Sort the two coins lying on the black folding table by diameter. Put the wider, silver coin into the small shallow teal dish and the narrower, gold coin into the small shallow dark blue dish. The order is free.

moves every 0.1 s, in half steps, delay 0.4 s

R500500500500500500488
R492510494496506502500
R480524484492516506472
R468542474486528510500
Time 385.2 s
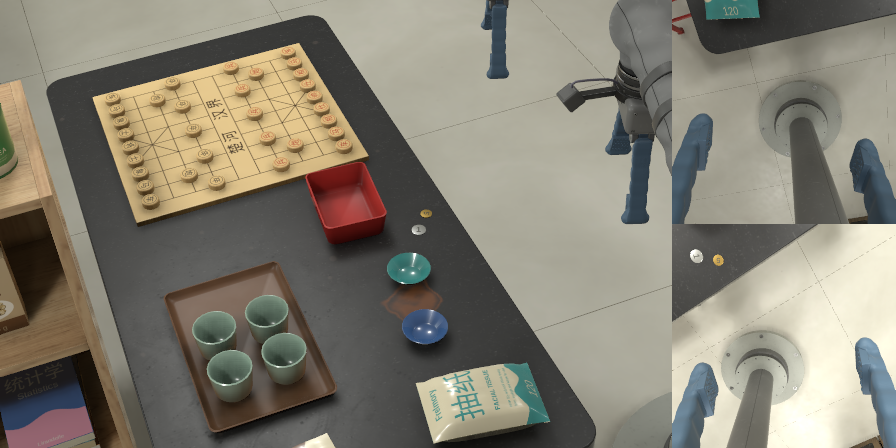C544 R547772637500600500503500600124e601719700 L581758536500600500502500600124e597710456

R460554466482536514460
R454558464480540516479
R452560463480542518482
R452560463478542518500
R452560463478542518483
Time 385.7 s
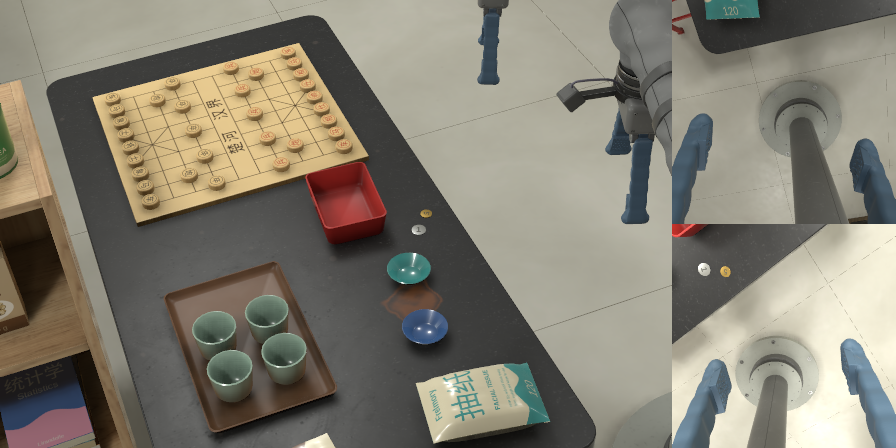C544 R543777633495600494515507599082e601724700 L581758536500600500502500600124e597710456

R452560463478542518500
R450560463478542518483
R450560461478542518500
R452560463478540518492
R452560463478540518500
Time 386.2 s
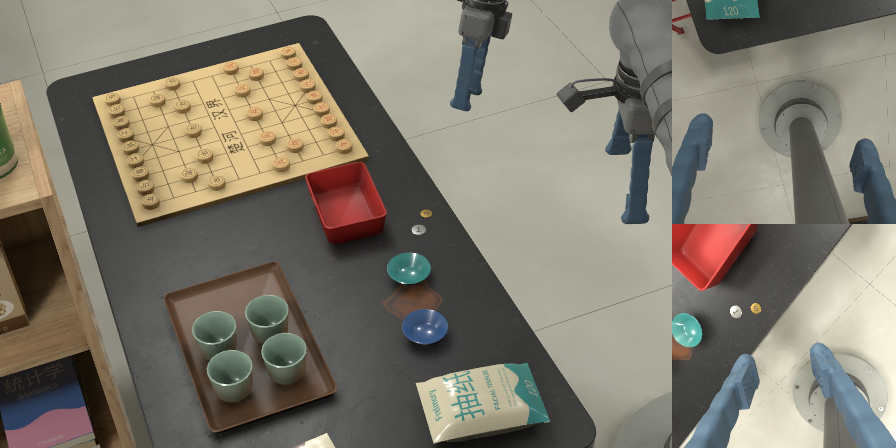C544 R533790626480597483542524588047e602734698 L581758536500600500502500600124e597710456

R452560463478542518500
R452560461480542518500
R452560463480542518500
R452560463478542520500
R454562464478542520500
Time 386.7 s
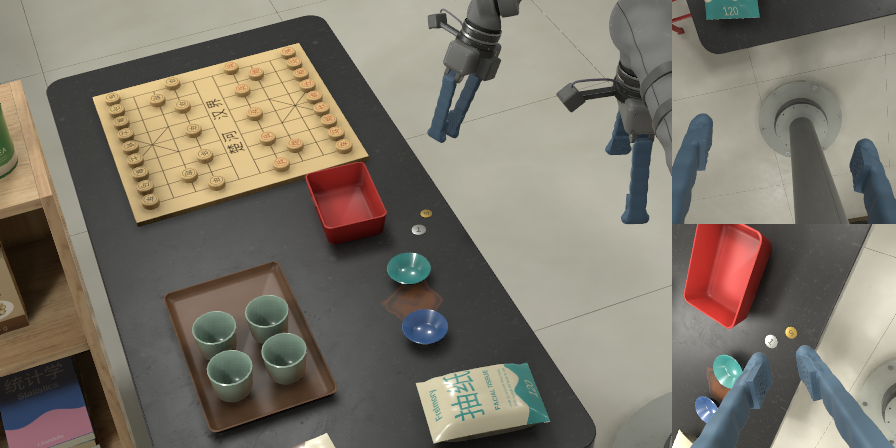C544 R523803618463590478561542567024e602746695 L581758536500600500502500600124e597710456

R458566466478542518500
R464570470480542518500
R474570480482538516500
R486568488486528512500
R494550494490518508500
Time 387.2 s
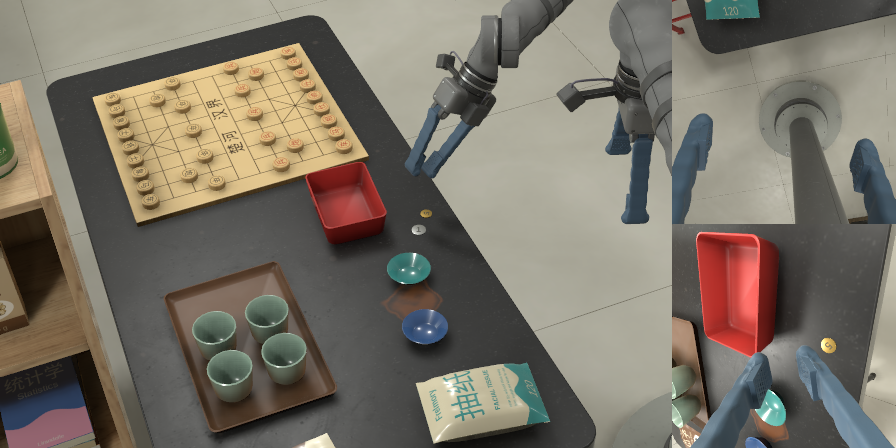C544 R513816610446581479571558539024e603759687 L581758536500600500502500600124e597710456

R498530498
hold
hold
hold
hold
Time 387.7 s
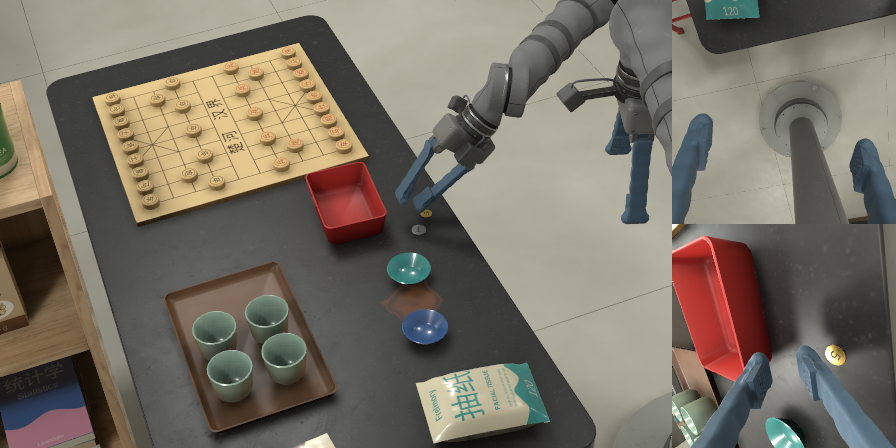C544 R509828607436575483572566519024e607770680 L581758536500600500502500600124e597710456

R498502502500502502500
R496504502502504502500
R494510502502506502500
R494516502502506500500
R496516502
R496508500500502500500
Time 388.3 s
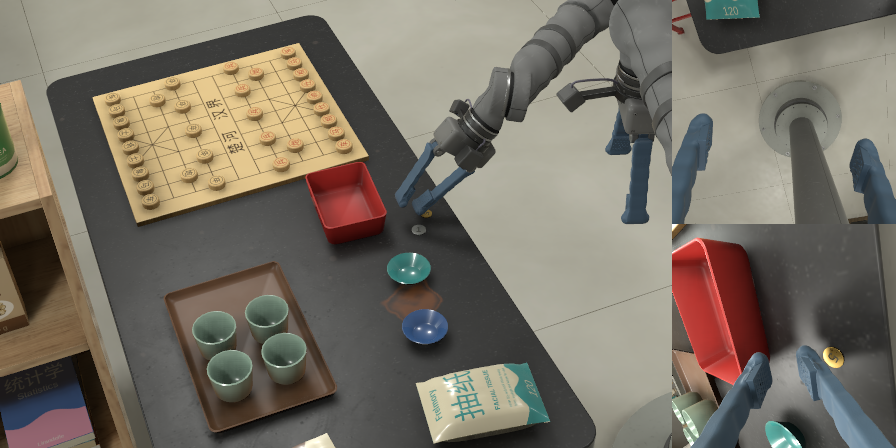C544 R509829608435574484572567518024e607771680 L581758536500600500502500600124e597710456

R498502500
R500502500
R506504500500498500500
R516504502500494500500
R528504502500486500500
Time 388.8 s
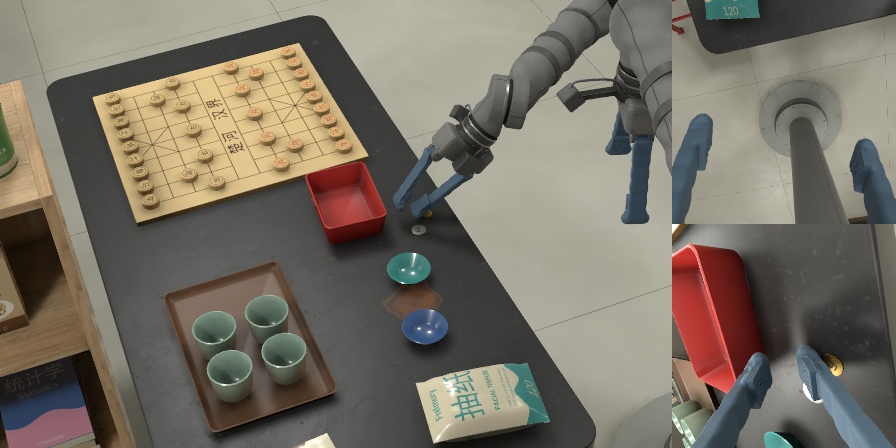C544 R508831608434574486572567517024e607772678 L581758536500600500502500600124e597710456

R538504504500478500500
R544504506500478500500
R544504512
R536504510
hold
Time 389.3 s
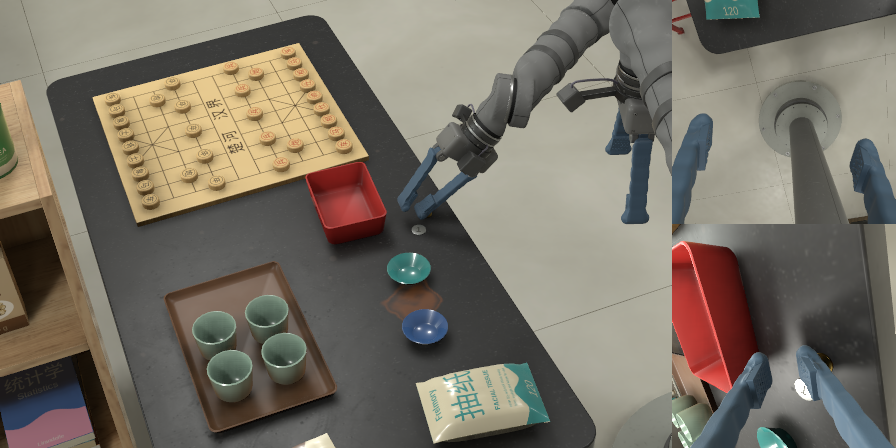C544 R512831608435574482571567521024e609772682 L581758536500600500502500600124e597710456

hold
hold
R502504502
R506504504
R510504506
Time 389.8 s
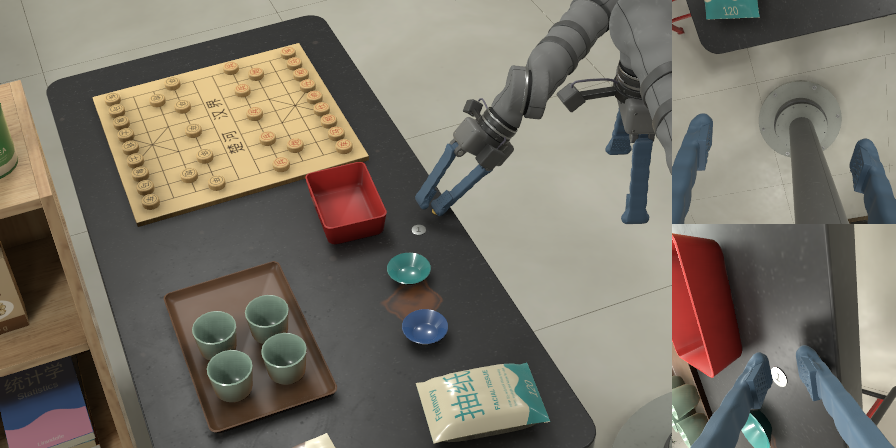C544 R518832609437574477569567526023e613771687 L581758536500600500502500600124e597710456

R510496506
R510488506
R520486512
R536488518
R550500523e532492538
R552510525
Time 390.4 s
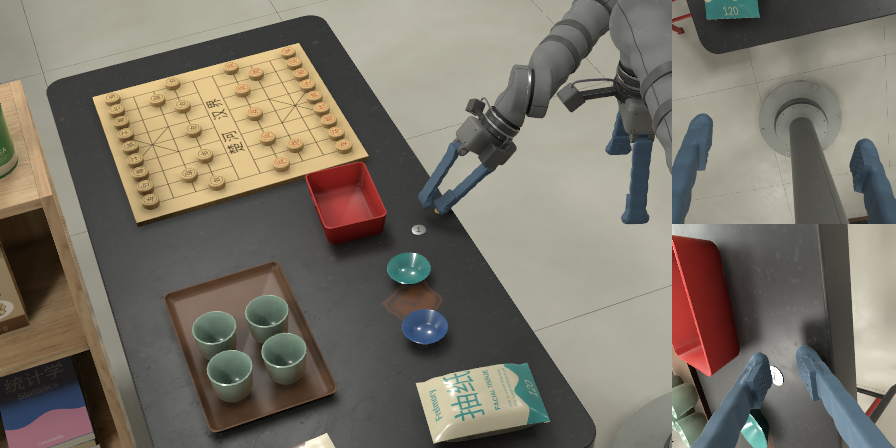C544 R520831610437574478570567526024e614771688 L581758536500600500502500600124e597710456

R538524518
R520536510
R500538502
R488534496
R488522496
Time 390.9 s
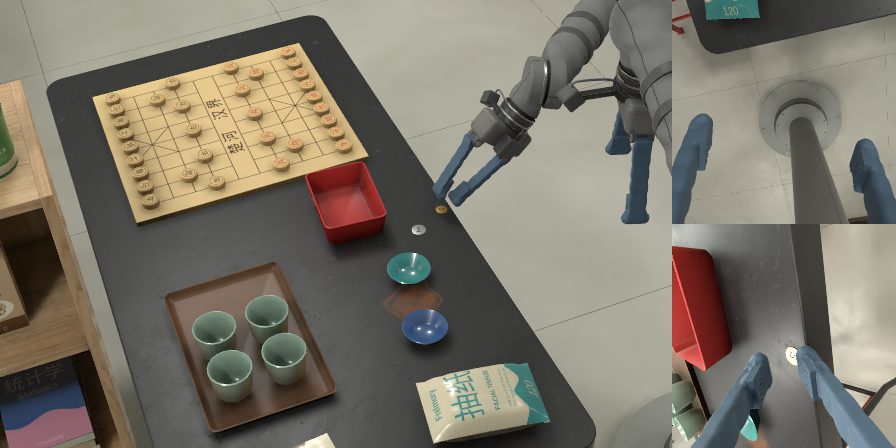C544 R528831614437574478570567526024e620770695 L581758536500600500502500600124e597710456

hold
hold
hold
hold
R506490502
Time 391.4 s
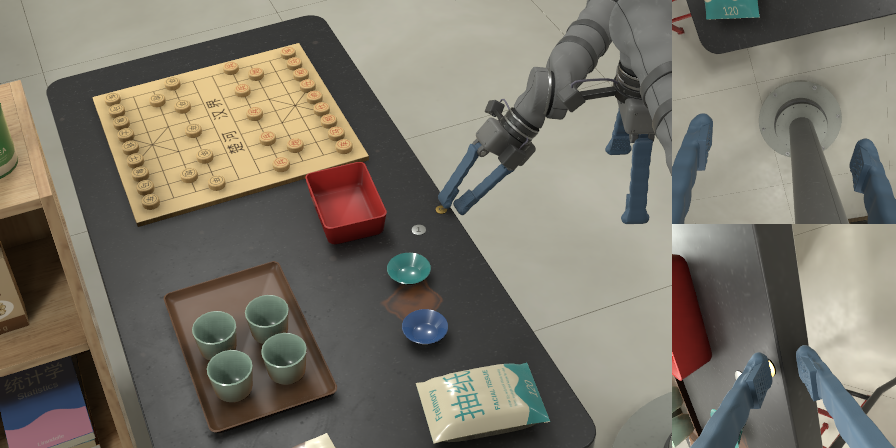C544 R528837614437574478570567526024e621773693 L581758536500600500502500600124e597710456

R512480504
R512466506
R506456502
R484460492
R464468480e466484484
R446478473500498500500
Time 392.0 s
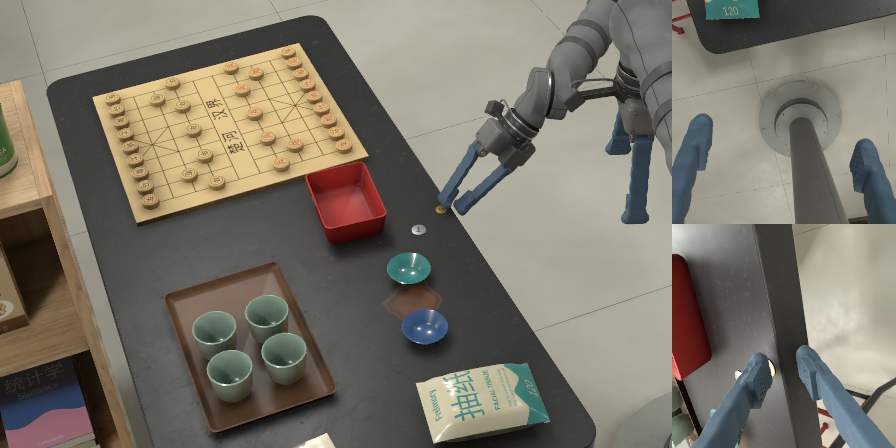C544 R529836615437574478570567526024e621772694 L581758536500600500502500600124e597710456

R438480469
R442490471
R452498477498500498500
R470502486
hold
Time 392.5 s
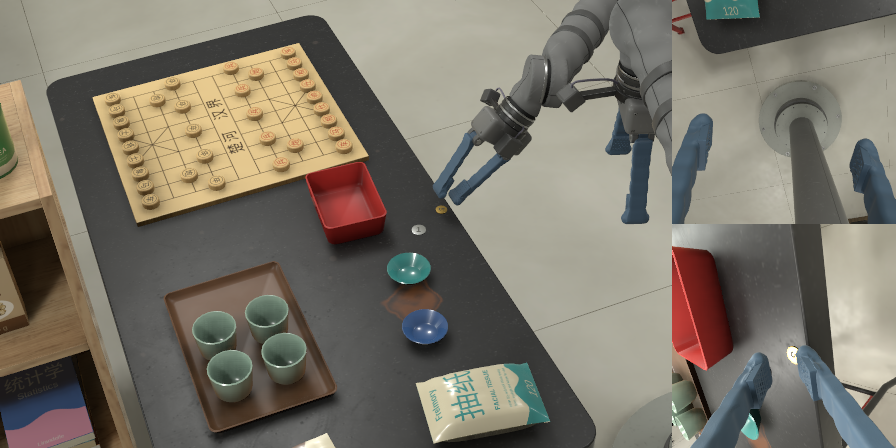C544 R523829612437574477569567526024e615769691 L581758536500600500502500600124e597710456

hold
hold
hold
R498508500
R496518502500500502500
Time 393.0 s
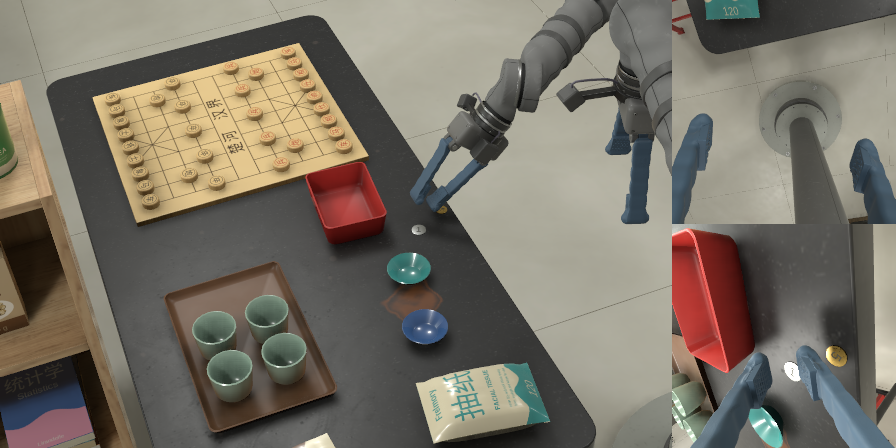C544 R516828608438575477570567525024e611769686 L581758536500600500502500600124e597710456

R496524502
R498520502
R500510502
R500502502
hold
R500502500
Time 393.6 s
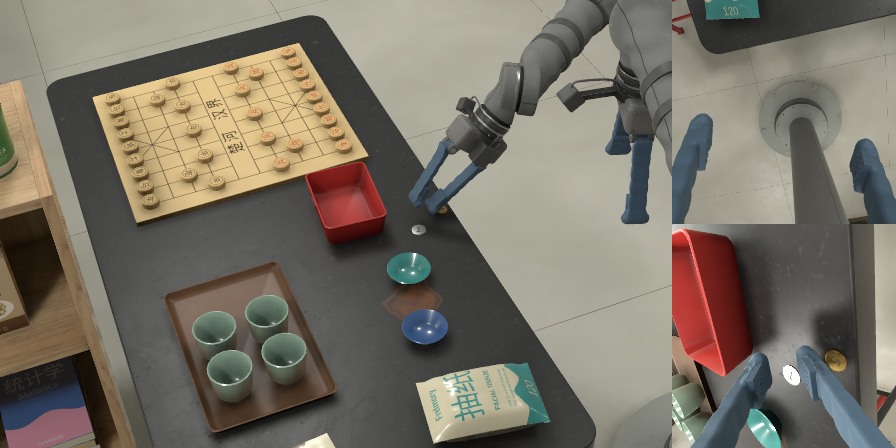C544 R515830608437574477570567525024e611771685 L581758536500600500502500600124e597710456

R502504500
R508506502
R514506506
R518506508
R516504506
hold
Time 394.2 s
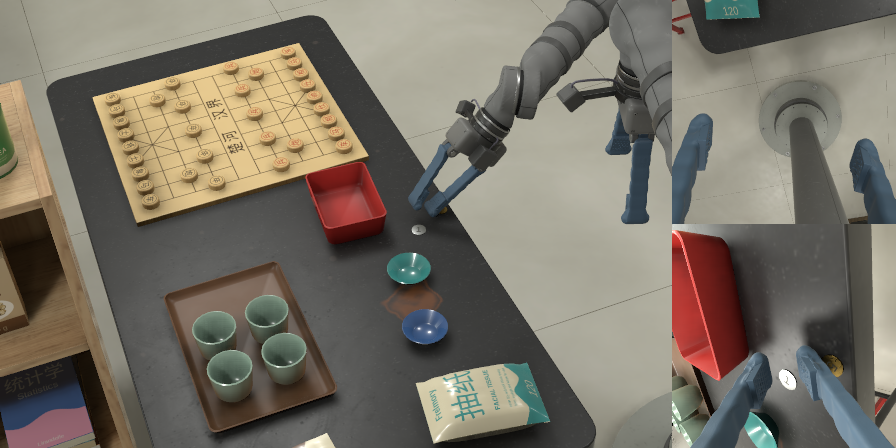C544 R515832609437574477569567525024e612771686 L581758536500600500502500600124e597710456

hold
hold
hold
R506504502
R510502504
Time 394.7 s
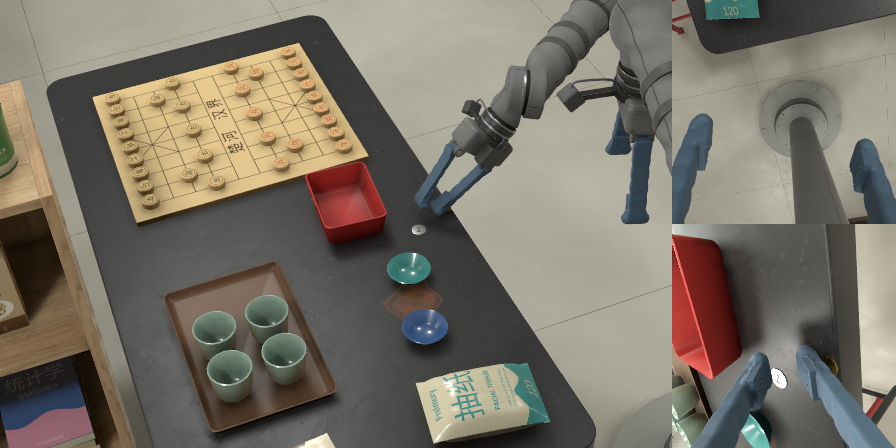C544 R518832610437574477569568525023e614772687 L581758536500600500502500600124e597710456

R510496504
R510486504
R522484508
R538488514
R554500517
R554510519
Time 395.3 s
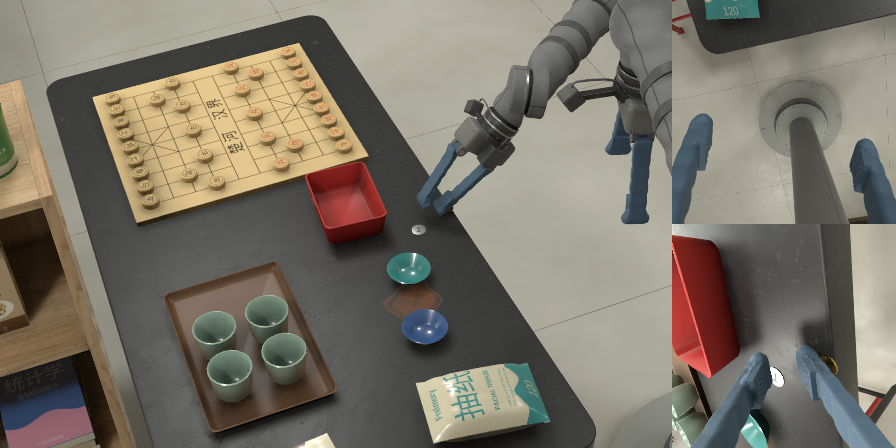C544 R519831610437574477569567525024e614772688 L581758536500600500502500600124e597710456

R540524514e526504520
R520536508502500500500
R502540498
R490534494
R488520496
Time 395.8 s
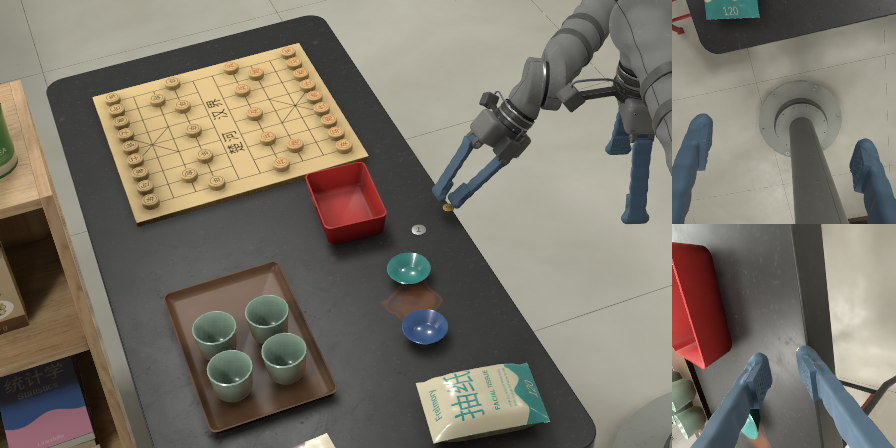C544 R528831613437574477569567525024e621772694 L581758536500600500502500600124e597710456

hold
hold
hold
R500500500500500500476
hold
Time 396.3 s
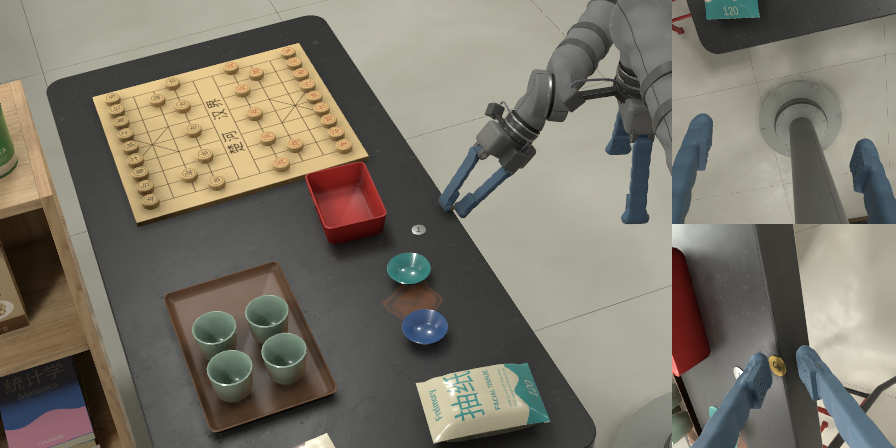C544 R528837613437574477569567526024e621774692 L581758536500600500502500600124e597710456

hold
hold
hold
hold
hold
hold
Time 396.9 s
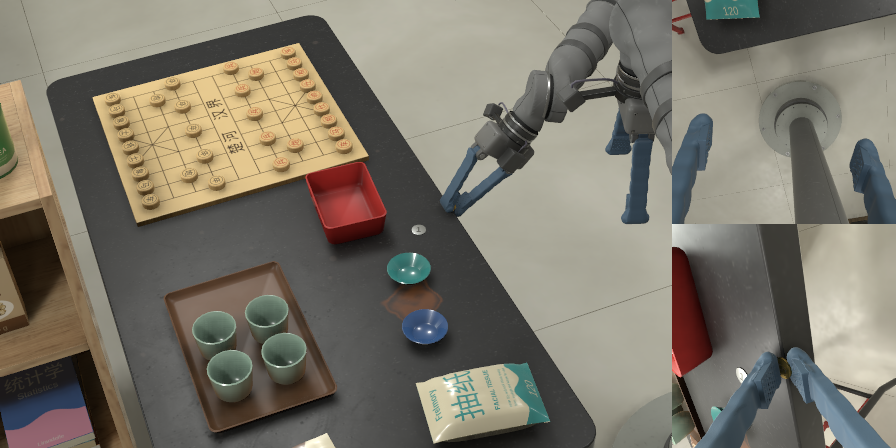C544 R528836613436573477569568526003e621774692 L581758536500600500502500600124e597710456

R496496498
R486474494
R468448480502500492500
R452428463504500488500e430464465
R451438431506500484500e413470437
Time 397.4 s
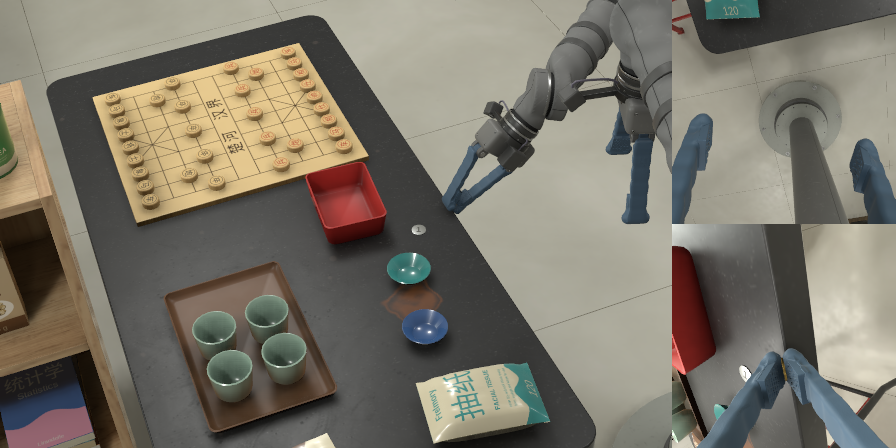C544 R527836613436574477569568526000e620773692 L581758536500600500502500600124e597710456

R461458402506500482500e411480409
R473478380506500482500e419494389
R481490372506500484500e427496377
R485496370508500484500e433494371
R487500370508500484500e441490365
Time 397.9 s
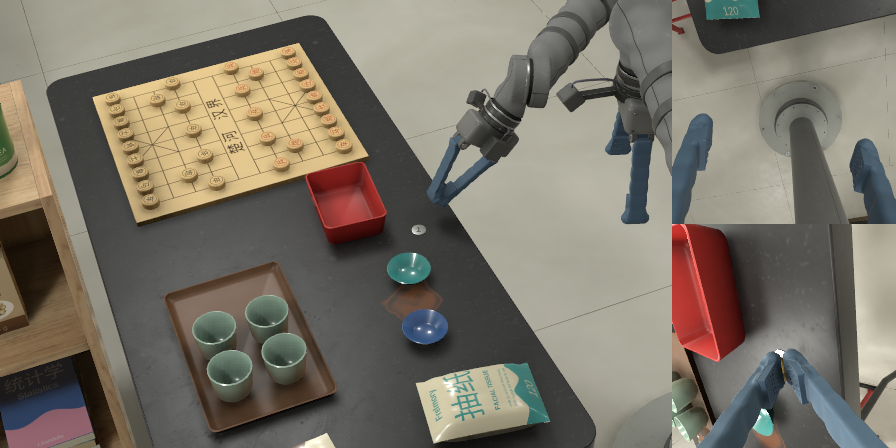C544 R519825603443579479574561527000e607769683 L581758536500600500502500600124e597710456

R485500370506500482500e446484359
R485500370506500482500e454476354
R487500370506500482500e462470348
R487500370506500484500e472462342
R487500372506500484500
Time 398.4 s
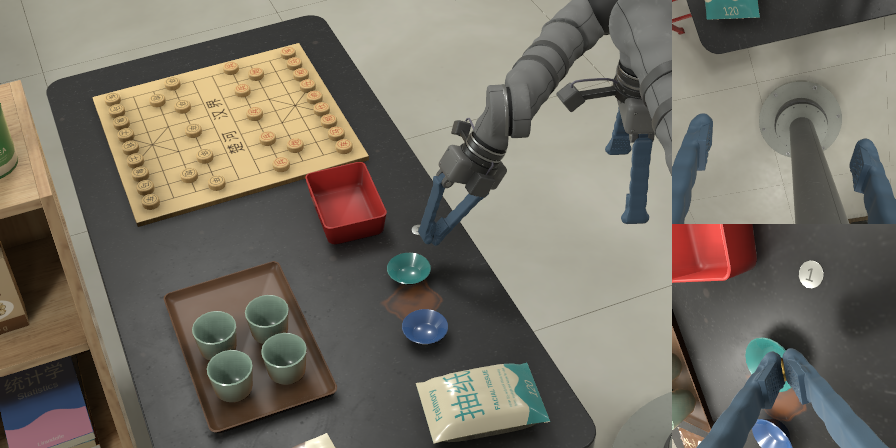C544 R515824576453587483581550530000e593767656 L581758536500600500502500600124e597710456

R487502380506500486500
R491506404504500488500
R493512432502500492500
R496512464
hold
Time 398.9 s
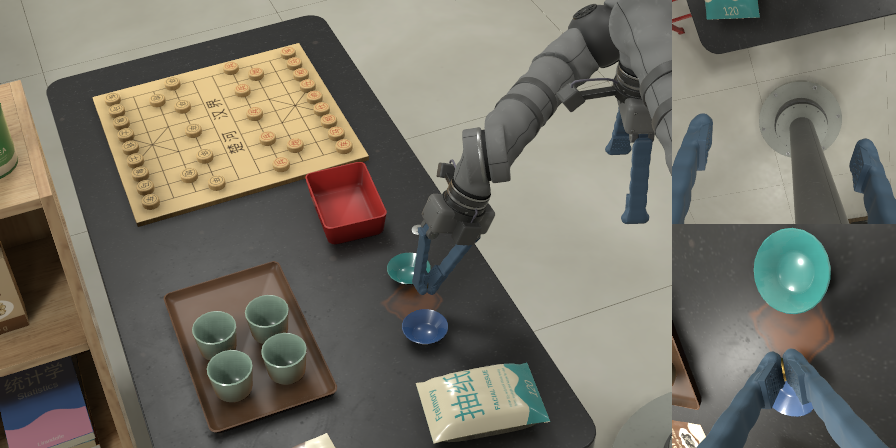C544 R512824549465593487587537532000e588759622 L581758536500600500502500600124e597710456

hold
hold
hold
R498512500502500500500
R498522500
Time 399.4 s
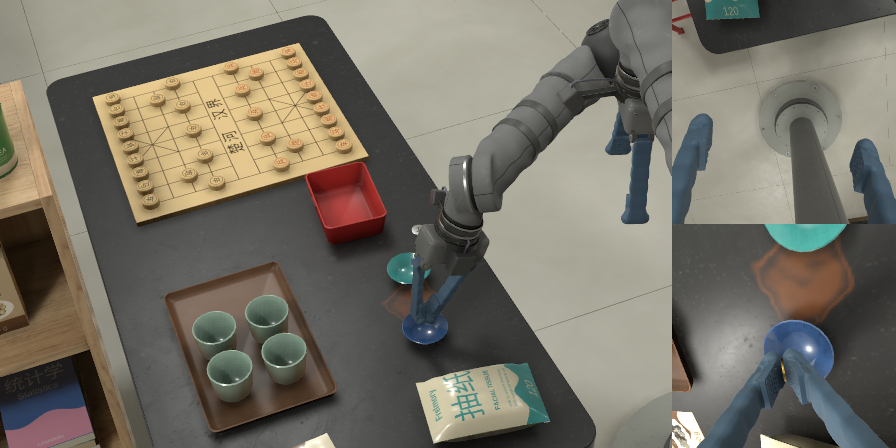C544 R511826540469594488588534532000e589754608 L581758536500600500502500600124e597710456

R498532498
R500534498
R500530498
R500522500500500500510
R500512500500500500507
hold
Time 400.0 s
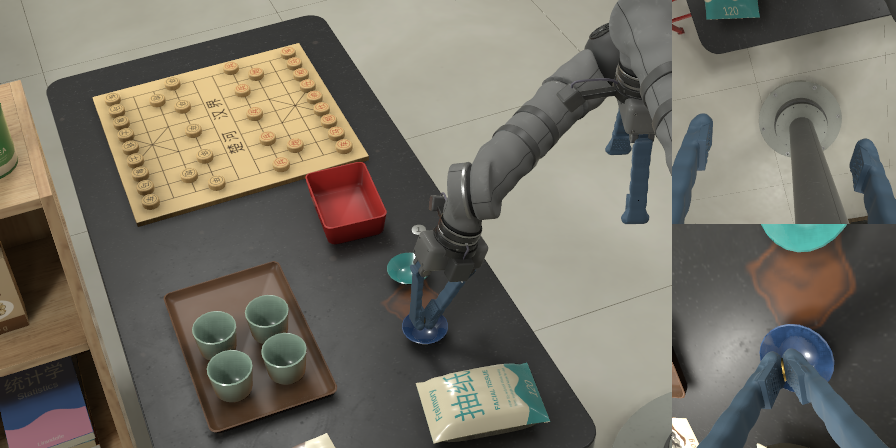C544 R511830540469594489589533533000e591754605 L581758536500600500502500600124e597710456

hold
hold
hold
hold
hold
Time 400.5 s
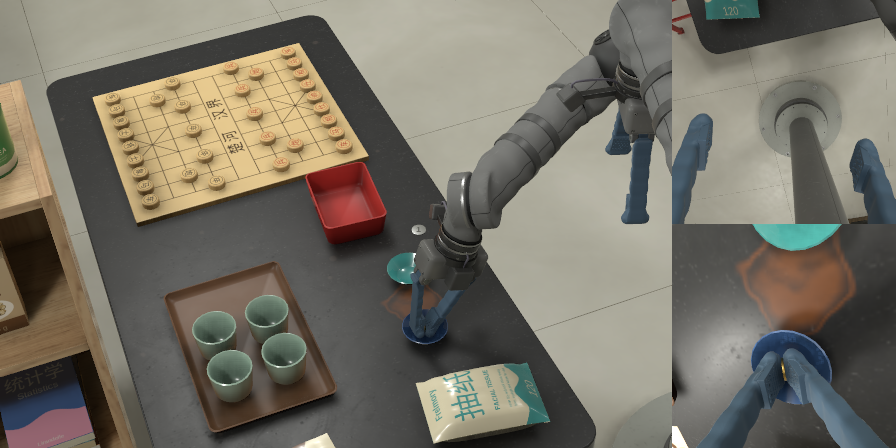C544 R511833540469594489589533533013e591755603 L581758536500600500502500600124e597710456

R504488502
R508472504
R508446508
R502428516498498502504e477496562
R496426544494490508500
R491438580490482514508
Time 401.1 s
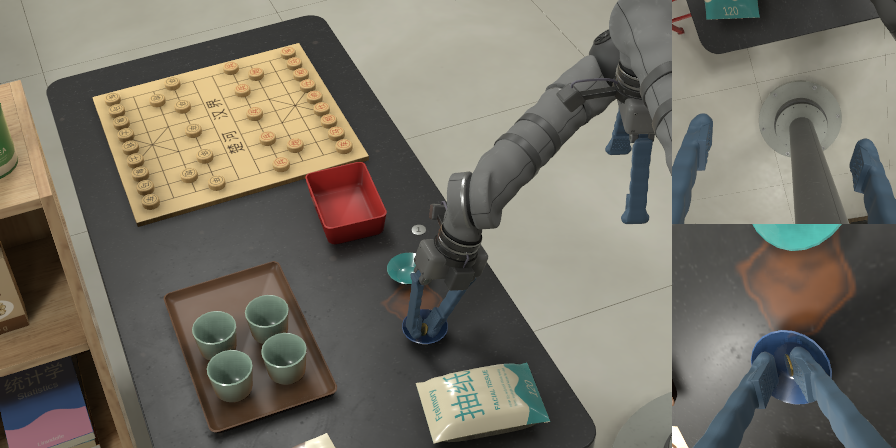C544 R511832540469594489589533533013e591755605 L581758536500600500502500600124e597710456

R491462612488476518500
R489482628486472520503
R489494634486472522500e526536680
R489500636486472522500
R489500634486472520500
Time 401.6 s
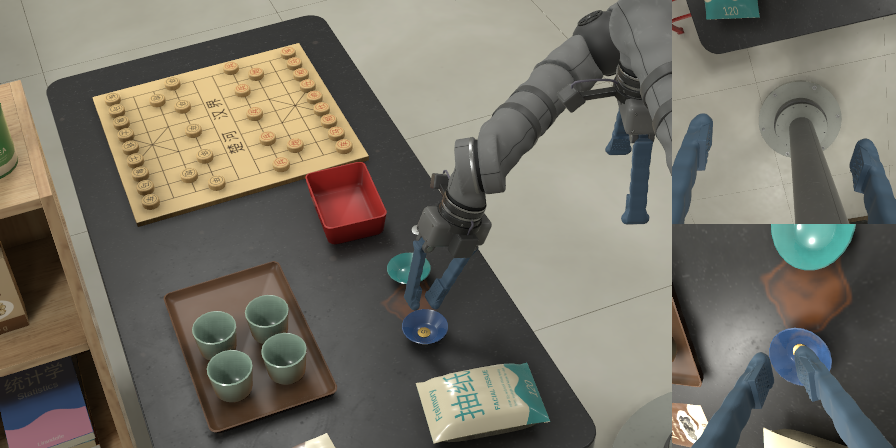C544 R511819549464592483584539537021e587759629 L581758536500600500502500600124e597710456

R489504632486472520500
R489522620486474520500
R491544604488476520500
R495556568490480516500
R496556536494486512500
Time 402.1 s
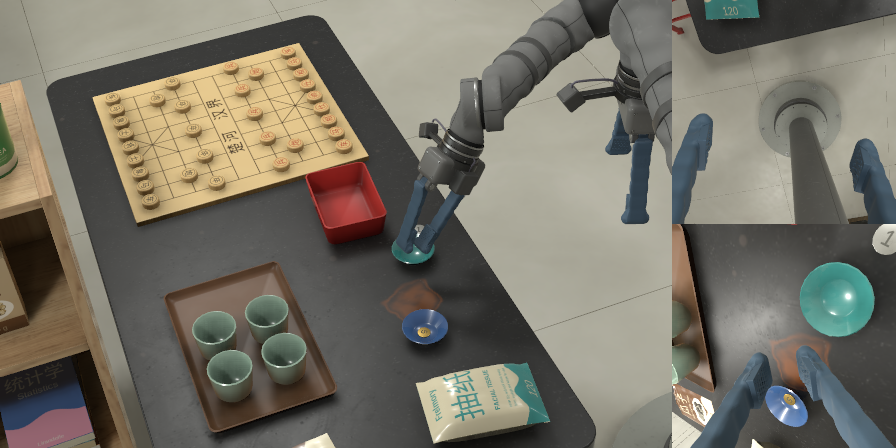C544 R509818576456583467568555547024e594765664 L581758536500600500502500600124e597710455

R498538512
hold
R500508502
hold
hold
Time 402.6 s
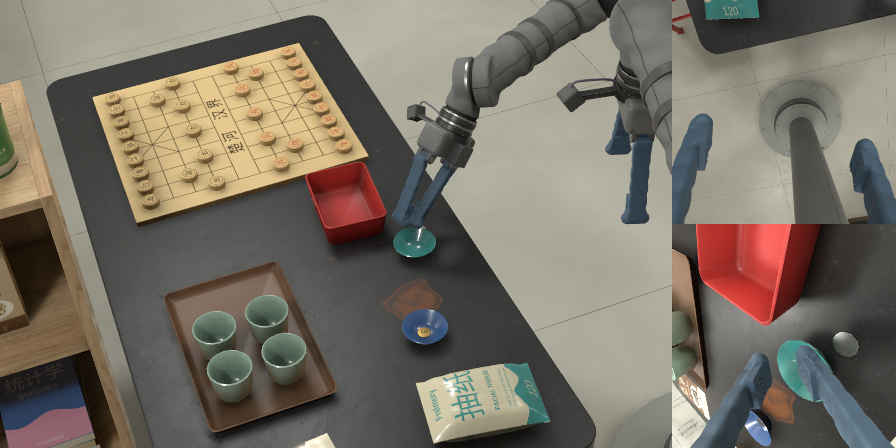C544 R508826593452575454554566552024e603770675 L581758536500600500502500600124e597710456

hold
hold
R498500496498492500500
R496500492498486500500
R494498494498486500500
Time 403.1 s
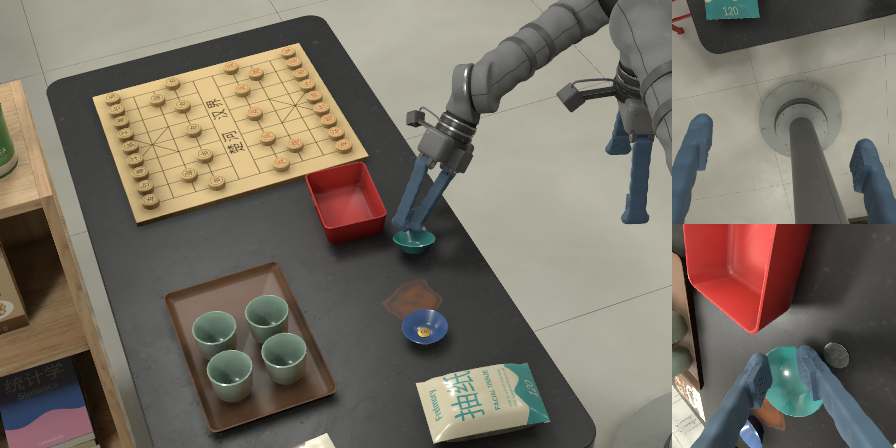C544 R508828593452575454553567552024e604770675 L581758536500600500502500600124e597710456

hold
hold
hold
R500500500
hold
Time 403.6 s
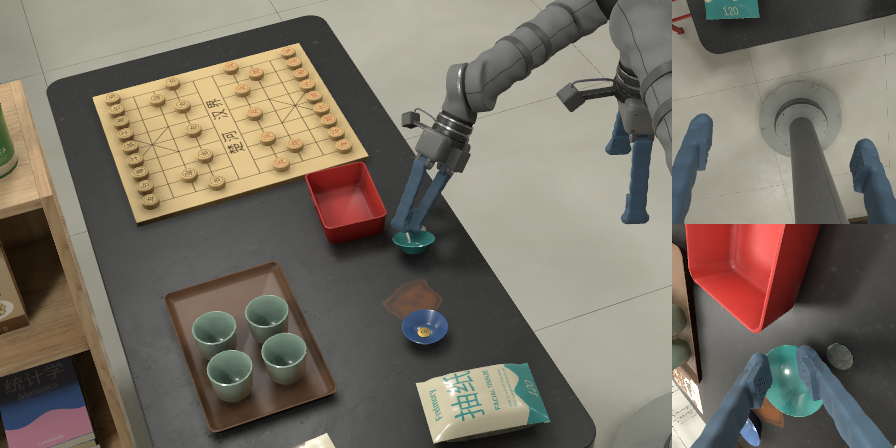C544 R507828592455574450550567555024e602769675 L581758536500600500502500600124e597710456

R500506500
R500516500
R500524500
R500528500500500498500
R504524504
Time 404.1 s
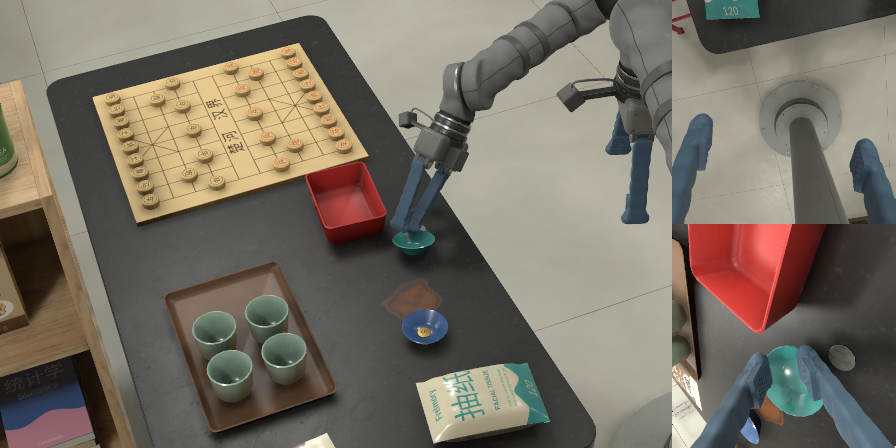C544 R507828592455574450549567555024e602769675 L581758536500600500502500600124e597710456

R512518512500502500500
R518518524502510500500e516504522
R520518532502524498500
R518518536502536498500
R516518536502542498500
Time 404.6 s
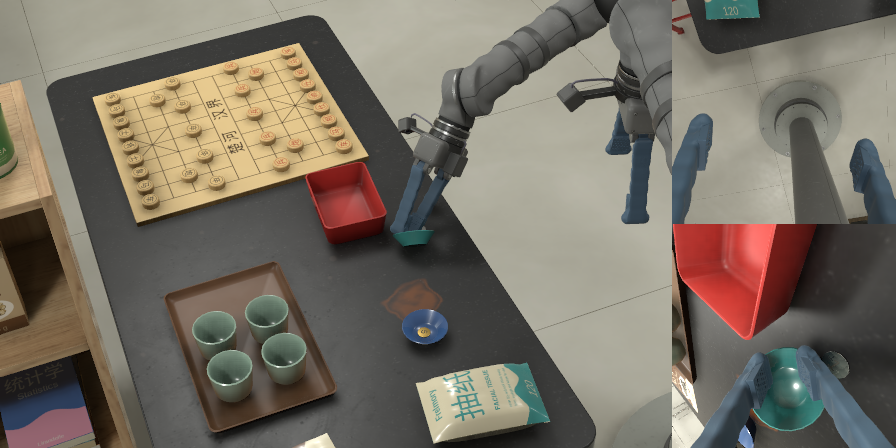C544 R507831592456574449549567555023e603771674 L581758536500600500502500600124e597710456

R518518536502546498500
R520518538502546498500
R524518538502544498500
R528516536502540498500
R532516532504530498500
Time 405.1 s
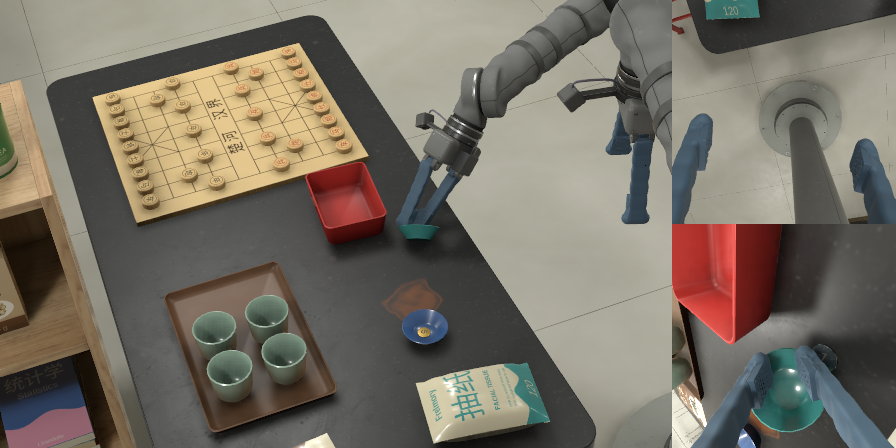C544 R510831597446574459559568544022e609774678 L581758536500600500502500600124e597710456

R538516528
R536516522e524508518
R526516514502504498500e516502516
hold
R508516504
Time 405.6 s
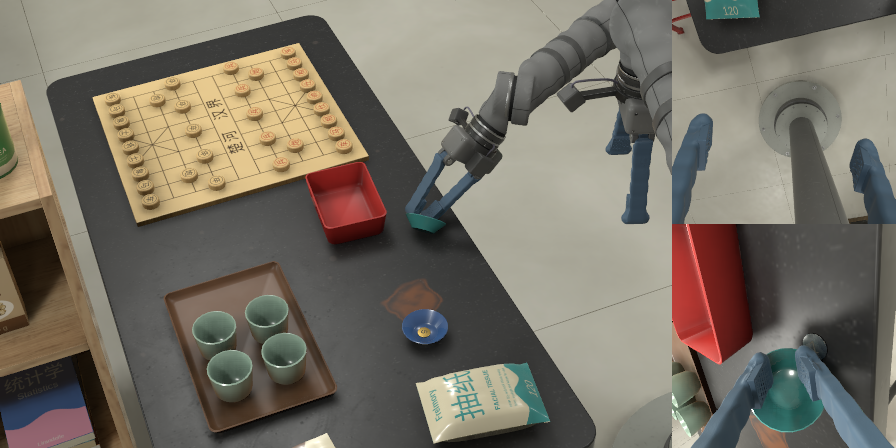C544 R515831603437574475569568526022e616781678 L581758536500600500502500600124e597710456

hold
hold
R504508502
R502500502
R502492500
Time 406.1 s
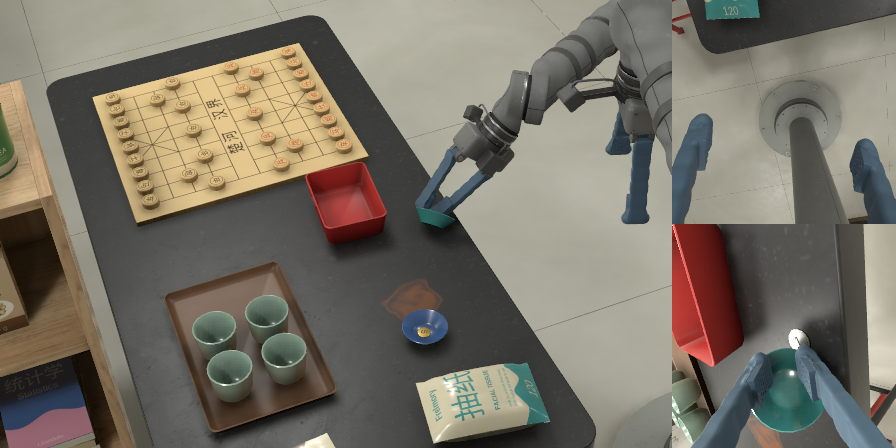C544 R518831605436573477569568524022e618781680 L581758536500600500502500600124e597710456

R500486496
R498480494
R496476492
R496472492
R496470490502498498500
R498472490506496486500
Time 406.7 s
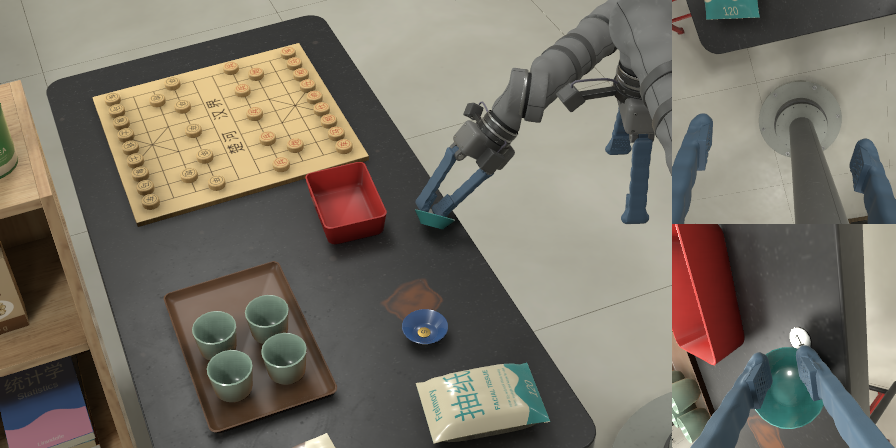C544 R518829605437574477570567525024e617780680 L581758536500600500502500600124e597710456

R498478490512494474511
R500484488516492464500
R502490484518490460533
R504496480518490460500
R504500480520490460522
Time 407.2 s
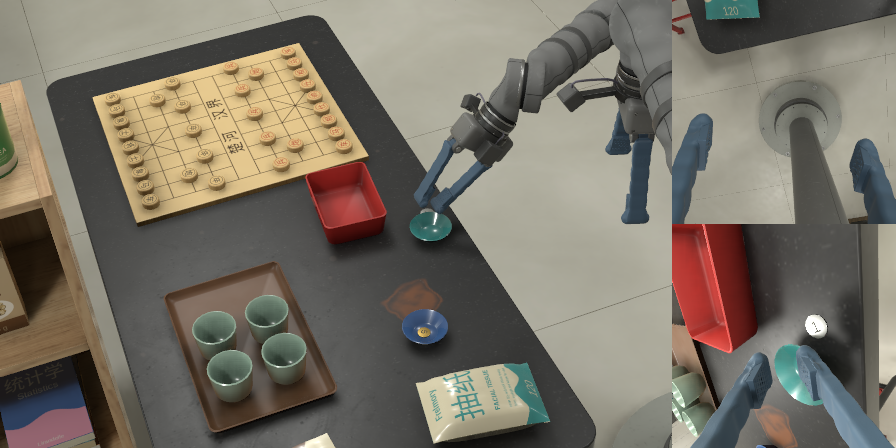C544 R517824603442579478574562528024e612777678 L581758536500600500502500600124e597710456

R502504480520490460500
R502506480520490458523
R502510480518490458500
R504510482518490462500
R502506488512492474500
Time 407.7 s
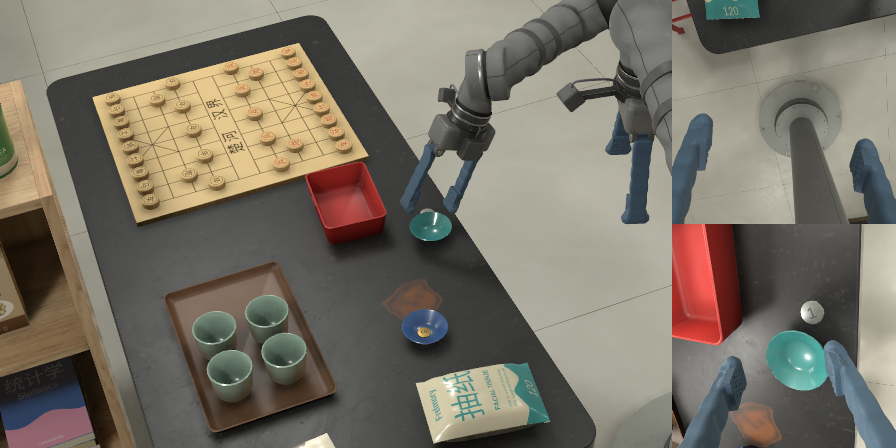C544 R518823599468594486585534540079e598769666 L581758536500600500502500600124e597710456

R502502494
hold
hold
hold
R500512500
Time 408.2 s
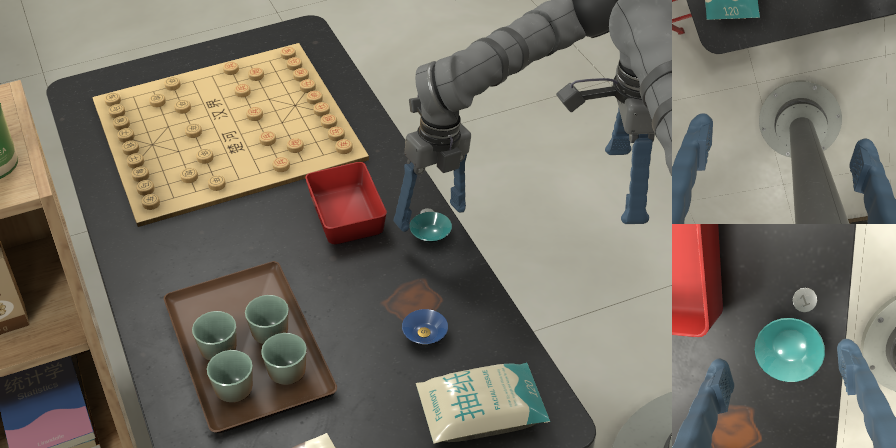C544 R518825596492600495587509548095e589761651 L581758536500600500502500600124e597710456

R500524500502502500500
R502536500
R502538502502500500492
R502536502500500500500
R502528500
R500516500
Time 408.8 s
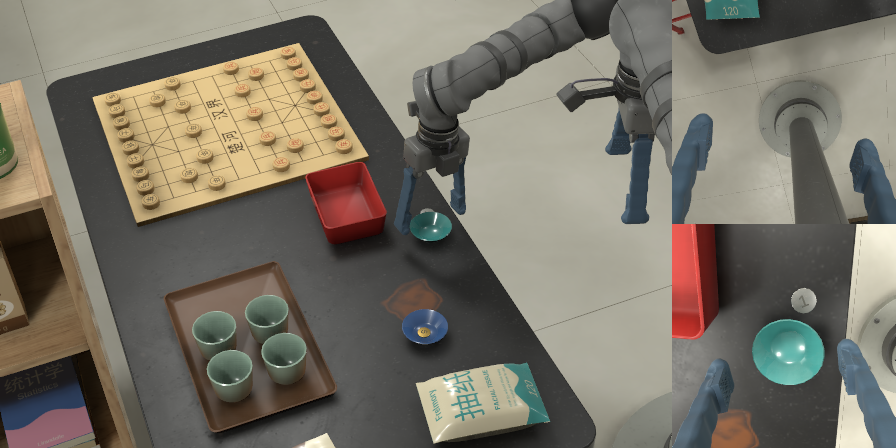C544 R518828596492600496588508547095e589762650 L581758536500600500502500600124e597710456

hold
hold
R500500500500500500481
hold
hold
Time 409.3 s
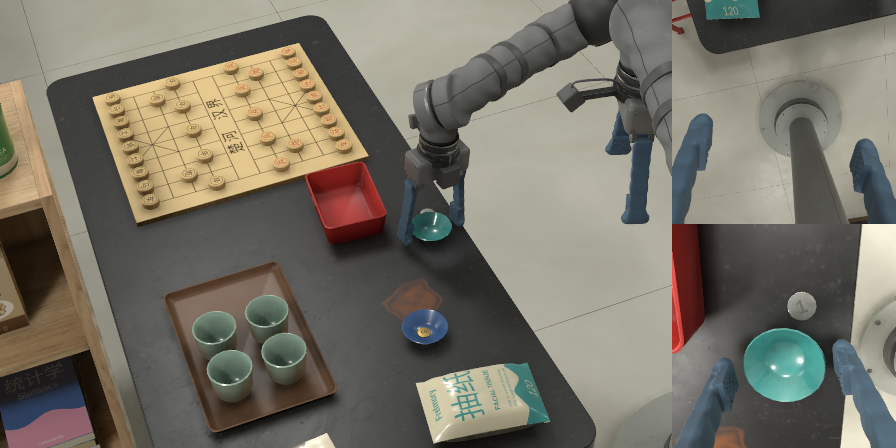C544 R518833596493600496588508547087e590764649 L581758536500600500502500600124e597710456

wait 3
R500490498
R498482494500498500500
R490480480500490500500
R484484464500482500500
R477490450500474500500
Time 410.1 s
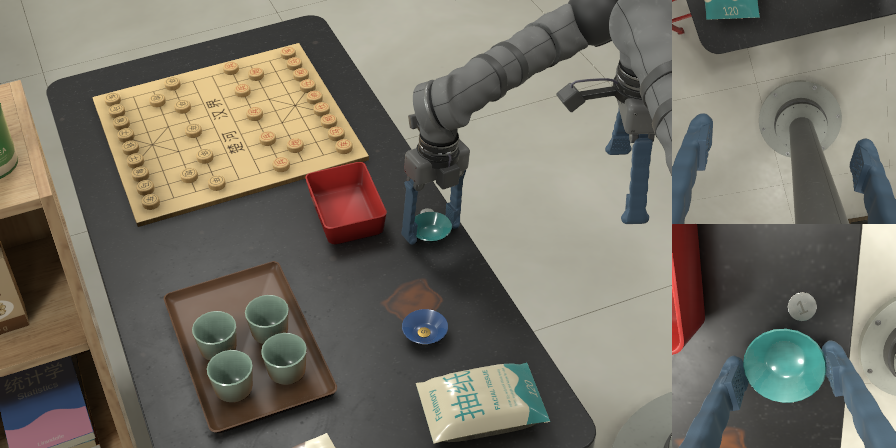C544 R518833596493600496588508547069e590764649 L581758536500600500502500600124e597710456

R475496444500472500500
R473498442500470500500
R473500440500470500500
R477504446500474502500
R482510454500478502500
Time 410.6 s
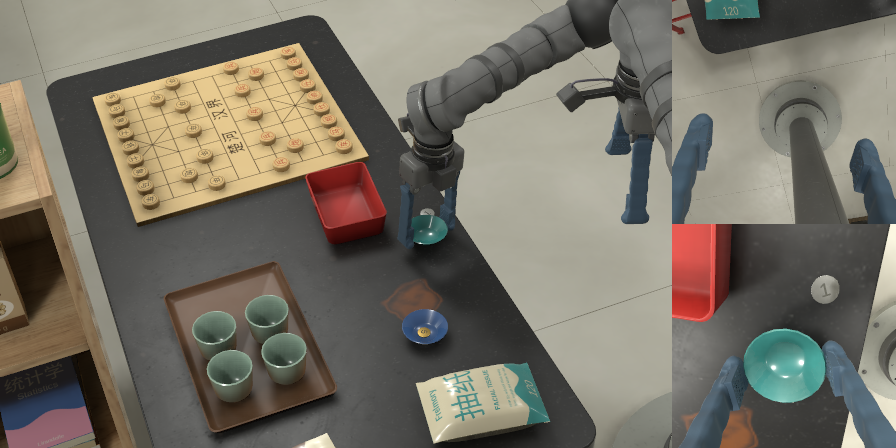C544 R515830589493600495581508558069e587761641 L581758536500600500502500600124e597710456

R488518470
R492518484500494502520
R496514494
hold
R500502500500500500500
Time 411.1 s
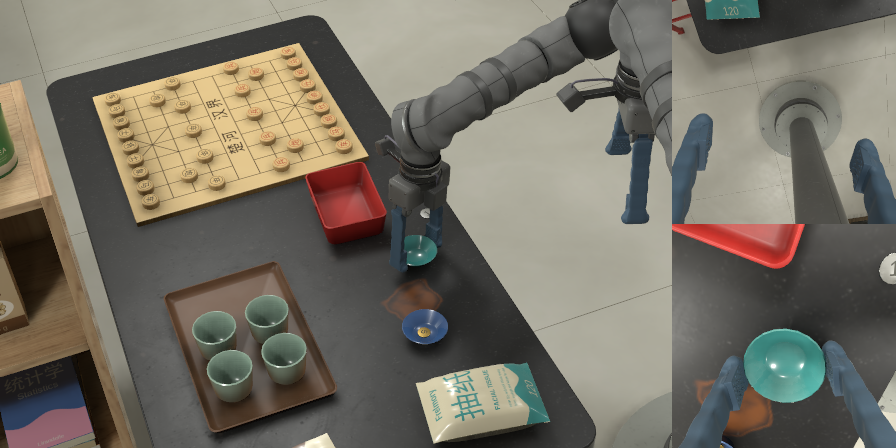C544 R511831579494600494569508572069e585755625 L581758536500600500502500600124e597710456

hold
hold
hold
hold
R500480500
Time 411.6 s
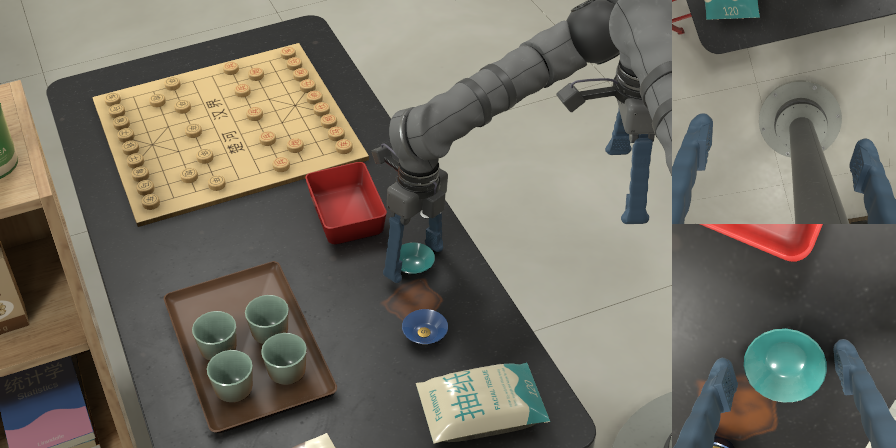C544 R510833578494600494569508572089e585755623 L581758536500600500502500600124e597710456

R500458500
R498434500
R498420500498502502483e486480538
R498406500494508510500
R498396506486516518464
R500402528482520526500
R499416556480524528471
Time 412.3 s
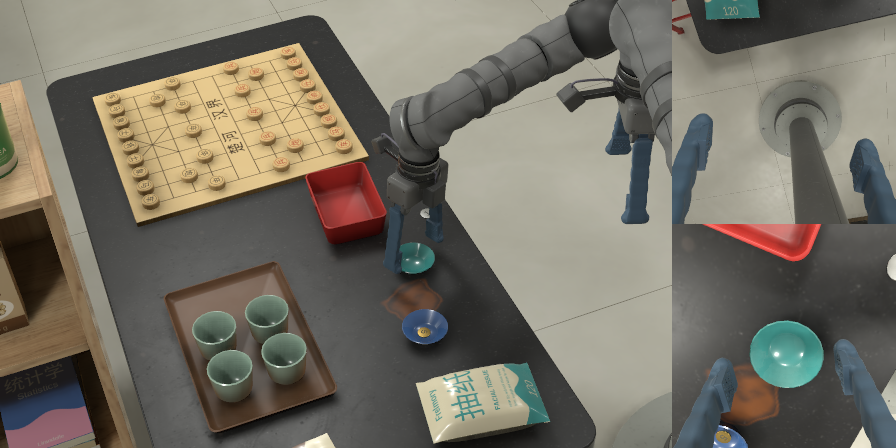C544 R510824578494600494569509572089e584753627 L581758536500600500502500600124e597710456

R497446582480524528500
R495472600478524528486
R495498610480524528500
R495518608480524530500
R495548586480524530500
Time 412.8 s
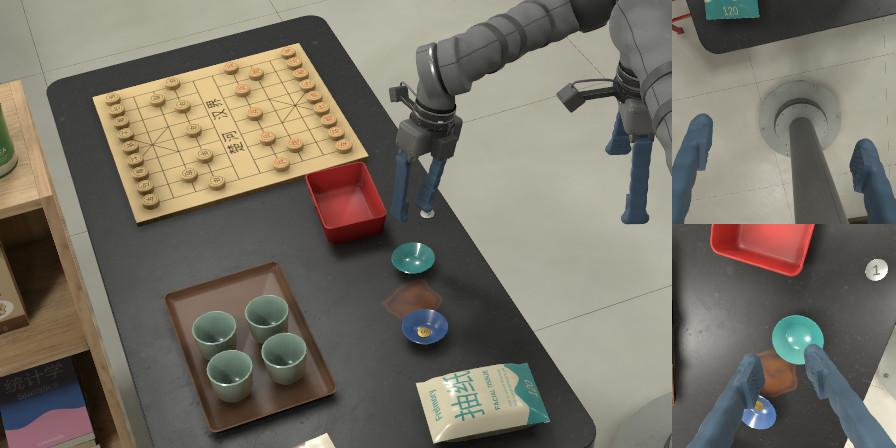C544 R510805585475596485575529560034e586756651 L581758536500600500502500600124e597710455

R497578560480524530500
R496598532480524530500
R498600514480524528500
R500586502486518522500
R500566500490510516500
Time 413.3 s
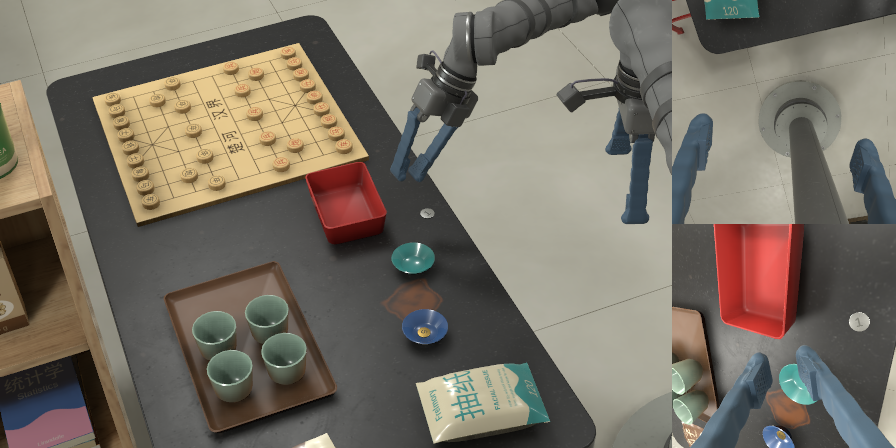C544 R508811605452585478575553540024e601768674 L581758536500600500502500600124e597710455

R500540498
R500520500498502504500
hold
hold
hold
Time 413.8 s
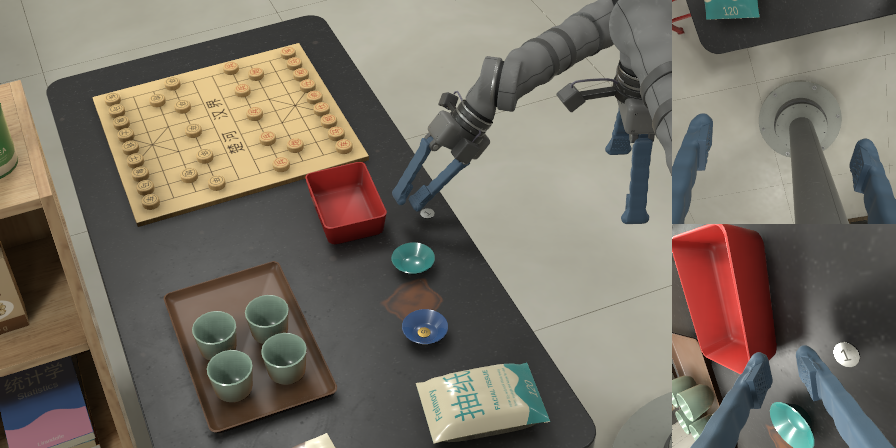C544 R508827606438575477570566526024e613780676 L581758536500600500502500600124e597710456

hold
R502502500
R502510500
R502518500
R500524500
R502526500500502500500
R508520502e506502504
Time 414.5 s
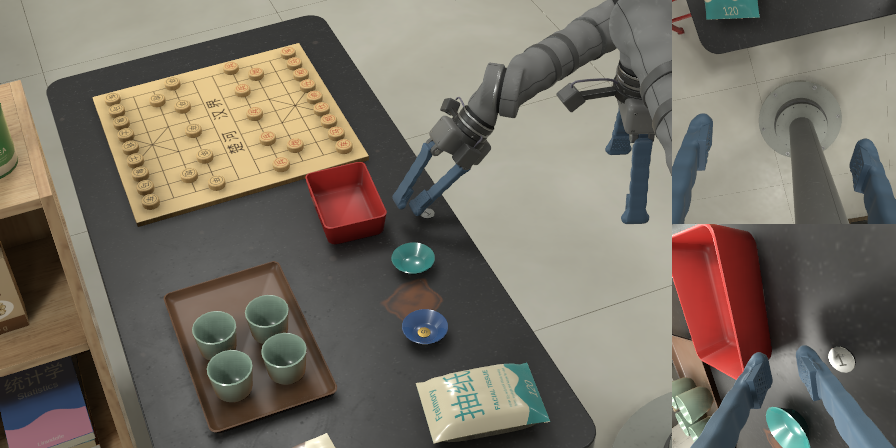C544 R508828606437574477570567525024e613781675 L581758536500600500502500600124e597710456

R518514506
R530508512
R542508516
R546508518
R542508516
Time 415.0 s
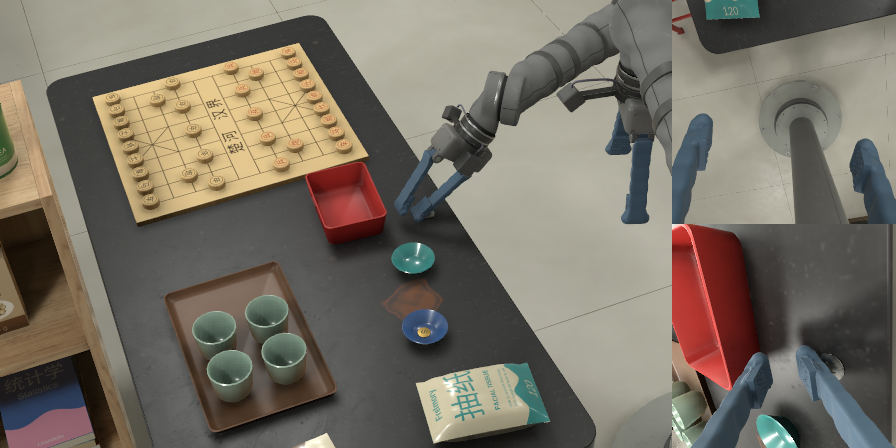C544 R509832607437574477570567525023e614781675 L581758536500600500502500600124e597710456

R530508512
hold
hold
R506508502
hold
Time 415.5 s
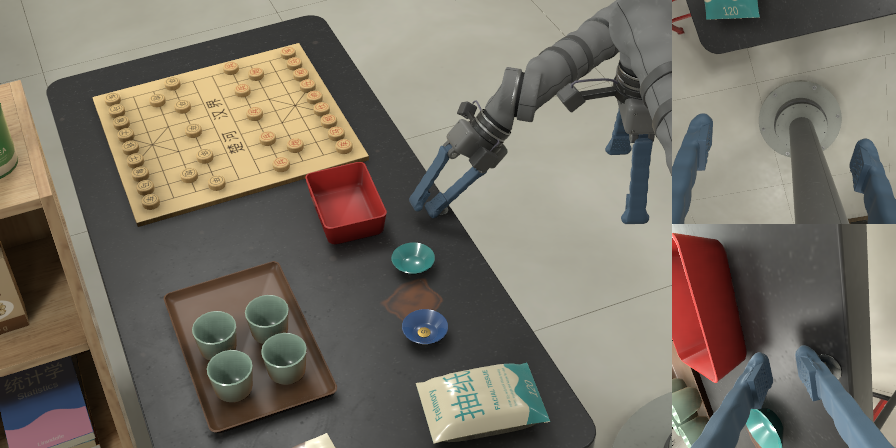C544 R516832609436574477569568525023e620783680 L581758536500600500502500600124e597710456

hold
R510506504
R514504506
R514496506
R512488506
R524484510
R542488514
R558498517
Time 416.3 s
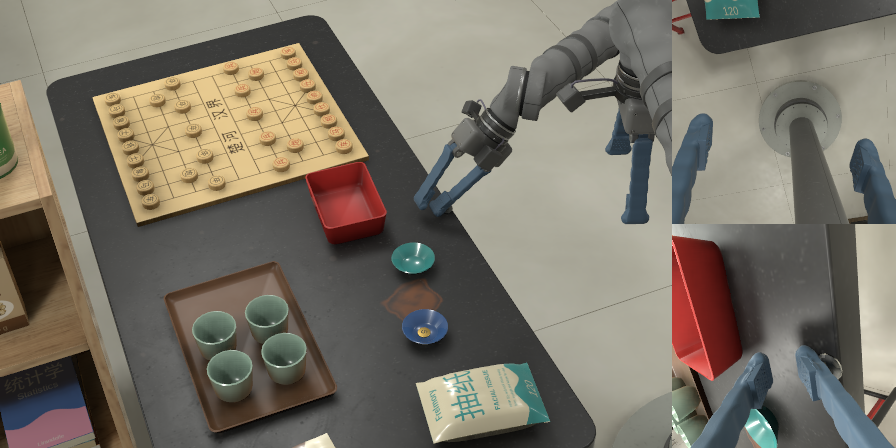C544 R518832610437574477570567525023e621783681 L581758536500600500502500600124e597710456

R560510519500498500500e540498538
R544524514
R522536508
R502540500
R488534496
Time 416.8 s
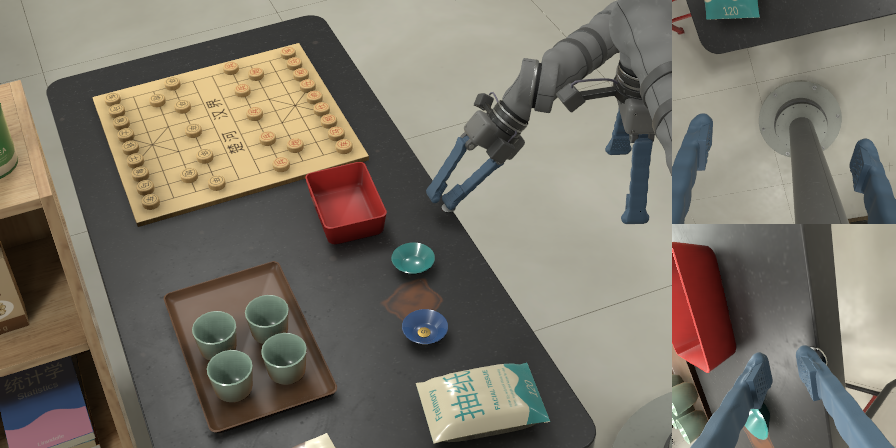C544 R526830612437574478570567525024e627783687 L581758536500600500502500600124e597710456

R488520496
hold
hold
hold
R500500500500500500476
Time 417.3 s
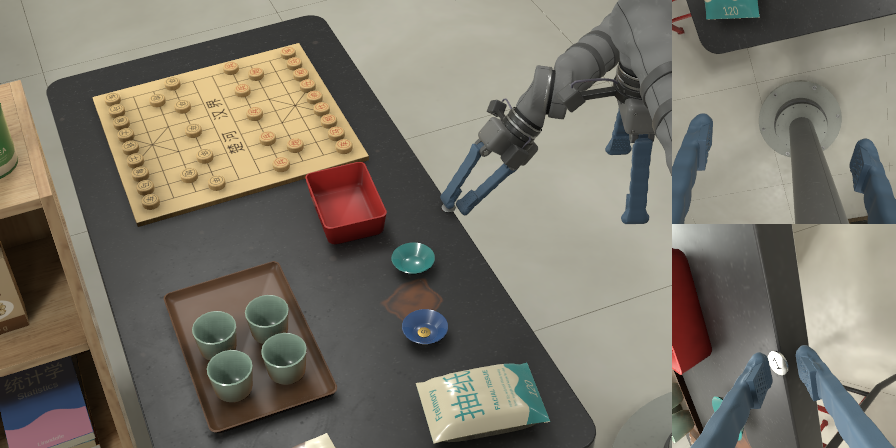C544 R529837613437574477570567525024e629784687 L581758536500600500502500600124e597710456

hold
hold
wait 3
R504514502
hold
hold
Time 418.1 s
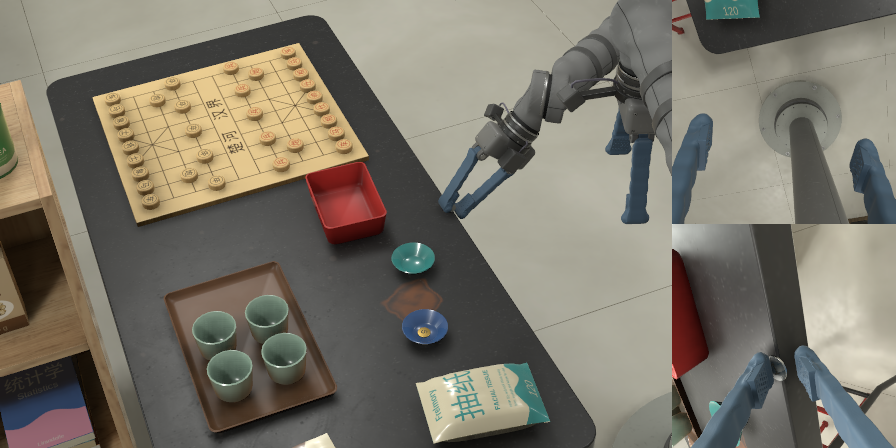C544 R528837613437574477569568525007e629784686 L581758536500600500502500600124e597710456

hold
R500500500502500494500
R490480496504500490500
R472454484506500484500
R454434468510500476500
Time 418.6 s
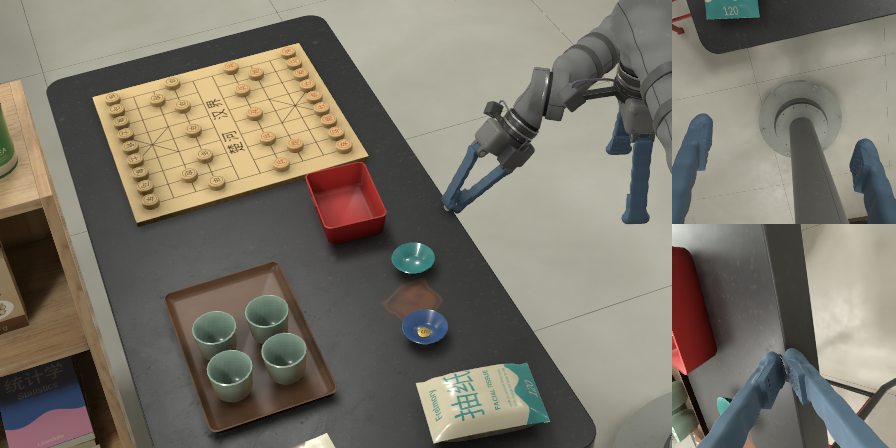C544 R527835613436573476569568525001e629784687 L581758536500600500502500600124e597710456

R443436443512500472500e385462425
R447454415512500468500e379460397
R453476395512500468500
R459488386512500470500
R463496386512500470500
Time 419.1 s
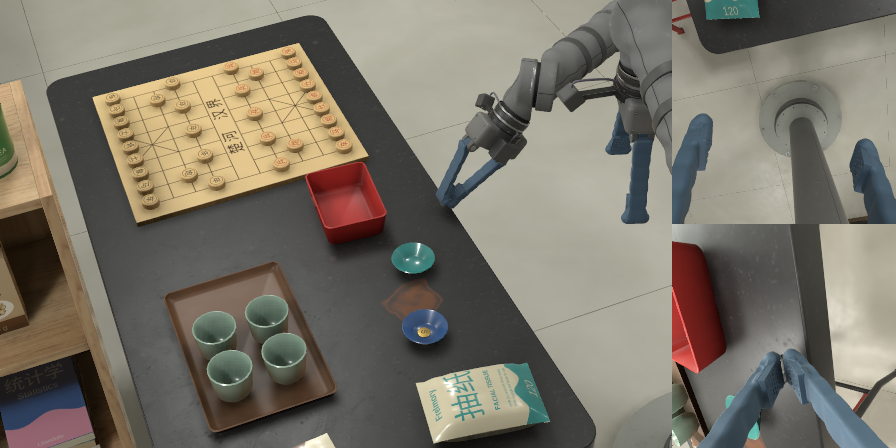C544 R522828610443580479575560527000e616780680 L581758536500600500502500600124e597710456

R469502392512500472500
R477508412510500478500
R483512438506500484500
R492510468504500492500
hold
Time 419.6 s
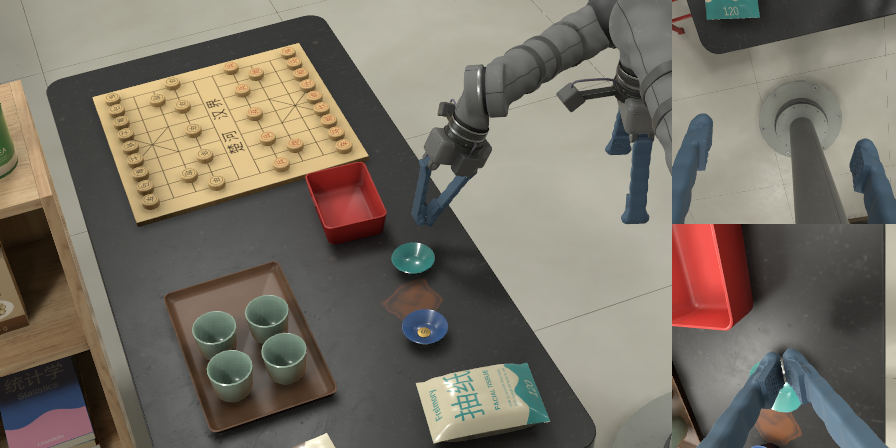C544 R513824588463592486587539531000e595771651 L581758536500600500502500600124e597710456

hold
hold
R500502500
hold
R500506500
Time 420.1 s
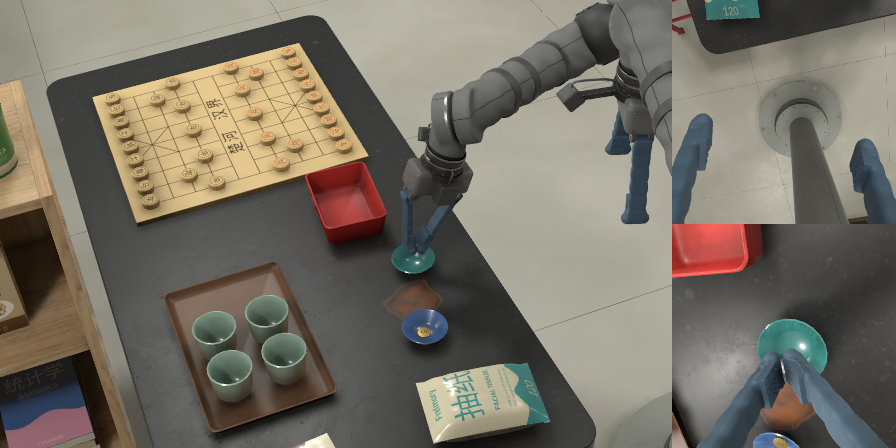C544 R510826578472596490590529533000e591767639 L581758536500600500502500600124e597710456

R500514502
R500524502498500500500
R500530502
R500528500
R500524500
R500516500500500500510
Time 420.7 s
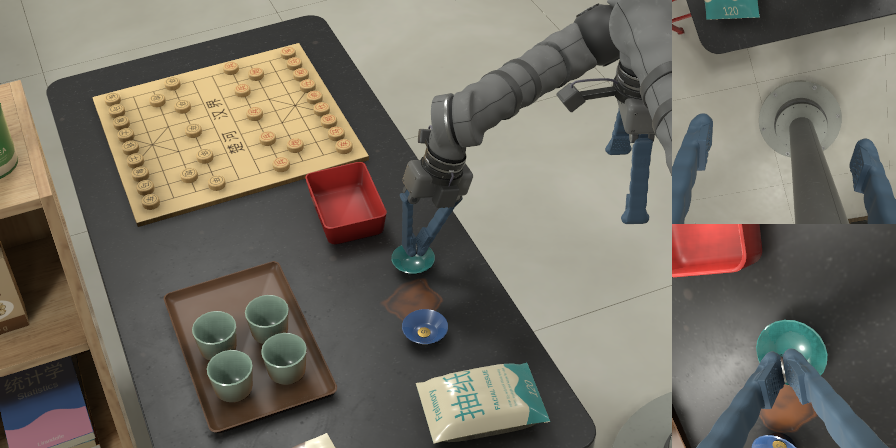C544 R510828578472596490590529533000e591768639 L581758536500600500502500600124e597710456

R500508500500500500507
hold
hold
hold
hold
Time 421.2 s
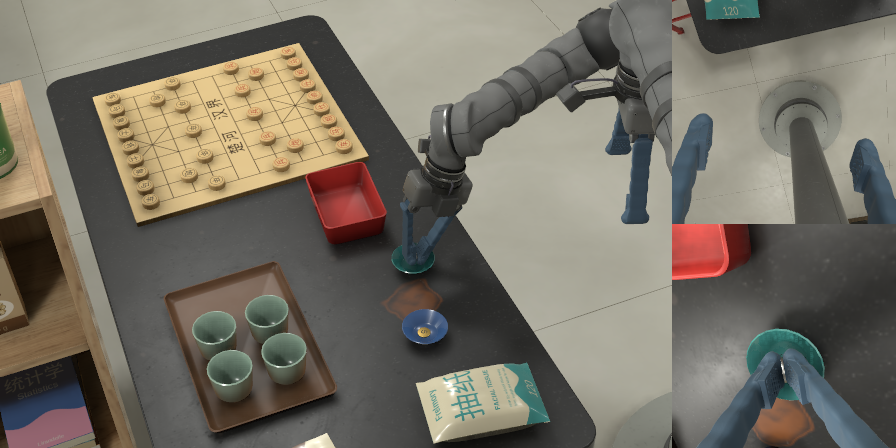C544 R510832578472596490590530533000e592769639 L581758536500600500502500600124e597710456

hold
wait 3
R506482502
R512462504500500500508
R522434508e494490534
R528414512500500500540
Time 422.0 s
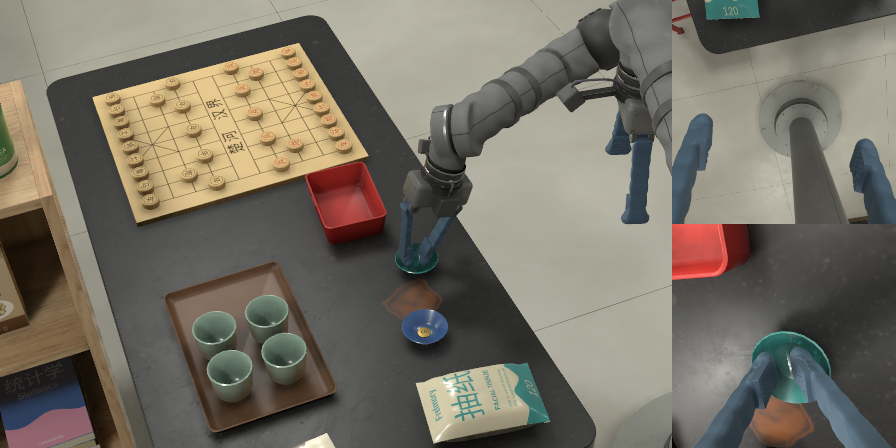C544 R510832578472595489590530533013e592769639 L581758536500600500502500600124e597710456

R538400516500500500540
R546396520500500498540
R554402521500500498540
R556410521502498498540
R550430519502500498526
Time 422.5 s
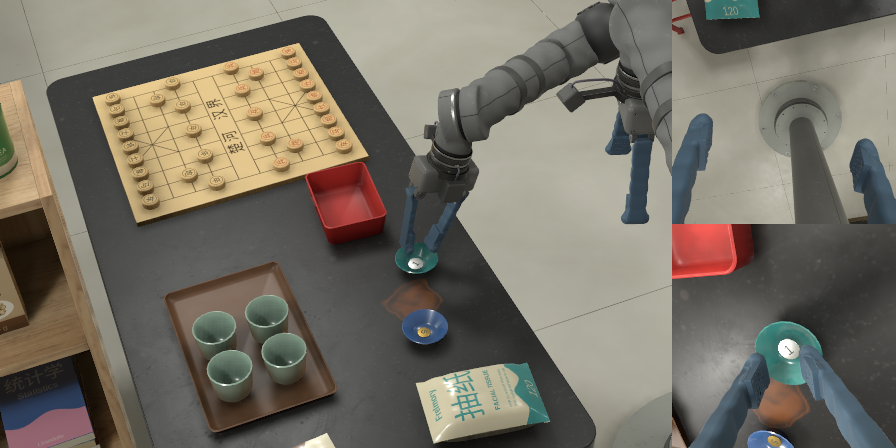C544 R514821579472595489590530532055e592768645 L581758536500600500502500600124e597710456

R538448516
R522470510500500498500
R510486504
hold
hold
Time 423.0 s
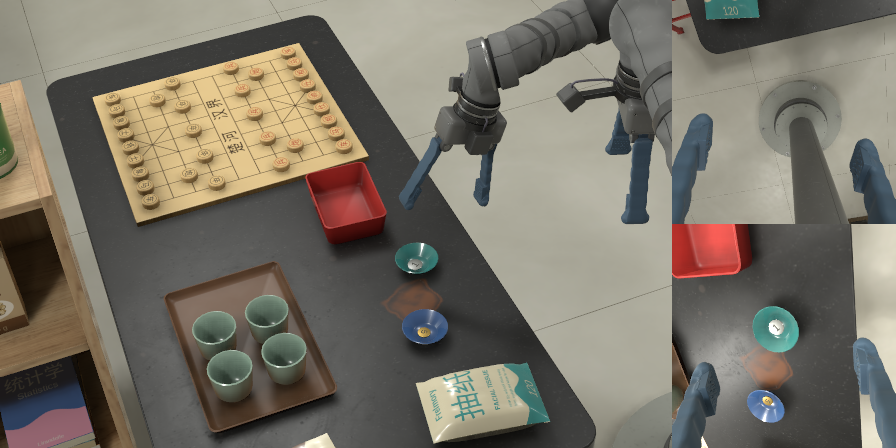C544 R524803583472595489590530533124e591765654 L581758536500600500502500600124e597710456

hold
R500500500
hold
hold
hold
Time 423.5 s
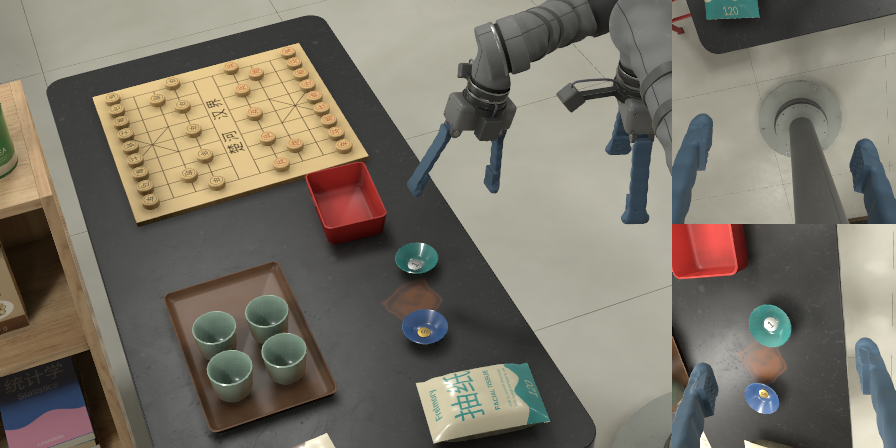C544 R526800584472595489590530533124e591764655 L581758536500600500502500600124e597710456

hold
hold
hold
hold
hold
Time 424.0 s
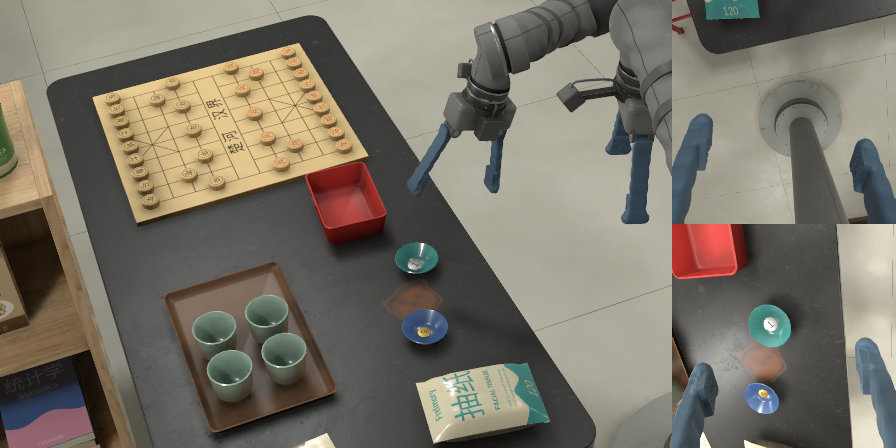C544 R526800584472596489590530533124e591764655 L581758536500600500502500600124e597710456

done
